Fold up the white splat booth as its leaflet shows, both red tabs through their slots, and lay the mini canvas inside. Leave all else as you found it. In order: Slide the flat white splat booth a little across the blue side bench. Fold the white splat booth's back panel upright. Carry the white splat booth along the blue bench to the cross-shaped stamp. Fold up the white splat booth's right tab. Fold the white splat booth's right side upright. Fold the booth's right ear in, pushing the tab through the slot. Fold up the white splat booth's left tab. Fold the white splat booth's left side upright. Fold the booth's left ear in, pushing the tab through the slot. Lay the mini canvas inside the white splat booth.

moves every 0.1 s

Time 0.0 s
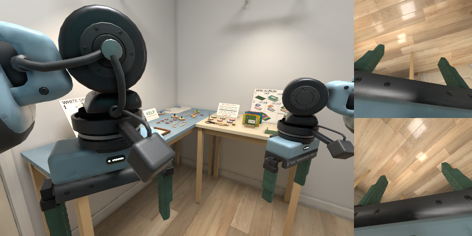C515 R558567336500600499411500455110e619515289 L478550298500600500411500455110e417512253 E473515

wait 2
R501500501
R504500501500500501500
R506500502
R508500503500500502500e505504496
R510501503500500503500e507505494
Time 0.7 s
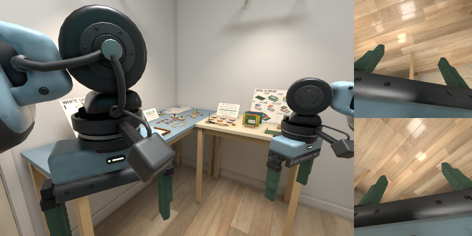C515 R560567336499600499411499455110e621517288 L478550298500600500411500455110e417512253 E473515

R511501503500500503500e509508494
R513502504500500503500e509510495
R514503505500499504500e510513495
R514504505500499505500e511515494
R514506505500499505500e511517494
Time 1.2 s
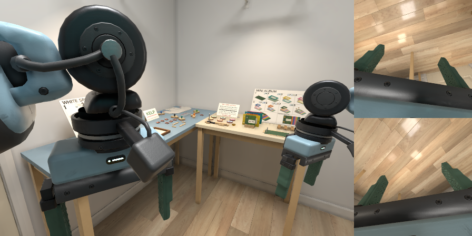C515 R567568339490600499412491454110e626524285 L478550298500600500411501455110e417512253 E473515

R513508505500498505500e511520495
R512509505500497506500e510521496
R511511505500496506500e508522498
R508512505500495506500e507523499
R505514506500494507500e504525503
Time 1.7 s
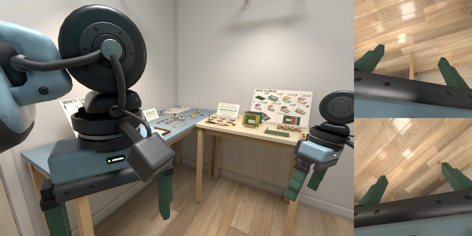C515 R573574342479598498417481448110e631536283 L478550298500600500411501455110e417512253 E473515

R501515507500492507500e503527504
R497516507500491507500e500526507
R493516507500490507500e498526510
R489516507500489507500
R485515507501488506500e492525515
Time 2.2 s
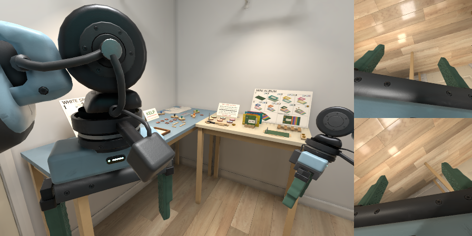C515 R571582346466594493431470434110e631550287 L478550298500600500411501455110e417512253 E473515

R481514508502486505500e489523517
R477511509502485505500e487518518
R474509508503484504500e485514519
R472507508504483503500e482512521
R471505508504482502500e480508522
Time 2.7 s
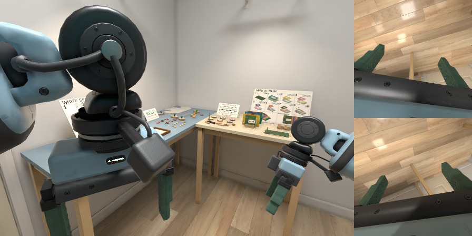C515 R558588350461591487456469416110e623560298 L478550298500600500411500455110e417512253 E473515

R472503508505482501500e480503521
R473501508506481500500e480501519
R475499507507480499500e479497519
R477498507507480498500e480494517
R481496508508481497500e481490516
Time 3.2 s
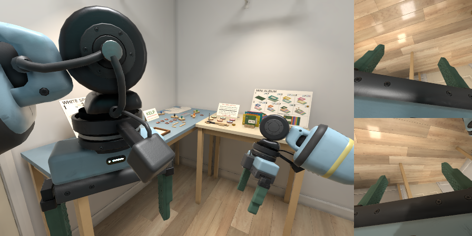C515 R545589354467593483487478403110e611560309 L478550298500600500411500455110e417512253 E473515

R484495508508481497500e483486514
R487494508508481496500e485486511
R489492508508482495500e485486510
R492492508508483494500e484485510
R495492508507484494500e486485508
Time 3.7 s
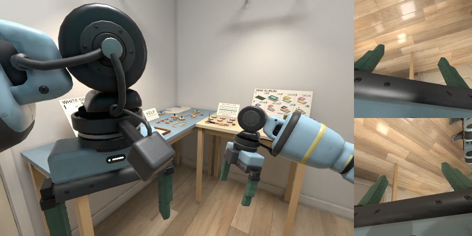C515 R537585359481598488525493403110e602552315 L478550298500600500411500455110e417512253 E473515

R496491509506485495500e488484506
R498492508506487495500e490484505
R499491507506488494500e491486504
R500491506505490495500e492487503 Le500501500
R500492506504491496500e493489503
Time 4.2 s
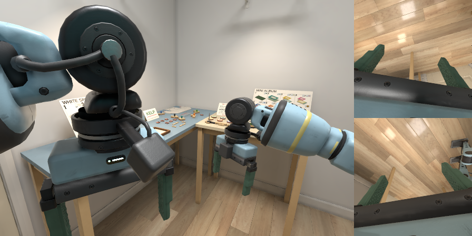C515 R535581363493600495546499411110e597544318 L478550298500600500411500455110e417512253 E473515

R501493505503493496500e494490501
R500494504502494496500e495491501 Le500501500
R500495503502495497500e497493500
R500497502
R500498501501499499500
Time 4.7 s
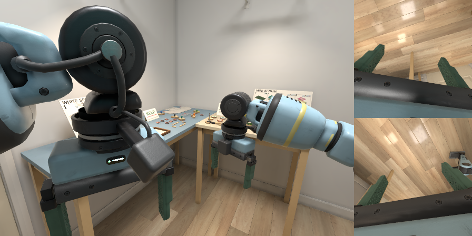C515 R536578365500600500557500418110e595540318 L478550298500600500411501455110e417512253 E473515

hold
R500500500
hold
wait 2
B502499500
B506496500
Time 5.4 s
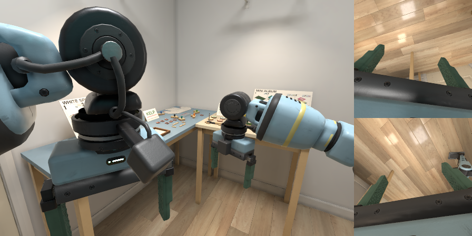C515 R536577365500600500557500418110e595540319 L478551298500600500411501455110e417512254 E473515

B510494501
B514492501
B518490501
B521488501
B525486501
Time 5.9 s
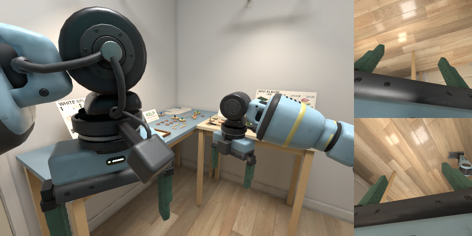C515 R536577365500600500557500418110e595540319 L478551298500600501411501455110e417512254 E473515

B528484501
B531482501
B535480502
B538478502
B541476502
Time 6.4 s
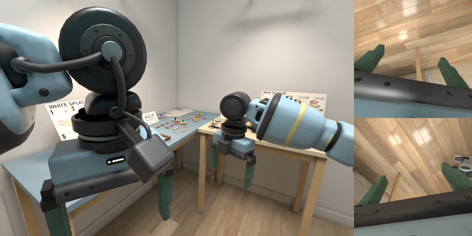C515 R536577365500600500557500418110e595540319 L478551298500600501411501455110e417512254 E473515

B544475502
B546474502
B549472502
B551470502
B553469503
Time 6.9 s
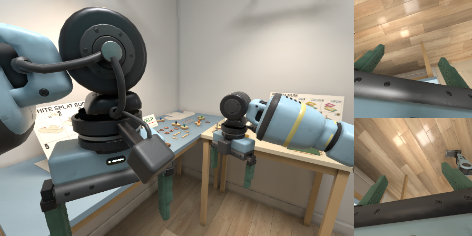C515 R536577365500600500557500418110e595540319 L478551298500600501411501455110e417512254 E473515

B555468503
B557467503
B559466503
B561466503
B562465502
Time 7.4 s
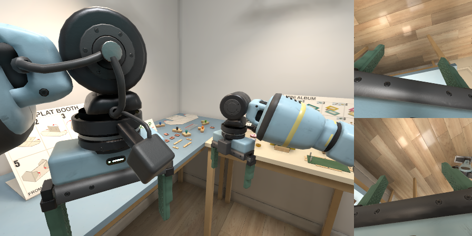C515 R536577365500600500557500418110e594540319 L478551298500600501411500455110e417512254 E473515

B563464502
B563463503
B563463504
B564463503
B565464503
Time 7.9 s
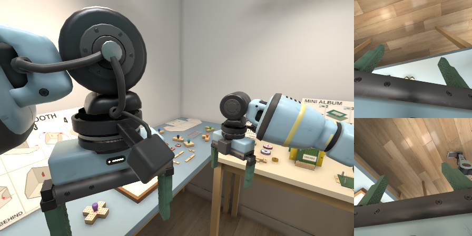C515 R536577365500600500557500418110e595540319 L478551298500600500411501455110e417512254 E473515

B565464503
B564463503
B563463503
B562464503
B561465503
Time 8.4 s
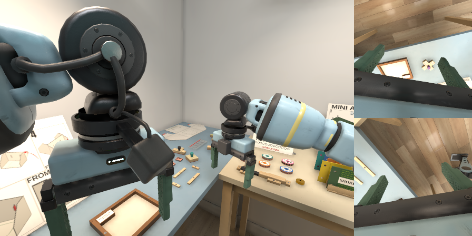C515 R536578365500600500557500418110e594540318 L478551298500600500411500455110e417512253 E473515

B560466503
B559466503
B557467502
B555468502
B553470503
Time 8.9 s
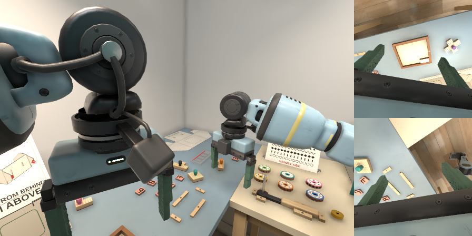C515 R536578365500600500557500418110e595540318 L478551298500600500411500455110e417512253 E473515

B551471503
B548472502
B546474502
B543475502
B540477502
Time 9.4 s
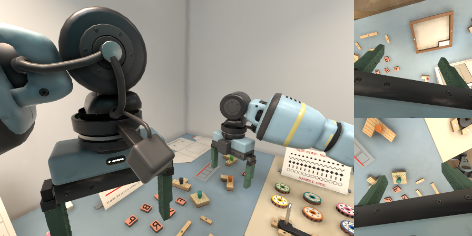C515 R536578365500600500557500418110e595540318 L478551298500600500411500455110e417512253 E473515

B537479502
B534480502
B531482501
B528484501
B524486501
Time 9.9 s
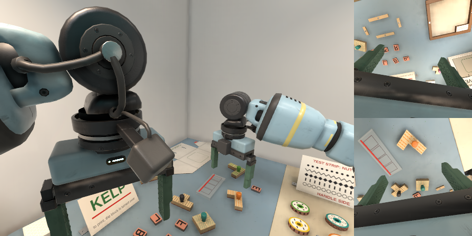C515 R536578365500600500557500418110e594540320 L478551298500600500411500455110e417512255 E473515

B520488501
B517491501
B513493501
B509495500
B506496500
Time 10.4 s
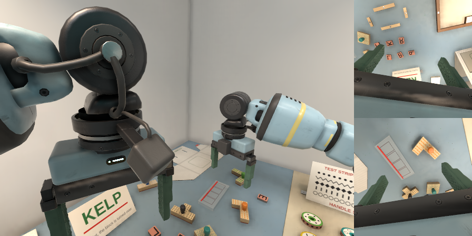C515 R536578365500600500557500418110e595540319 L478551298500600500411500455110e417512254 E473515

hold
hold
hold
B502499500
B504498500
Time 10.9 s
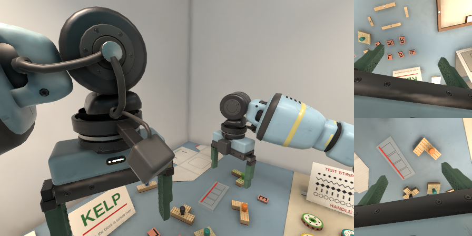C515 R536577365500600500557500418110e595540319 L478551298500600501411501455110e417512254 E473515

B504498500
B504498500
B505497500
B506496501
B507496501
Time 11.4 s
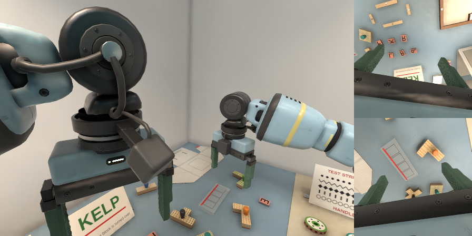C515 R536577365500600500557500418110e595540319 L478551298500600500411501455110e417512254 E473515

B507496500
B507496500
B508496500
B508495500
B508495501
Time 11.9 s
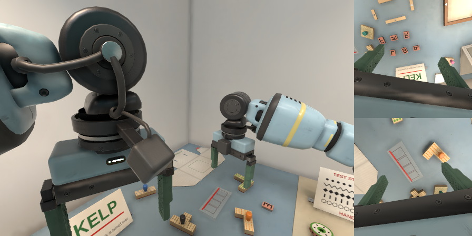C515 R536577365500600500557500418110e595540318 L478551298500600500411501455110e417512253 E473515

B509495501
B509495500
B509495500
B509495501
B509494501
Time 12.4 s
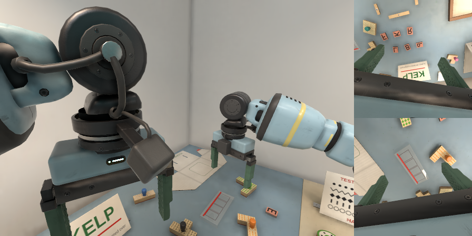C515 R536578365500600500557500418110e595540318 L478551298500600500411500455110e417512253 E473515

B509494500
B509495500
B509495500
B509495501
B508496501
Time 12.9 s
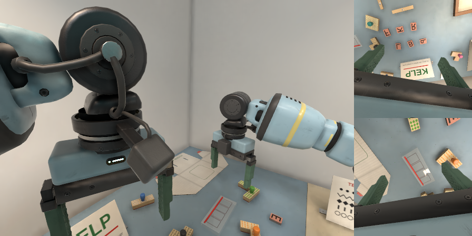C515 R536577365500600500557500418110e595540318 L478551298500600500411501455110e417512254 E473515

B507496500
B507496500
B507496500
B506496500
B505497500
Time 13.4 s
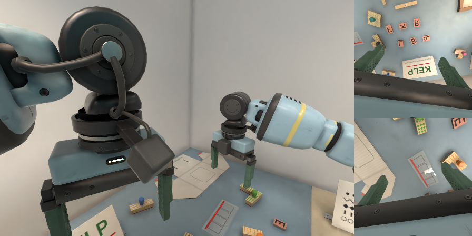C515 R536578365500600500557500418110e595540318 L478551298500600500411500455110e417512253 E473515

B505498501
B504498501
B503498500
B502498500
hold
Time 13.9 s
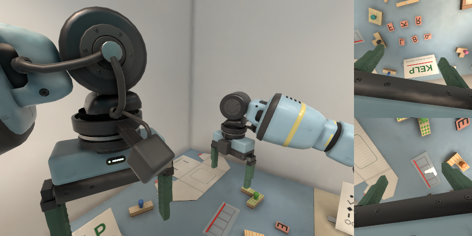C515 R536578365500600500557500418110e595540318 L478551298500600500411500455110e417512253 E473515

B501500500
hold
hold
hold
hold
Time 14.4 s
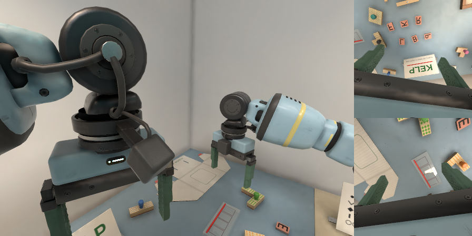C515 R536578365500600500557500418110e595540318 L478551298500600500411500455110e417512253 E473515

hold
hold
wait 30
R496502506501499499496 L503507510500489494494
R492505512502497498492 L507513520500477488489
R489507514502496498500 L507516525500473486500
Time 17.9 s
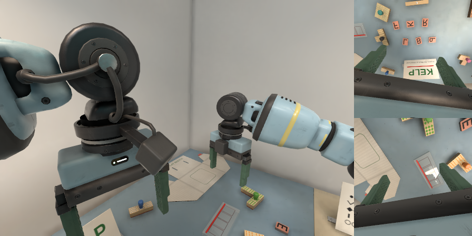C515 R534578368502600502559500419102e592540320 L480553303509600501420508440099e416515255 E473515

R490506514502497498496 L508516525500473485494
R491506514502497498500 L508515524500473485500
R491506513502497498495 L507515525500473486494
R491505513502497498500 L507515525501473486500e492510501
R490505514502497498496 L507515525501473486495
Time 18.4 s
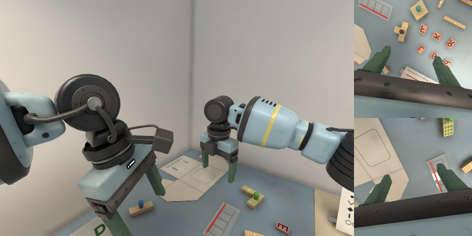C515 R529582375505600505563500422093e583540323 L484561315531594510460523411087e411523256 E473515

R490506514502497498500 L507514525500474486500
R491507514502497498496 L506514526500474486494
R491506514502497498500 L506514527501473486500
R490505513502497498496 L506514526501473485494
R490505513502496498500 L505514526500473485500
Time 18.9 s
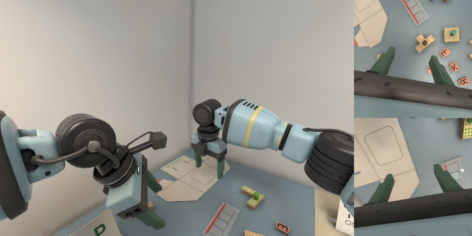C515 R524585382508599508568500426081e574541325 L487569330545584531515527405070e408530257 E473515

R490506514502496498496 L504514526500473486495
R491506514502497498500 L504514526500473486500e505498502
R491506513503497498496 L504514526501473486494e509497504
R491506513503497498500e482499501 L503513527501473486500e512497505
R491507512502497498497 L503514526500473486495
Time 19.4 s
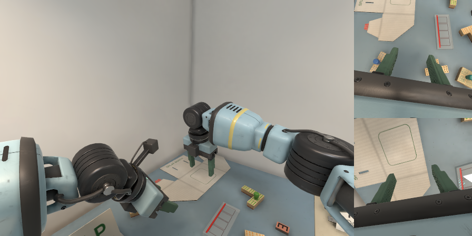C515 R518589391512598513573500431073e563542326 L490578346544570557570514430059e412530259 E473515

R492508511502497498500 L502516524500474487500
R494514509 L503519520500478488500
R496519506501499499500 L505522516500486493500
R498524503 L506526512
R499523502 L506527510
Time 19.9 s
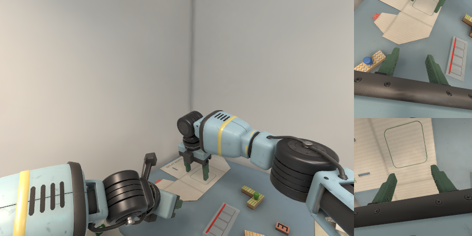C515 R515597395514598516575500434070e557546327 L492589356535563569589500455054e421535264 E473515

R500519501 L506526508
R500510500 L504516504
L501505501
hold
L500500500500500499500
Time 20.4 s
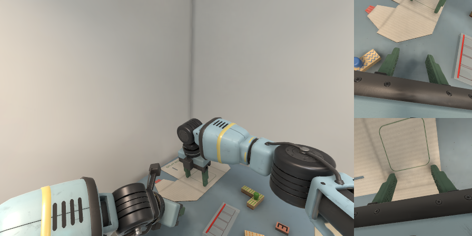C515 R515603395514598516575500434070e557549327 L494596358534563569589500455054e423541266 E473515

hold
hold
R500503500
R500506500
R500507500
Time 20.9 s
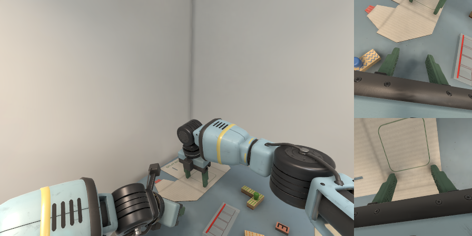C515 R515604395514598516575500434070e557549327 L494596358535563569589500455054e423541266 E473515

R500507500
R500508500
R500510500
R500511500
R500512500
hold
L500501501
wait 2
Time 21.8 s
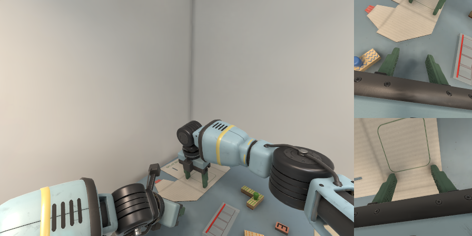C515 R515604395514598516575500434070e557550328 L494596358535563569589500455054e423541267 E473515

hold
R500512499
R500512497499500500500
R501513491499499500500
R502513484499498500500
R503513480498498500500
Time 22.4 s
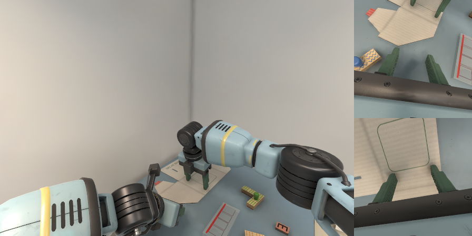C515 R515604392514598517576500435069e561550327 L494596358535563569589500455054e423541266 E473515

R503513480498498500500
R504513480499498500500
R504513479499498500500
R504513479498498500500
R503513479498498500500
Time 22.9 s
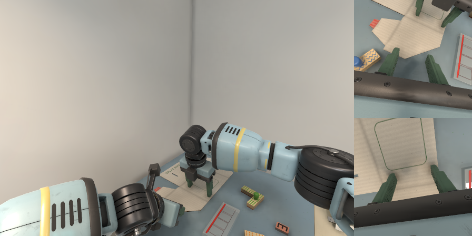C515 R517604383514597517579500438070e571550327 L494596358535563569589500455054e423541266 E473515

R503513479498498500500
R503513482498498500500
R503513489
R502513495
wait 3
R502513496
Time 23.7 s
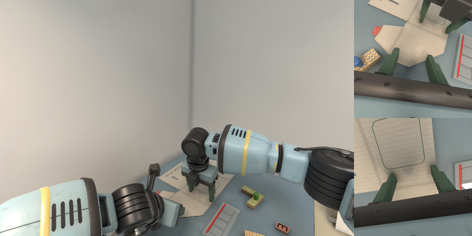C515 R517604377513598518580500440069e575550326 L494596358535563569589500455054e423541266 E473515

R505513492498499500500
R508513485498497499500
R509513485498497499500
R506513492
R503513498
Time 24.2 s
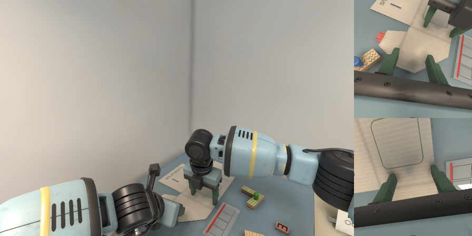C515 R519604373512598518582500443069e580550325 L494596358535563569589500455054e423541267 E473515

hold
hold
R502502499
R500491501499500500488
R488487509501500503500 L502504503500501501500e504498500
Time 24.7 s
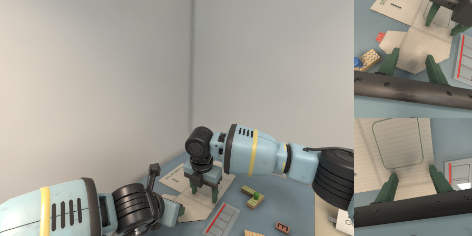C515 R519602373512598517582500443057e579549325 L494596358535563569589500455054e423541266 E473515

R474487517503500506476 L503506504
R465493524504500508500 L503508503501501500500
R462497527505501509479 L501509501
R461497528505501509500 L500506501
R461497528505500509481
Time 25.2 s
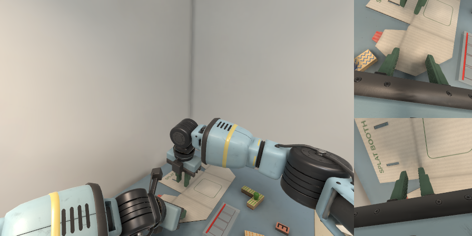C515 R499599387497597524580517443016e564550327 L495600359536563569589500454054e425543267 E473515

R460497528506500510500e463500501
R461498528506501510491e463500498
R467502524505501508500
R474507519504500506500
R479511515503500505500
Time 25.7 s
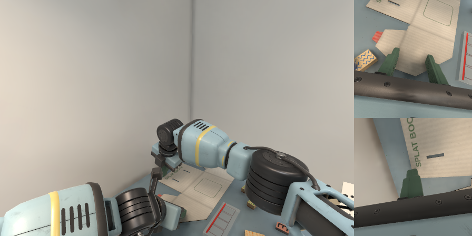C515 R483599399484594532577532444000e544551326 L495600359536563569589500454054e425543267 E473515

R483513512503500505500
R490509507
hold
hold
R500500500
hold
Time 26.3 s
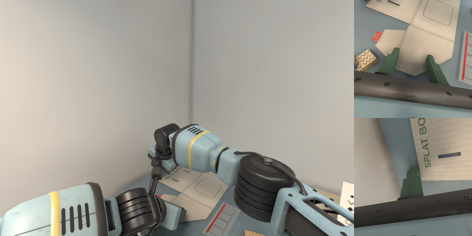C515 R478602403480592534575537445000e538553324 L495600359536563569589500454054e425543267 E473515

hold
L500503500
L500506500
L500507500
L500508499
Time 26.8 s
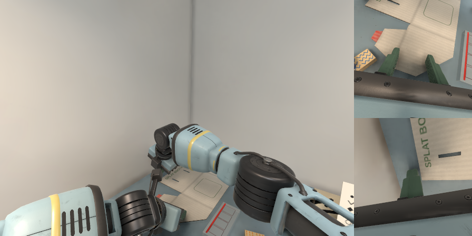C515 R478602403480592534575537445000e538553324 L495600360536562570589500454054e425544267 E473515

L500510499
L499512500
L499513500498500501500
hold
hold
L500514499
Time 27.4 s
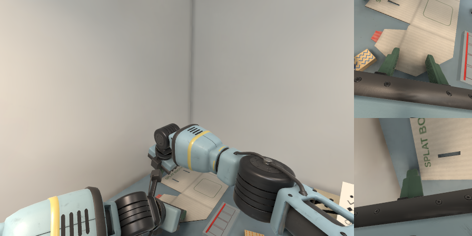C515 R478602403480592534575537445000e538553325 L495601360537561570589500454054e425545267 E473515

R499503503
R499504504
R499505503
R500504502 L499514499
R500504501
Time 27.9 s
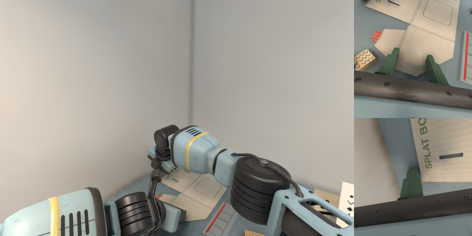C515 R477604403480592534575537445000e536554324 L495601360537561570589500454054e425545267 E473515

R500504501
R500501501
hold
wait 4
R502502500
R504502499
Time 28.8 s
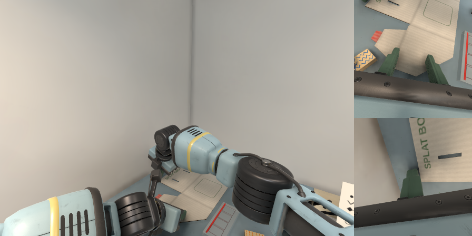C515 R478604403480592534575537445000e537554325 L495601360537561570589500454054e425545268 E473515

R504502499
R503502499
hold
hold
hold
R501499500
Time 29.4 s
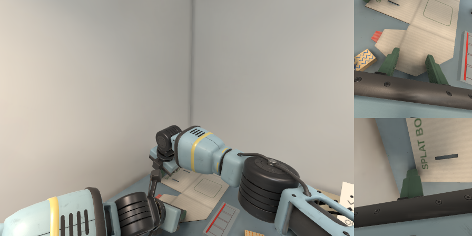C515 R479604402480592534575537445000e540554325 L495601360537561570589500454054e425545267 E473515

R502496500500501499500
R502492500
R502491500
R503489499499500500500
R504487499
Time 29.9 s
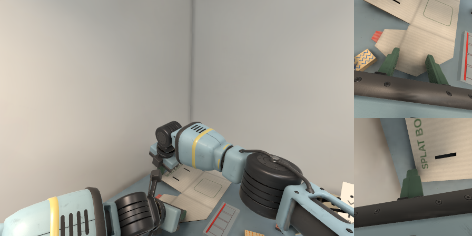C515 R479599402480592535574537445000e542552326 L495601360537561570589500454054e425545267 E473515

R505484498
R505483497
R507482495
R510481493499500499500
R513481491497500496500
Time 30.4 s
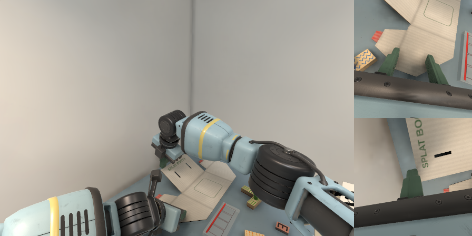C515 R482589400480592535574537445000e547548326 L495601360537561570589500454054e425545267 E473515

R515481490494500492500
R517482488493500490500
R519485487493500490500
R522493485492500489500 L500515499
R525500483491500488500e506493499
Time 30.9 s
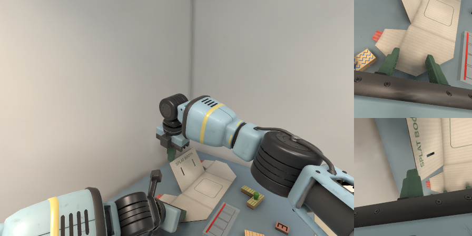C515 R492579393496597525579518441000e547541326 L495601360537561571589500454054e425545268 E473515

R530507480492500490500e523497502
R534506478495500493500e540501503
R537509475e550506503
R536515475e554509499
R532522478
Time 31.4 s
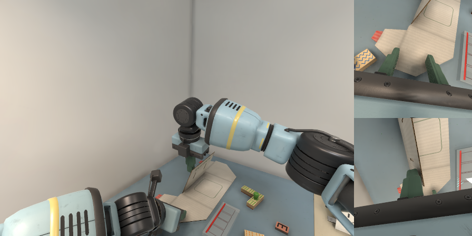C515 R508582381507598517580505440000e569542326 L495601360537561571589500454054e425545267 E473515

R528529481
R520531486
R514529491
R508524496
R504517499
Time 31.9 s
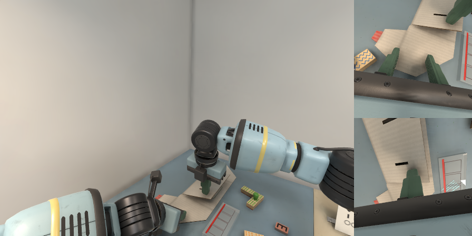C515 R520597372506598517580505440000e583550324 L495601360537561571589500454054e425546268 E473515

R502512500
R501508500
hold
hold
hold
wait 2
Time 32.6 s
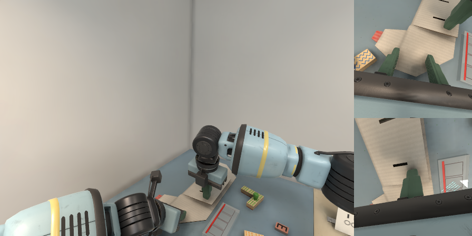C515 R521601371506598517580505441000e584552324 L495601360537561571589500454054e425546268 E473515

R495485507
R490468513e483482504
R486462517
R486465520
R485468523
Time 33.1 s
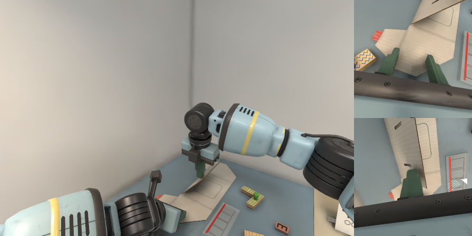C515 R515584379506598516580505440000e575544326 L495601360537561571589500454054e425545268 E473515

R484470525
R484475525499500498500
R486481523498501496524
R491489516498501497500
R496495508499500498540
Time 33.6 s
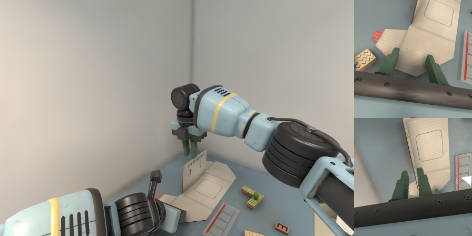C515 R508573390510599513580500440026e553537326 L495601360537561571589500454054e425545268 E473515

R499499504500500499535
hold
hold
R500502502
hold
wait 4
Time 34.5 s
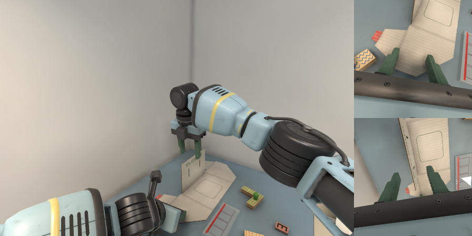C515 R508573390511598514580500440054e551536326 L495601360537561571589500454054e425545268 E473515

R499503503
R499503504
hold
hold
R500503501
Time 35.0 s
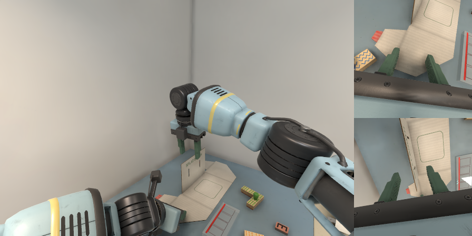C515 R508573391511598514580500440054e550536325 L495601360537561571589500454054e425545268 E473515

R500512501
R501522501 L499514499
R501527501 L499512499
R500526501500501500494 L499507498
R500520501 L498497496
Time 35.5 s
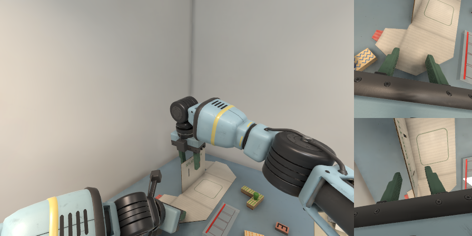C515 R508584390511598514579499439048e553542326 L495601359536562570589500454054e424545267 E473515

R499512501500500500494 L496487493
L494476485496501502500
R500501500500500501494 L491473475494501504500
L488473468492501505500
R500501500500500500494 L487474463490502506500e483466483
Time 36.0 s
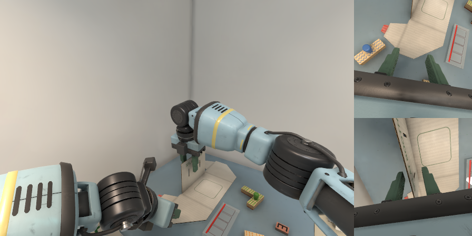C515 R508586390510599514579500439036e554544327 L491590349533569564588501453054e418533263 E473515

Re500497500 L486473461490502506500
R500500499500500500494 L486473460490502506500
L487472460490503506500
R501500500500500500494 L488475463490503506500
L492485477493501504500
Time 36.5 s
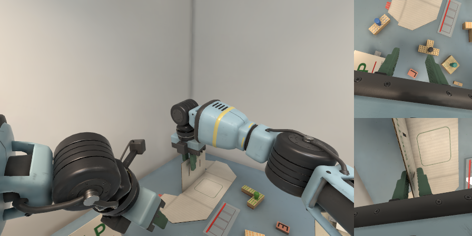C515 R508586390510599514579500439018e555542326 L483574328527583549586502449054e409517252 E473515

R500501501500500500494
hold
R500501500500500500496
L500500500
R500500500500500500497
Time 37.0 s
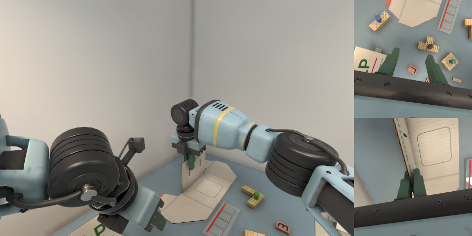C515 R508586390510599514579500439002e555542326 L483573326526584547586502449054e409516251 E473515

hold
hold
R500495500
R500488499
R500481498
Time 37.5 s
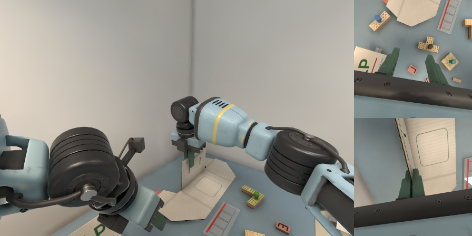C515 R508582390510599514579500439002e554541326 L483573326526584547586502449054e409516251 E473515

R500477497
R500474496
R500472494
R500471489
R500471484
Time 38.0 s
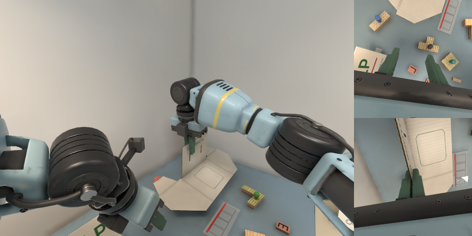C515 R508569387510598514579500439002e554534325 L483573326526584547586502449054e409516251 E473515

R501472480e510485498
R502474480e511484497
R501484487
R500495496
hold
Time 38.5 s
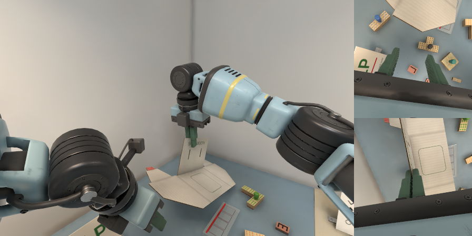C515 R508558379510599514579500439002e558529324 L483573326526584547586502449054e409516252 E473515

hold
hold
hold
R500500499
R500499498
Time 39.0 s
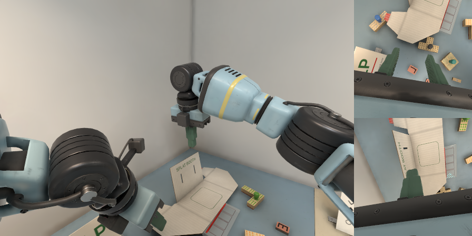C515 R508558379510598514579500439000e558529324 L483573326526584547586502449054e409516251 E473515

hold
hold
hold
R497507501498500499516
R494513502496501499532
R493516503495501499500
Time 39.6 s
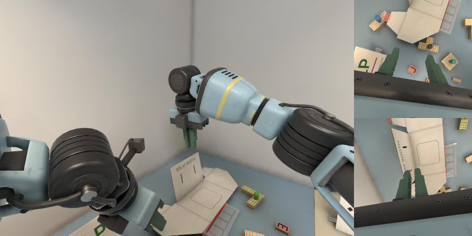C515 R507561379511599511579498439016e556530324 L483573326526584547586502449054e409516252 E473515

R493516503495501499532
R493516502496501498500
R494515502496501498519
R494516502495501499500
R495517502496501499500
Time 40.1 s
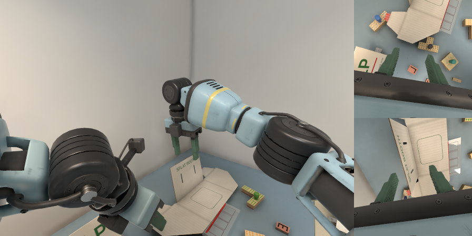C515 R504569380514599502578490438064e546534324 L483573326526584547586502449054e409516252 E473515

R498521501
R501525501499500499500
R503528501
R503528501500500500491
R502522501
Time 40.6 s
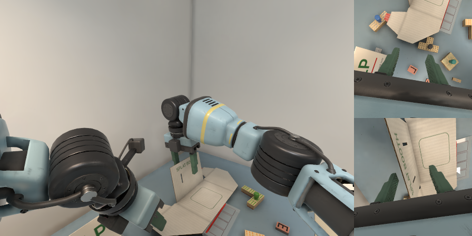C515 R504584381515599499577487438060e547541325 L483573326526584547586502449054e409516251 E473515

R502514500
R501507500500500500491
R500502500
R500500500500500500491
hold
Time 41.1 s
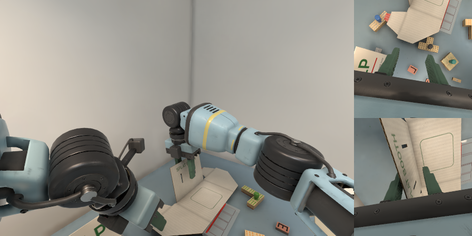C515 R504587381515599499577487438036e549544326 L483573326526584547586502449054e409516252 E473515

R500500500500500500491
hold
R500500500500500500492
hold
R500500500500500500492
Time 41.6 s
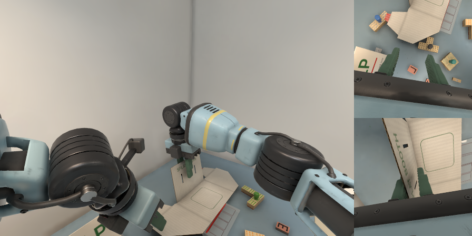C515 R505587381515599499577487438019e549544326 L483573326526584547586502449054e409516252 E473515

hold
R500500500500500500495
hold
R500500500500500500497
hold
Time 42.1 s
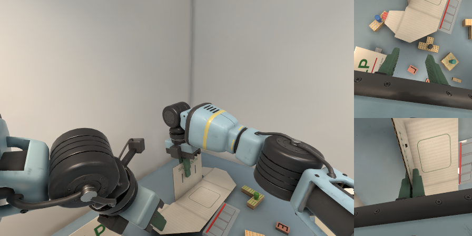C515 R504587381515599499577487438002e549544326 L483573326526584547586502449054e409516252 E473515

hold
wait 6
R500495500e500495499 L493493487497501502500
R500489500e500491499 L486486475495502504500e485496488
R500481498501500501500 L483482470494503504500e481499487
R499476497501500502500 L483483470493502504500e483497486
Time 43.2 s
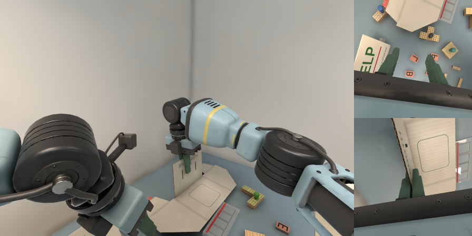C515 R505584381515599499577488438001e549540325 L479569319524587543585503447054e404515247 E473515

R500474497501500502500 L484484470493502504500e484501488
R500473496502500502500 L484484470493503504500e485501488
R500471491502500502500 L483483471494503504500e486499487
R500472485502500503500 L483483472494502504500e487503490
R501473481502500503500e520485498 L487487477495502504500e490504493
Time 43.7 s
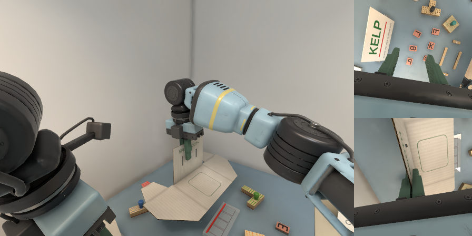C515 R504568376510599503578494437001e554534325 L468559301518594530582503443054e395515241 E473515

R501476480502500502500e519482496 L491492484496501503500
R501486487e512486496 L496496492
L499499498499500500500
hold
hold
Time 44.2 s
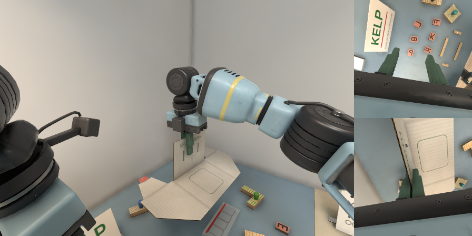C515 R505561371508600505578497437001e559528323 L466556297516595526581503442054e394515239 E473515

R506500483500501501500 L493495496499508501503
R512500465501503500500e535495497 L486490491498516502505
R515500459501503500500e538492494 L483488490498518501500
R514501459500503500500e532495494 L483489490499519501503
R513502459499503500500 L482489490499519502500
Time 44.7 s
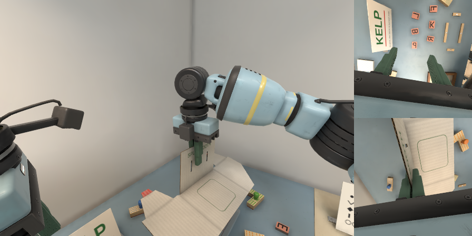C515 R509561357508599506575498434001e574526322 L460552293520596520566502425062e389518236 E473515

R511501459500504500500 L482489491498518502503
R508501458500505499500 L483489490498518502500
R505501458500506499500 L483489490498518502500
R501501458501507500500 L482489490498519502500
R499501458501509500500e504492496 L482489490498519501505
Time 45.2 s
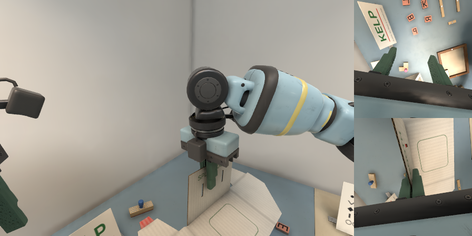C515 R514562334509599506569498428001e583526319 L450546288521597510536502407065e385520232 E473515

R497501458501509499500e498488496 L483490491498518501500
R495501457501509499500 L484490492498516502500
R494502457501509499500 L490494495499510501500
R495501461501509500500 L497498498
R497500476501506500500
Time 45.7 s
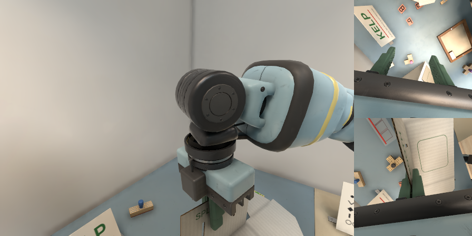C515 R512563311512599508556500417001e580521318 L442542284521598502510500400070e384521231 E473515

R499500491
hold
hold
hold
B499502503
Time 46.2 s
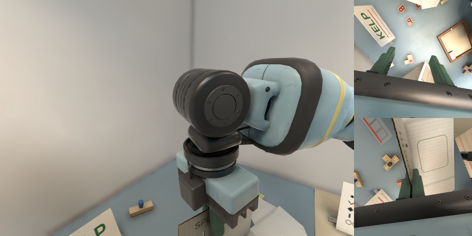C515 R511563307512599508553500415001e580520318 L442542284521598502510500400070e384521231 E473515

B496505508
B493509514
B491513519
B489516524
B486519529
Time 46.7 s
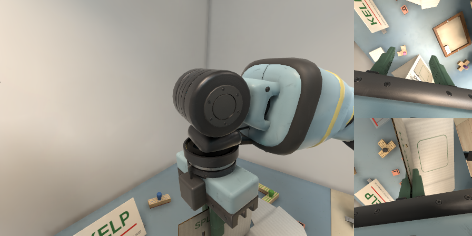C515 R511563307512599508553500415001e582520318 L442542284521598502510500400070e385521233 E473515

B483522534
B481525539
B480528543
B478530546
B476532549
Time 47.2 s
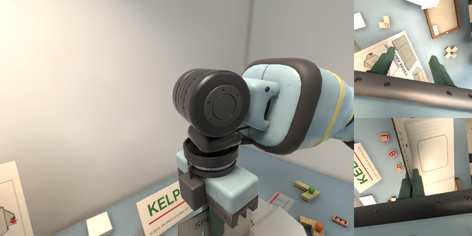C515 R511563307512599508553500415001e583520318 L442542284521598502510500400070e386521235 E473515

B475533552
B474534554
B473536555
B472537556
B472536557
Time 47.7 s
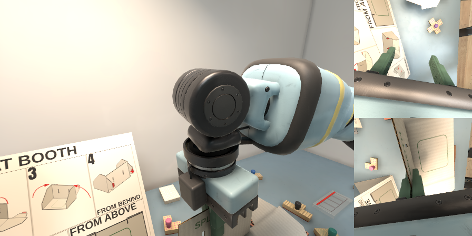C515 R511563307512599508553500415001e580520318 L442542284521598502510500400070e384521231 E473515

B472536557
B472536556
B473535555
B474534553
B475533551
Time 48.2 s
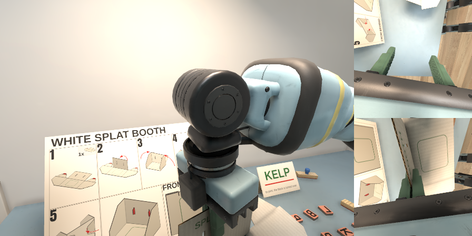C515 R511563307512599508553500415001e583520319 L442542284521598502510500400070e386521236 E473515

B477531548
B478529545
B480526541
B482524537
B485521532
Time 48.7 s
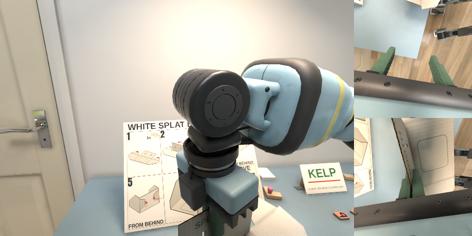C515 R511563307512599508553500415001e580520318 L442542284521598502510500400070e384521231 E473515

B487518528
B490515523
B492511517
B495507511
B497504506
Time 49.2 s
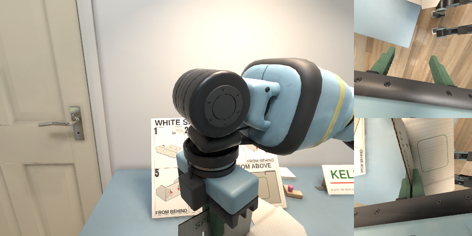C515 R512563307512599508553500415001e580520318 L442542284521598502510500400070e384521231 E473515

hold
hold
hold
E504509
E515532
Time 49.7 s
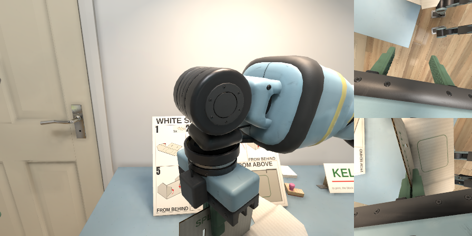C516 R512563306512599508552500415001e581520317 L443541284521598502509500400070e384521232 E473517

E529564
E542591
E546601
E541590
E528561
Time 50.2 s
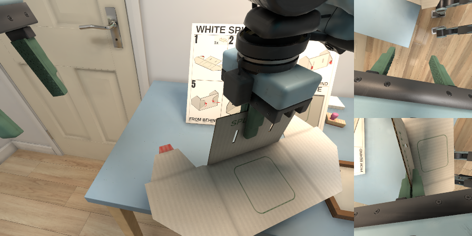C540 R527555304513599505534500406001e596512301 L454533295521598498489500401070e386513256 E484541

hold
hold
hold
hold
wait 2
R488500510500505500500
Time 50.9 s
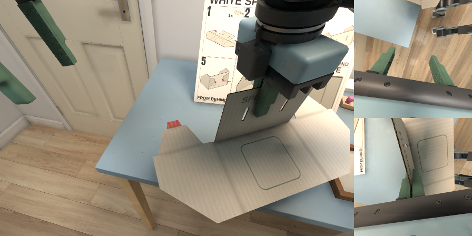C546 R530553303514599504529500404001e599510297 L458532299521598497484500401070e387511263 E487547

R475500520500510500500
R470500524500512500500
R471500524500512500500 L500502501
R471500523500511500500e469495508 L501511506500500499500
R471500523500511500500 L502522511500500497500
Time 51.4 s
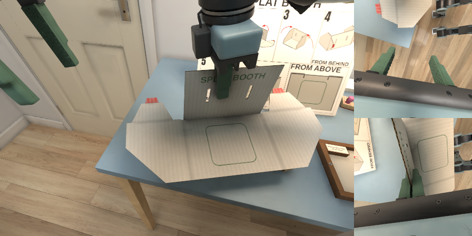C546 R515553315514599501509500400001e583508303 L458533300521598497484500401070e387512263 E487547

R471500524500512500500 L502528515499500496500
R471500524501511500500 L502530517499500496500
R472501523501511500500 L503530517500500496500
R475504521500511500500 L503530516500500496500
R482512517500508501500 L502530516500500496500
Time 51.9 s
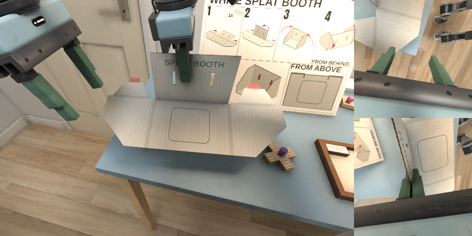C546 R500553328515599497487499401001e565509306 L459550308529596495484500401070e386523267 E487547

R490519512e490508504 L503531517499500496500e499516505
R496525508501501500500e498508503 L503530517499500496500
R499527505 L503529516500500497500
R500525503 L503530516500500497500
R501521501 L503528515500500496500
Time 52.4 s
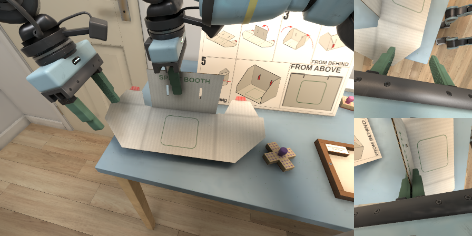C546 R497565332515599498484500401001e562515309 L461565317534594494484500401070e387533270 E487547

R501512500 L502517509
L500505503
L500500500
hold
R499501500 L500502500
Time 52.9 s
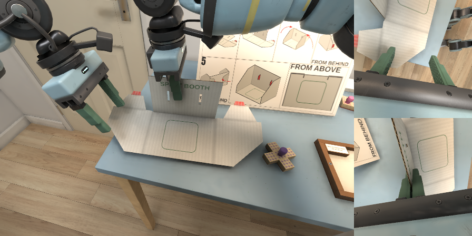C546 R497570332514599498484500401001e563516309 L461571320537593494484500401070e387536270 E487547

R499509500 L500508500
R500518500 L500514499
R500519501 L500517500
R500516501e501504501 L500518500
R500511500 L500518500
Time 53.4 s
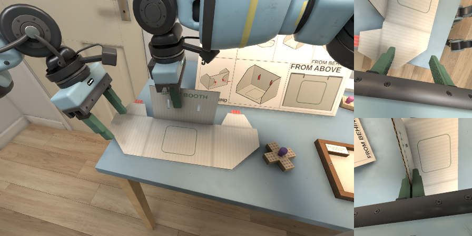C546 R497577333514599498484500401001e563520310 L461579320537593494484500401070e387540270 E487547

R499507500500500500510 L500516500
R500504500500500500508 L500512500
R500501500500500500525 L499507500
hold
L500501499
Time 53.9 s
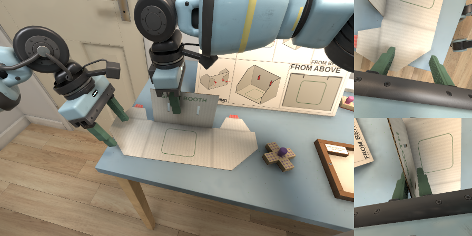C546 R497579333514599498484500401025e563520310 L461584320537593494484500401070e386543270 E487547

hold
R500500500500500500522
hold
hold
hold
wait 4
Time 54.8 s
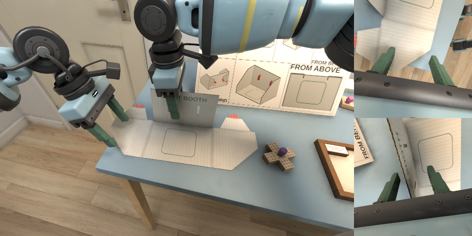C546 R497579332514599498484500401056e563520310 L461584320537593494484500401070e386543270 E487547

R520500498
R541500496 L501500500
R549499495 L508500499
R548499494e546498490 L515501498500500500496
R547500494e545498487 L526502497499500499500
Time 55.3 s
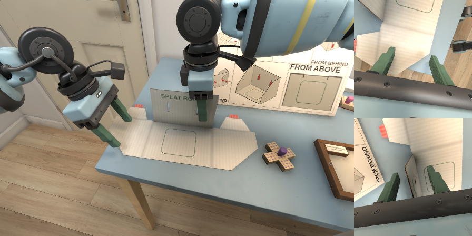C546 R516579330514599498484500401056e582520307 L464584320537593494484500401066e387543271 E487547

R545500496499500500488e543502486 L536502495499500499497
R537502502500500501500e534505488 L541503494500500499500
R527505509502500503474e526506490 L541503494500500498497
R518508514503499504500 L539504494
R513510518503499505478 L538504495500500499500
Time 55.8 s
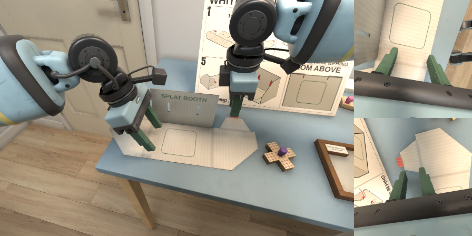C546 R534581332510599500484501401025e600523301 L484586317539592493484500401060e400544278 E487547

R510511520503500505500 L529507497500500499500
R509511519504500505488 L518510498
R507512517503499504500 L508509498e506501503
R506515515502500503500 L504506499
R504518512 L502503500
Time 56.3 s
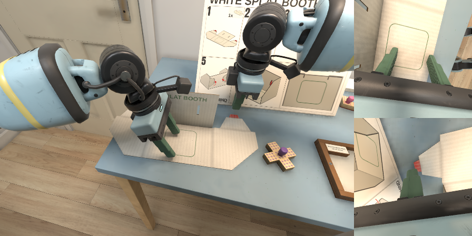C546 R539588342501600505484506401000e605528300 L495590315540591493484500401060e406545281 E487547

R502518509
R500512505
hold
hold
hold
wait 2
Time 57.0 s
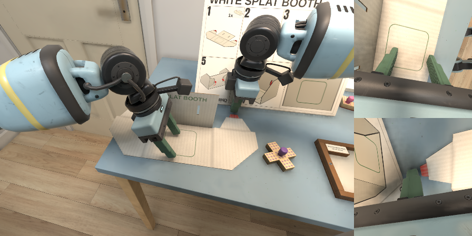C546 R540593345501600506484506401000e604531300 L495590315540591493484500401060e406545281 E487547

L500503500
L500505500
L500507500
L500507500
L500509500
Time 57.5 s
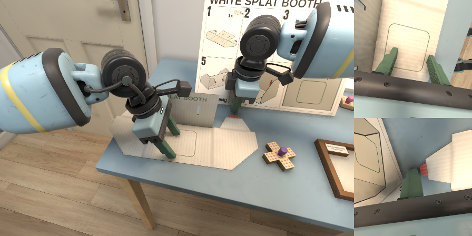C546 R540593345501600506484506401000e604531301 L495592315541591494484500401059e406546281 E487547

L500510500
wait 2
R500501501 L500511500
R499503502
R499504502 L500512500
R499504501
R500504501
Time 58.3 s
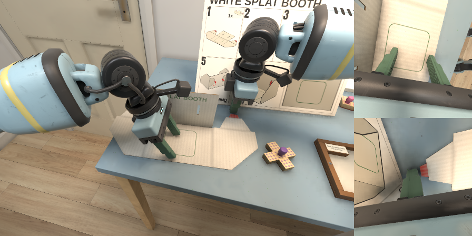C546 R539594345501600506484506401000e604532301 L495592315541591494484501401059e406546281 E487547

R500504501
R500501501
hold
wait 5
R500501499
R499501497
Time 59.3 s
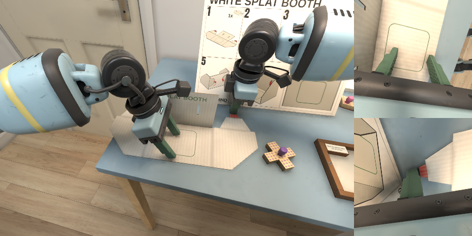C546 R539594344501600506484506401000e604532301 L495592315541591494484501401059e406546281 E487547

R499501496
R499501497
R500501499
hold
hold
R499499499
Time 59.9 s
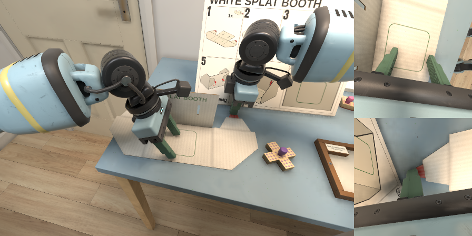C546 R539594343501600506484507402000e605532300 L495592315541591494484500401059e406546281 E487547

R499496499
R499494499
R499494498
R499496497
R499499495
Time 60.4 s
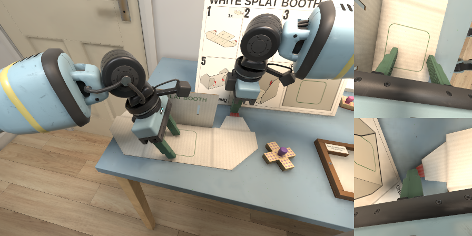C546 R539591343501600507484507402000e605531300 L495592315541591494484500401059e406546281 E487547

R498501493
R498503491
R498504492
R498505493
R499505494
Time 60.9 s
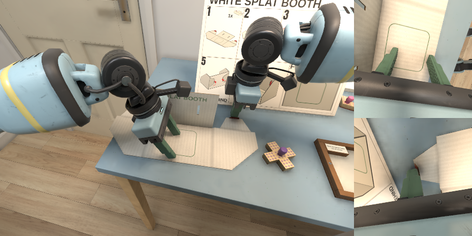C546 R538592339501600506484506401000e606531300 L495592315541591494483501401059e406546281 E487547

R499505495
R499504497
hold
R500502500
hold
hold
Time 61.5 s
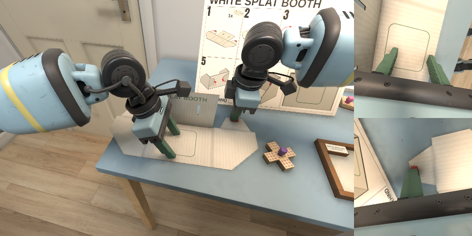C546 R538593337501600506484506401000e606532299 L495592315541591494483501401059e406546281 E487547

hold
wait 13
R500492501
R501484501
R502483500500506500500
R505489497500513501500e505492495
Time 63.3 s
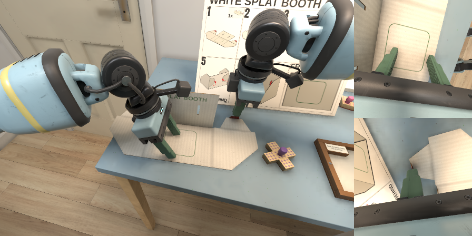C546 R538588337501600506481506402000e607530299 L495592315541591494483501401059e406546281 E487547

R507494494500520501500
R509498492500526501500
R510500492501528501500
R510500492501529501500
R510500491500529501500e508497493
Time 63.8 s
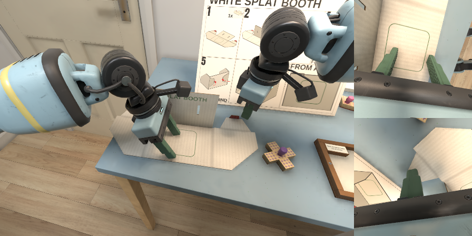C546 R544586331503600507433507426000e612529295 L495592315541591494483501401059e406546281 E487547

R510500491500529501500
R510500491500529501500
R510500491500529501500
R510500491501529501500
R510501492501529501500
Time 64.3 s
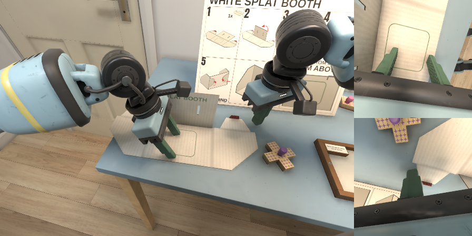C546 R549586326504600506406506467000e617529291 L495592315541591494483501401059e406546281 E487547

R509505492500527501500e507499493
R508510491500524501500
R506514492500522500500
R505517494500519500500
R503511497500511501500
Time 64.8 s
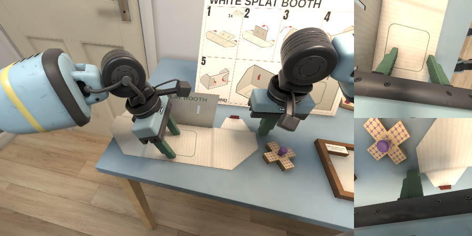C546 R553592321506600505401505513000e620531288 L495592315541591494483500401059e406546281 E487547

R501504499
R500501501500500500500
hold
hold
R500503501
R500505501
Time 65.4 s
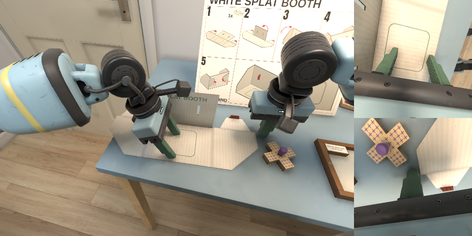C546 R553593321505600505401505514000e621531288 L495592315541591494483501401059e406546281 E487547

R500505501
R500504501
R500504501
R500504501
R500504501
R500501501
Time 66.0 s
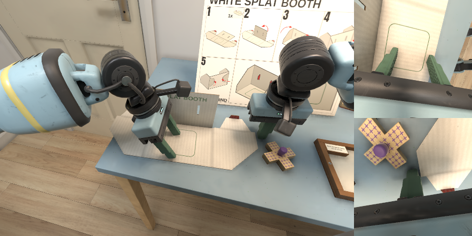C546 R553594321505600505401505514000e621532288 L495592315541591494483500401059e406546281 E487547

hold
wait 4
R498501501
R496501501
R495501502
R495501502
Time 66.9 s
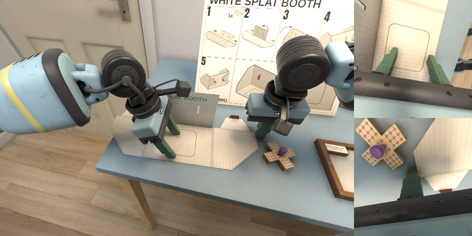C546 R552594321506600504401505514000e620532289 L495592315541591494483501401059e406546281 E487547

hold
hold
R498498501
R498495501
R497491501
R497489501
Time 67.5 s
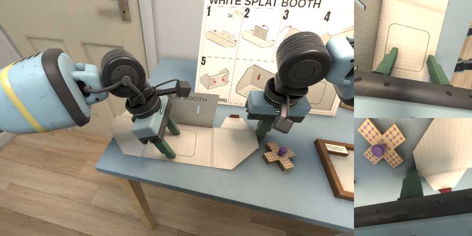C546 R551592321506600504401505515000e619531289 L495592315541591494483501401059e405546281 E487547

R496488501
R495486501
R493483502
R492482502
R489481502
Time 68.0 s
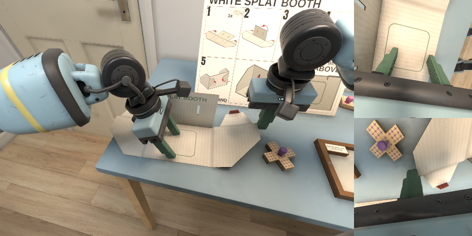C546 R549584322506600504401505515000e618528290 L495592315541591494483501401059e405546281 E487547

R486479502
R483479503499500501500e487485507
R481481503498500502500
R476484504497500508500
R472489504496500514500
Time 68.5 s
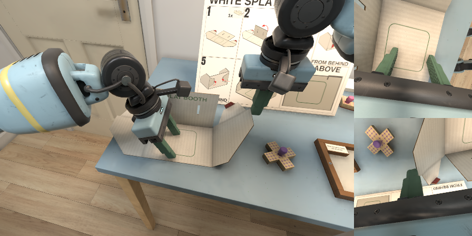C546 R541572323501600502401501515000e612522293 L495591315541591494483501401059e406546281 E487547

R470498506496500520500
R469507508496500522500
R473510512498500515500
R479508514500500507500
R486506515
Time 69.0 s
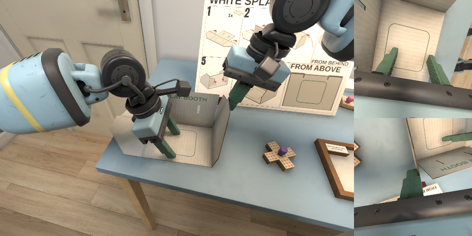C546 R526573328474597498405475515000e610527296 L495591315541591494483501401059e406546281 E487547

R493504517500500501500
R497502516e492498505
R498501515e493497504
R496500513e493497504
R493501510
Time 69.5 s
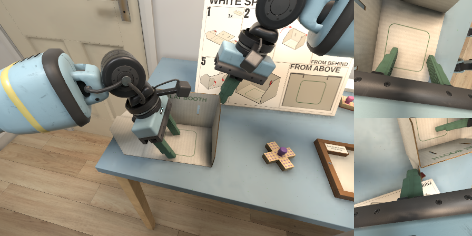C546 R524575335473596497405474515000e606527299 L495592315541591494484501401059e405546281 E487547

R490501507
R487501503
R487501499
R489501496
R493500497
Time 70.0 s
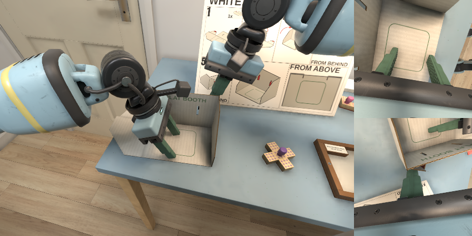C546 R519575336473596498405474515000e602527301 L495592315541591494484501401060e405546281 E487547

hold
hold
hold
R498501500
R496501500
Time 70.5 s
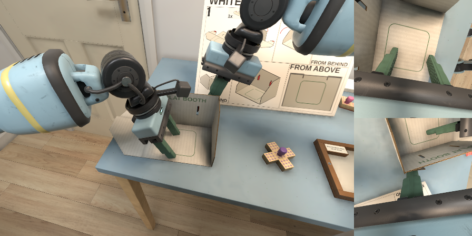C546 R518575335473596498405474515000e601526302 L495592315541591494484501401060e405546281 E487547

R495501499
R496501498
R496501497
R496501497
R497501496
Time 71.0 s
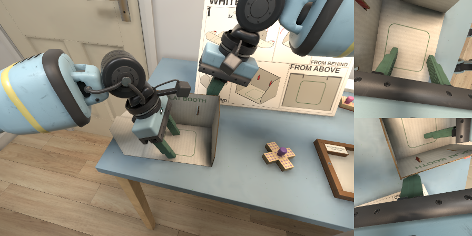C546 R516575334473596498405474515000e600526302 L495592315541591494484501401060e406546281 E487547

R498501496
R499501496
R500501501
hold
hold
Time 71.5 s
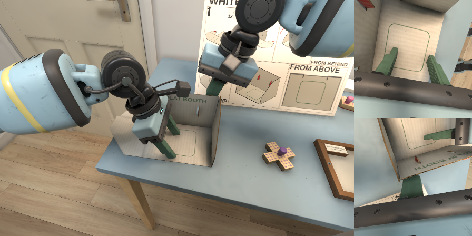C546 R515575333473596498405474515000e600526302 L495592315541591494484501401060e406546281 E487547

hold
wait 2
R501491506 L496498499
R501480510500500500510 L492484500499500501491
R497470502501500498509 L487474503
R492467490503500495539 L481473507500500500467
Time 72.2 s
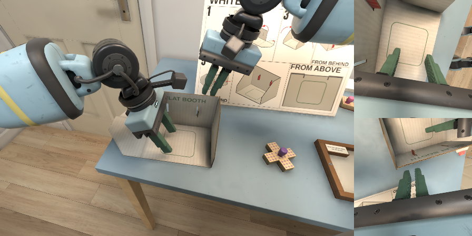C546 R515567335474597498404475515008e598523302 L492586315540591493484500401051e404543280 E487547

R483477478508501490500e479472501 L469479514
R475491471512502485540e467469503 L461485521500500500463
R473502470513503483540e458471504 L461491527500500501500
R476510472512503484537 L467495532501500504500
R482523478507501490500 L476501539503500510500
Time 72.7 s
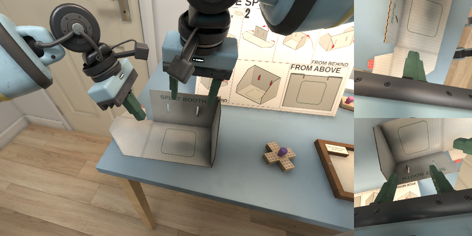C546 R503563321500598518401497516072e580509304 L474578328538592494484500401000e399539278 E487547

R486535484 L484508545505500516500
R490545488500500500500 L489512549506499520500
R493548491e488516508 L492514550506499520500
R495542493e490516507 L494515543506500517500
R496533496e492515506 L497517532505500514500
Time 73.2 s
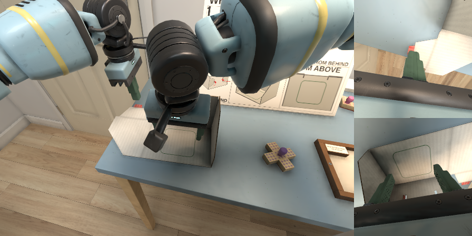C546 R498585314504598520401500516080e571516308 L467584353507600502484504401000e423535286 E487547

R498524498 L500520518
R500516499 L503522506502500503500
R500507500 L502515501
L502505500
hold
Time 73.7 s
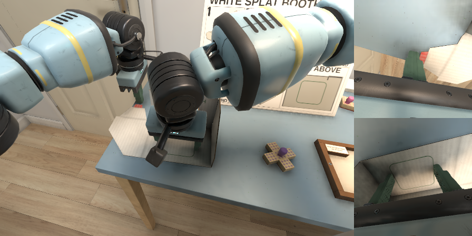C546 R497593313503598520401500516080e570520310 L467592357500600505484505401000e430538287 E487547

hold
R500501500
R500503500
R500506500
R500507500
R500508500
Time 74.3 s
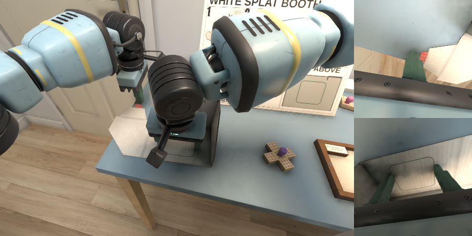C546 R497594314503598520401500516080e570520310 L467592358500600506484506401000e430538287 E487547

R500509500
hold
hold
R500510500 L499501501
L498502502
L498503502
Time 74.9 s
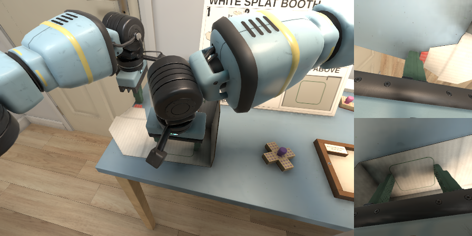C546 R497594314503598521401500516080e570521310 L467592358500600506484506401000e430539287 E487547

L499504502
L499504501
L500504501
L500501501
hold
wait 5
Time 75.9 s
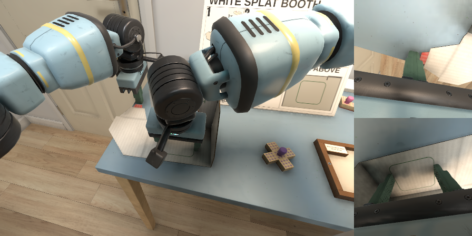C546 R497594314503598521401500516080e570521310 L467593358500600506484506401000e430539287 E487547

L499501499
L499501496
L499501495
L499501497
hold
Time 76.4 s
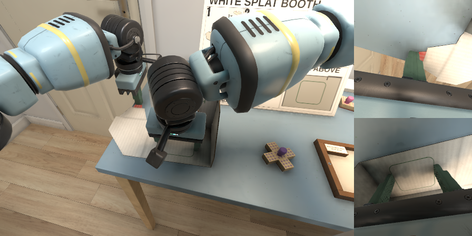C546 R497594314503598521401500516080e570521310 L467593356500600506484506401000e427539287 E487547

hold
L499499499
L499496499
L499494499
L499494498
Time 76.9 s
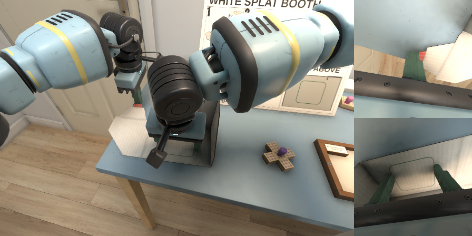C546 R497594314503598520401500516080e570521310 L466592356500600506484506401000e427538287 E487547

L499496497
L499498495
L499500493
L499502492
L499504492
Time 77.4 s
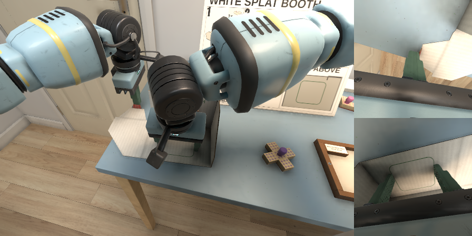C546 R497594314503598520401500515080e570521310 L466590354500600506484506402000e423537286 E487547

L499505493
L499505494
L499505495
L499504497
L500502498
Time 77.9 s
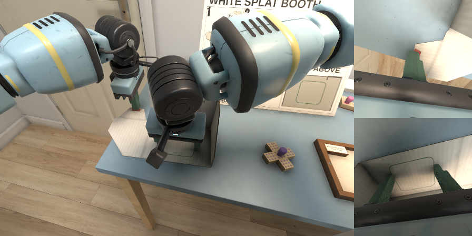C546 R497594314503598520401500515080e570521310 L466592350500600506484506401000e419538285 E487547

hold
hold
L499501501
hold
hold
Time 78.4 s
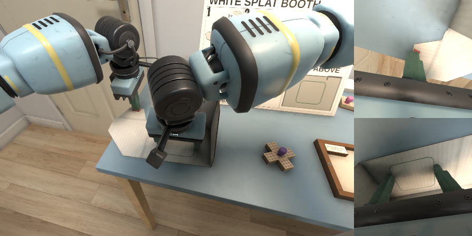C546 R497594314503598520401500515080e570521310 L466592350500600506484506401000e419538285 E487547

hold
hold
hold
hold
hold
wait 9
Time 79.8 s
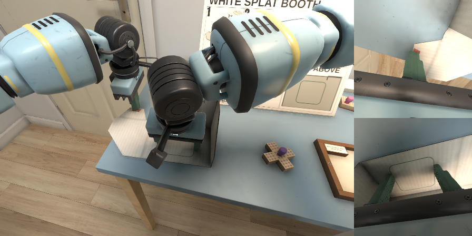C546 R497594314503598520401500515080e570521310 L465592350500600506484506401000e419538285 E487547

L500502502
hold
hold
L500493502
L499485501500501500500
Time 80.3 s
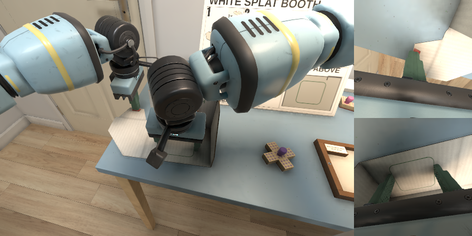C546 R497594314503598521401500515080e570521310 L465592350500600506484506401000e419537286 E487547

L497484499500506501500
L494489497499513501500
L491494496499521501500
L488499494499527502500
L488500493499529502500
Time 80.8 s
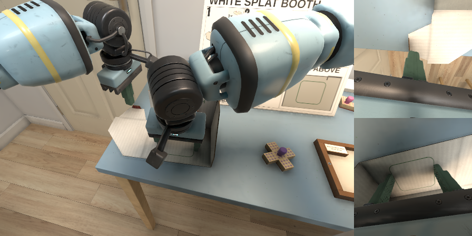C546 R497594314503598520401500515080e570521310 L462586348499600505455504411000e415535284 E487547

L488500494499529502500
L488500494499528502500
L488500494499528503500
L487500494499529503500
L488501494499529502500
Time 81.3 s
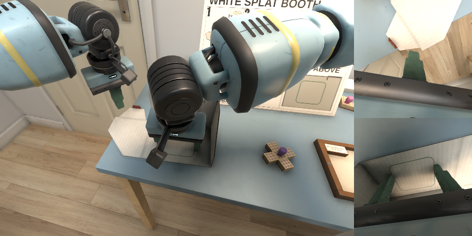C546 R497594314503598520401500515080e570521310 L455585344497600505415500448000e408534282 E487547

L488501494499529502500
L488501493499528502500
L489504494499526502500
L490509494499524502500
L492515494499522502500
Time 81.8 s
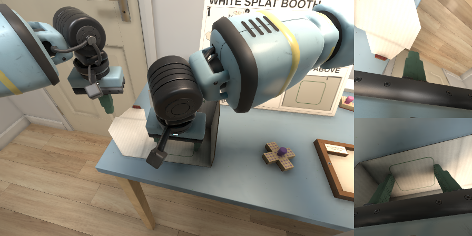C546 R497594314503598520401500515080e570521310 L449587340496600506400496497000e401535279 E487547

L493517495499519501500
L496511498499511501500
L498504500
L500501501500501500500
hold
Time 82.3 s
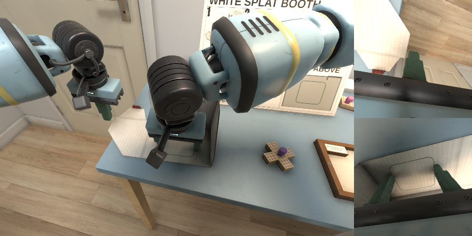C546 R497594314503598520401500515080e570521310 L447591339495600506401494516000e398538278 E487547

hold
L499504501
L499506501
L500506500e500499500
L501504500
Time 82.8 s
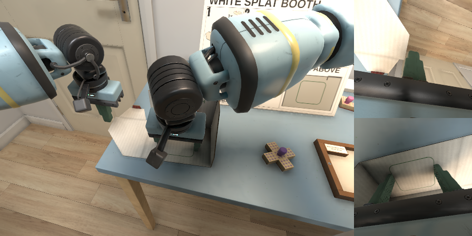C546 R497594314503598520401500515080e570521310 L447593339495600506401494516000e398538278 E487547

L503502501
L504502501
L503501501
L503501500
hold
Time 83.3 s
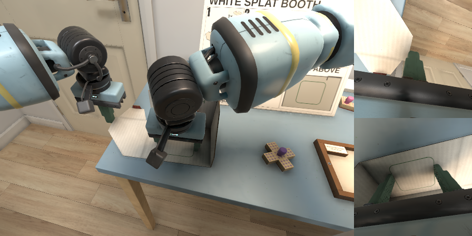C546 R497594314503598520401500515080e570521310 L448594339495600506401494515000e399538278 E487547

hold
L502498501
L502495501
L503492501
L503491501
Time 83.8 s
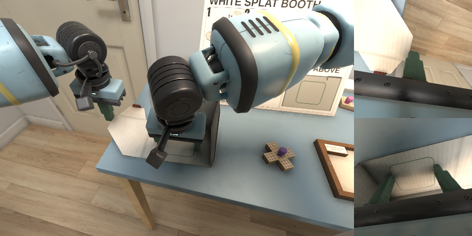C546 R497594314503598520401500515080e570521310 L448591339495600506401494515000e399537278 E487547

L504489501
L505487500
L506485500
L507484500
L509483500
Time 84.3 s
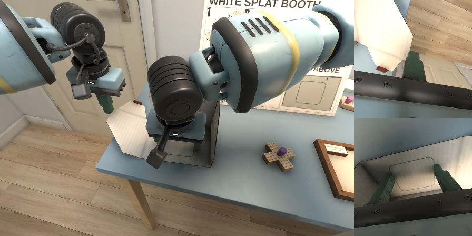C546 R497594314503598520401500515080e570521310 L450583338495600506401494515000e401533279 E487547

L511481500
L514480499
L517481499499500499500
L520483499497500498500
L522485498496500495500
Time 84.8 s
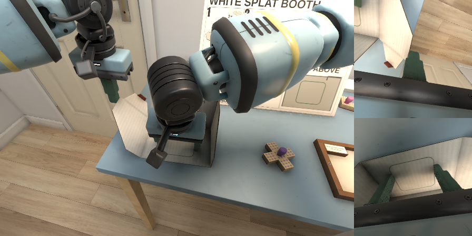C546 R497594314503598521401500516080e570521310 L458572337497600503401496515000e406528280 E487547

L526490498493500487500
L529497498490500481500
L528502501492501482500
L526506503495501486500
L523509506497500492500
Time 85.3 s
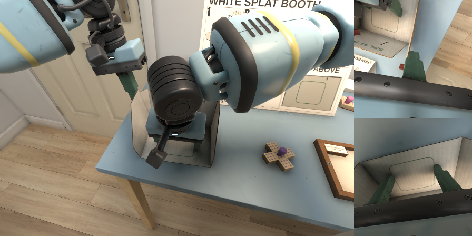C546 R497594314503598520401500515080e570521310 L472572337524597490404525515000e412533283 E487547

L518508510
L512504513
L506502515
L504501515
L505501512
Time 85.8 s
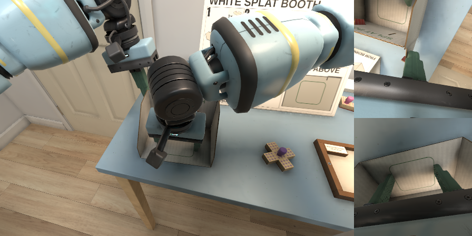C546 R497594314503598520401500516080e570521310 L478573343525596489405526515000e422534286 E487547

L508501509
L510500506
L511500502
L511501498
L511501495
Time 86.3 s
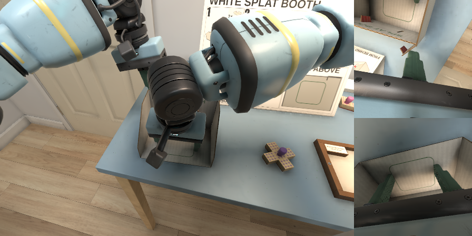C546 R497594314503598520401500516080e570521310 L483573344524596489405526515000e427534287 E487547

L509501493
L506500495
hold
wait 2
L500501500
L502501499
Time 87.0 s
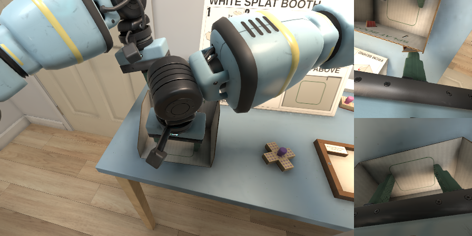C546 R497594314503598520401500516080e570521310 L485573342525596490405526515000e427534287 E487547

L503501497
L503501496
L502501497
L501501497
L501501496
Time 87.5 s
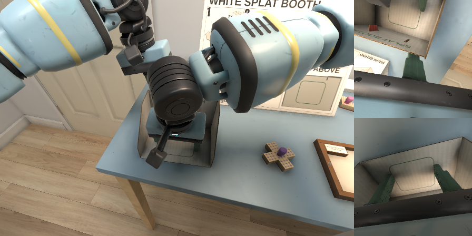C546 R497594314503598520401500516080e570521310 L486573340525596490405526515000e425534286 E487547

L500501496
L500501496
L500501496
L500501501
hold
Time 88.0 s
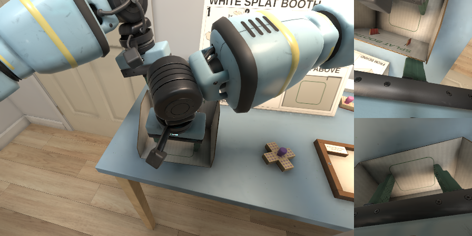C546 R497594314503598520401500516080e570521310 L486573339525596490405526515000e424534286 E487547

hold
hold
hold
hold
R503496500 L496491506
R505481499 L491481511
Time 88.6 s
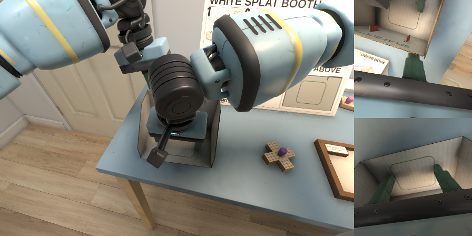C546 R498592313503598520401500516080e571520310 L485571340525596489405526515000e425533286 E487547

R505464499 L486470507
R504455498 L480465499500500501528
R504451498e508474489 L468471492502500504500
R506452499e509475488 L459483486503500507540
R512458501e514486491 L454490483503500508538
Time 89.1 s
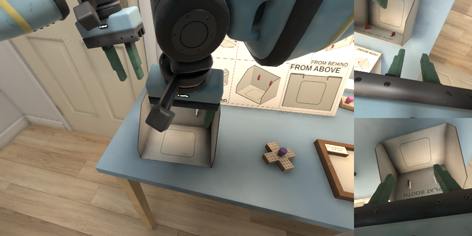C546 R501567313503598520401500516080e576509305 L469557337518598493403519516040e417525283 E487547

R521467504e521500495 L453492482503500508540
R534481510e533508495 L453493482503499508537
R546493514e543511491 L452493482503499508540e464489479
R551498515e547511486 L454493483502500508534e468488478
R551499515e546512483 L459494484502500508500e474490479
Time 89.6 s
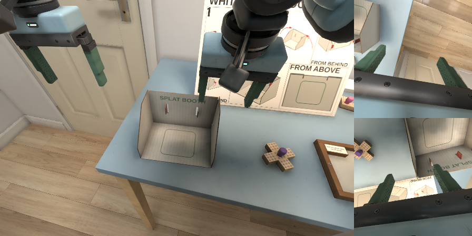C546 R523560319503598520401500516080e596512300 L442553328503600499401503515110e395521272 E487547

R551499515e543514480 L476497490e484492487
R552500514e541514478 L492499497
R553502512500501499500
R553503511
R552504509501502499500
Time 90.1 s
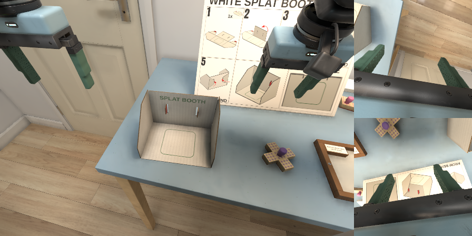C546 R552560326504598521401500517080e618521287 L438552326500600500401500515110e391518269 E487547

R552504508
R553505507501502500500
R553505508501502500500
R553505508501502499500
R553505508501502499500
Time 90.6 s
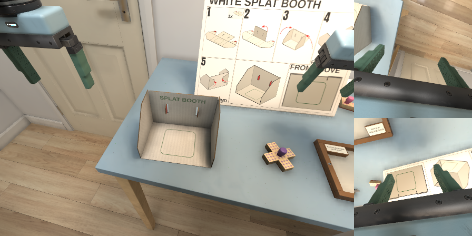C546 R581563330505597522402500520080e633532270 L438552326500600500401500515110e391518269 E487547

R552504508501502499500
R552504507501502499500
R552505507501502500500
R551505508501502500500
R549505510501502499500
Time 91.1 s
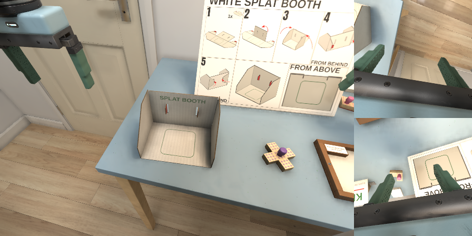C546 R607565334506597524403500523080e640539257 L438552326500600500401500515110e391518269 E487547

R546504511501502499500
R541503513501502499500
R539504516501502500500
R540505523502502500500
R541505530502502499500
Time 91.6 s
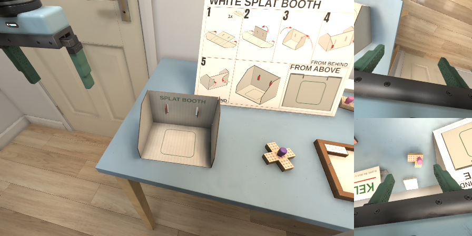C546 R634568344507596526404500527080e640540256 L438552326500600500401500515110e391518269 E487547

R536504538502503499500
R529505544502503499500e484487534 L500500500e500501500
R522506546502503499500
R518507544502503499500
R514515539502502499500
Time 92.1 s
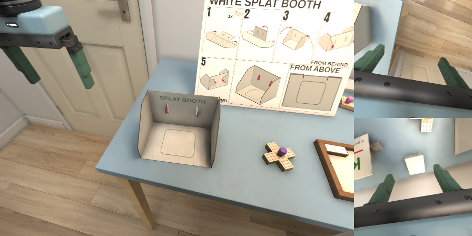C546 R648571364509596527405500532080e631534275 L438552326500600500401500515110e391519269 E487547

R510521534502502499500
R507527527
R504530519
R502520510
R500507504
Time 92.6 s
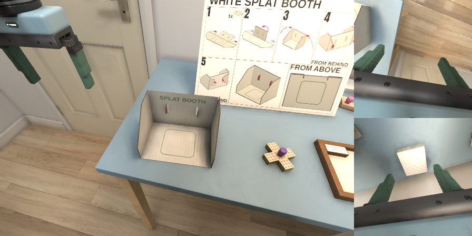C546 R652584376510595528406500533080e620537288 L438552326500600500401500515110e391519269 E487547

R499500501
hold
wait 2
L500500499
L500499499
hold
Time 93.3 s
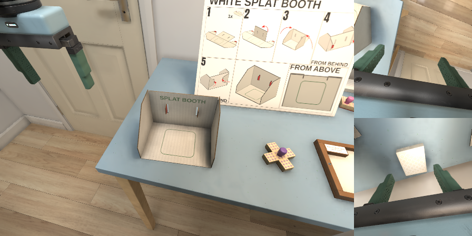C546 R652584377510595528406500533080e620537288 L438552326500600500401500515110e391519269 E487547

hold
hold
R498511500501500500500
R497522500
R499522501
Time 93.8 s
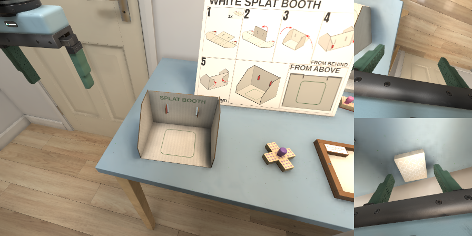C546 R651590377510595529406500533080e622539287 L438552326500600500401500515110e391518269 E487547

R500515501
R500508500 L500500500
hold
hold
R500500500500500500493
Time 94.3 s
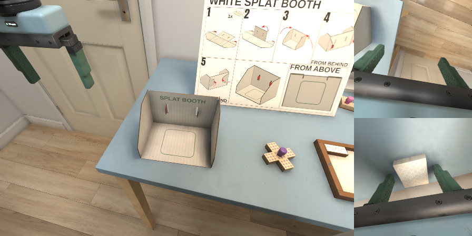C546 R651593377510595529406500533079e622541287 L439552326500600500401500515110e391518269 E487547

hold
R500500500500500499493
hold
R500500500500500500493
hold
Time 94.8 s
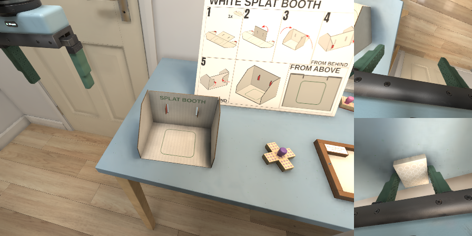C546 R651593377511595529406500533059e622541287 L439552326500600500401500515110e391518269 E487547

R499500500500500500493
hold
R500500500500500500493
hold
hold
hold
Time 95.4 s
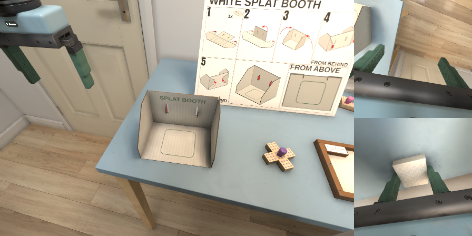C546 R651593377511595529406500533054e622541287 L439552326500600500401500515110e391518269 E487547

R500488499
R499475498
R498463494e505483494
R497458489e508482490
R494462481500499501500e515487480
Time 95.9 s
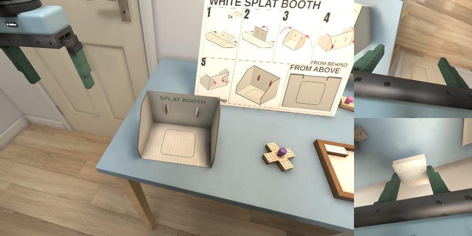C546 R650579374511595530406501533054e624535284 L439552326500600500401500515110e391519269 E487547

R490471473500498501500
R487482464499497500500
R483490458499497500500
R479494454499497501500
R474495455499496501500
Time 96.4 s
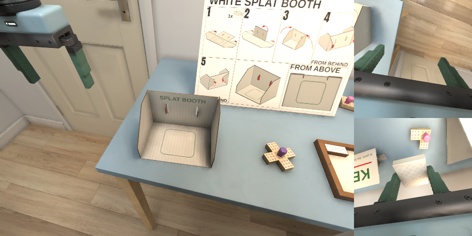C546 R640568352509595530404500528054e637537263 L439552326500600500401500515110e391518269 E487547

R467496460499496501500
R460496466499496501500
R459496474
R461497481499499500500
R459497486498499500500
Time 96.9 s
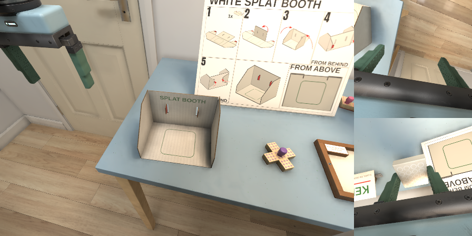C546 R619566337508595529403500524054e641541253 L439552326500600500401500515110e391518269 E487547

R456496488499498501500
R453496490
R450496492
R449496493499499500500
R448496493e489486524 Le500501500
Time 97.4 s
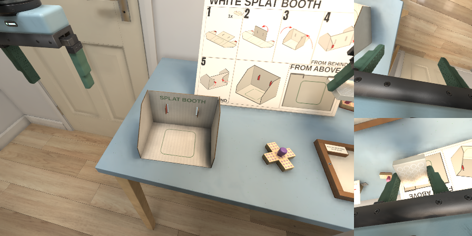C546 R595564332507596529402500522054e638538261 L439552326500600500401500515110e391518269 E487547

R448496493500499500500e487484525
R448495492500499500500e484485528
R448496492499498501500e481484529
R448495493
R448495493500499500500
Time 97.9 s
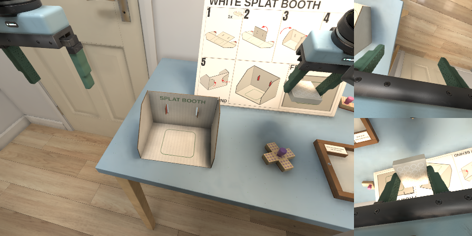C546 R563561328506596528402500520054e629529277 L439552326500600500401500515110e391519269 E487547

R447496493500499500500
R448496493e467482530
R448496492500499501500e465481527
R449497492500498501500e463483525
R450499491e460486524
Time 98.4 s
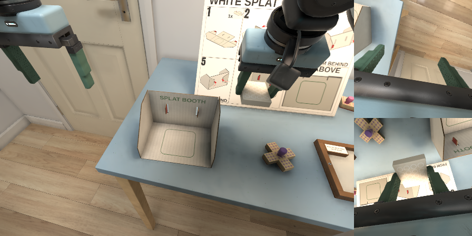C546 R535560324505596528402500518054e610519294 L439552326500600500401500515110e391519269 E487547

R451500491500499500500e458487522
R452501491500499500500e456488519
R452502491
R451502490500499501500
R451502490500498501500
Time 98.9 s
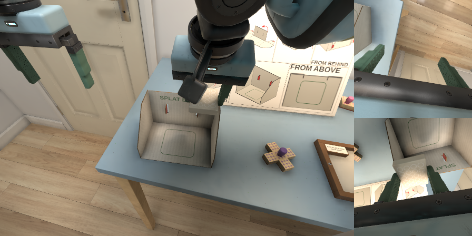C546 R507560318504596528401500516054e585513304 L439552326500600500401500515110e391519269 E487547

R456501491
R473500495e474495503
R491500498e492497500
Re500498499
hold
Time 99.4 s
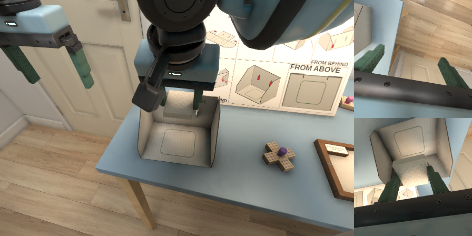C546 R498560316504596528401499515054e573511306 L439552326500600500401500515110e391519269 E487547

hold
R500515501
R500530501500499499500
R500539502
R500542501
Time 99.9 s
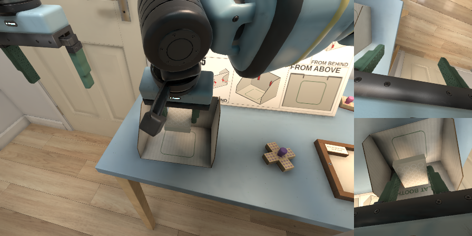C546 R498571317504596528401500514054e572517308 L439552326500600500401500515110e391519269 E487547

R500544500e499519506
R500542500
R500532500
R500521500
R500510500
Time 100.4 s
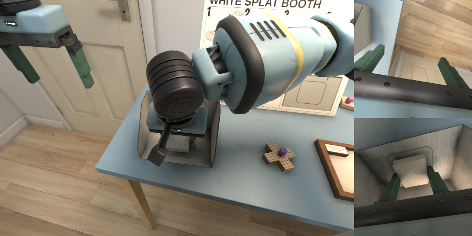C546 R498591317504596528401500514054e571526311 L439552326500600500401500515110e391519269 E487547

R500503500
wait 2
R500501500
R500502500
R500503500
R500504500
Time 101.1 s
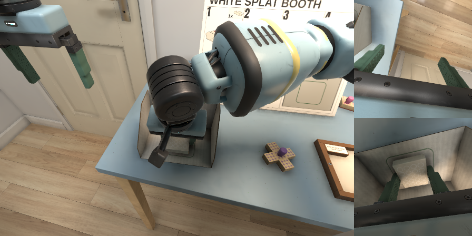C546 R498593317504596528401500514054e571527311 L439552326500600500401500515110e391519269 E487547

R500504500
R500500500
hold
hold
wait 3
R500500500500500500513
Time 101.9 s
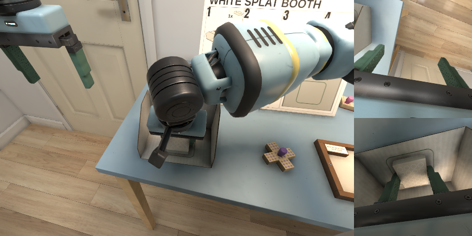C546 R498593317504596528401500514054e571527311 L439552326500600500401500515110e391519269 E487547

hold
hold
hold
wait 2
R500498500
R500488500500500500503
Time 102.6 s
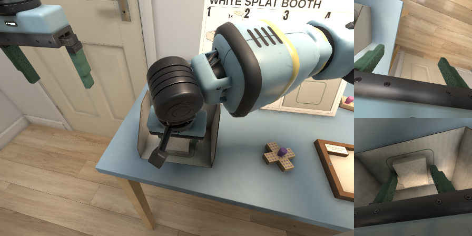C546 R498593317504596528401500514067e571527311 L439552326500600500401500515110e391519269 E487547

R500476500
R500464500
R500455499
R500452499e503473492
R502452499500500500511
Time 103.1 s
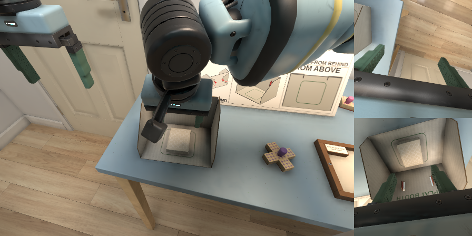C546 R498575317504596528401500514070e572517309 L439552326500600500401500515110e391519269 E487547

R508455499
R516460499499500500529
R526466499
R532473499
R523485499
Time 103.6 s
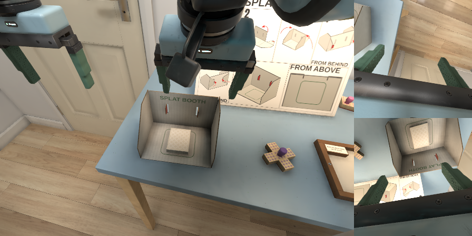C546 R507553316504596528401500514110e583509303 L439552326500600500401500515110e391519269 E487547

hold
hold
R499500500
hold
hold
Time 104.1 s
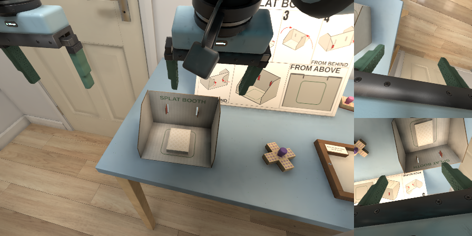C546 R510550316504596528401500514110e585509303 L439552326500600500401500515110e391519269 E487547

hold
hold
hold
hold
hold
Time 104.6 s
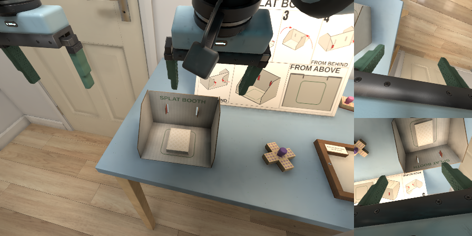C546 R510550316504596528401500514110e585509303 L439552326500600500401500515110e391519269 E487547

hold
hold
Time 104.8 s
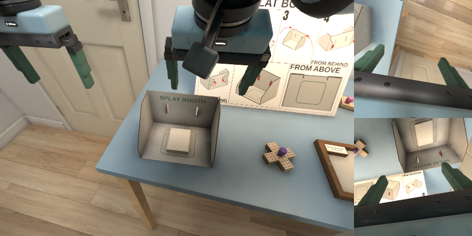C546 R510550316504596528401500514110e585509303 L439552326500600500401500515110e391519269 E487547

hold
hold
hold
hold
hold
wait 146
done
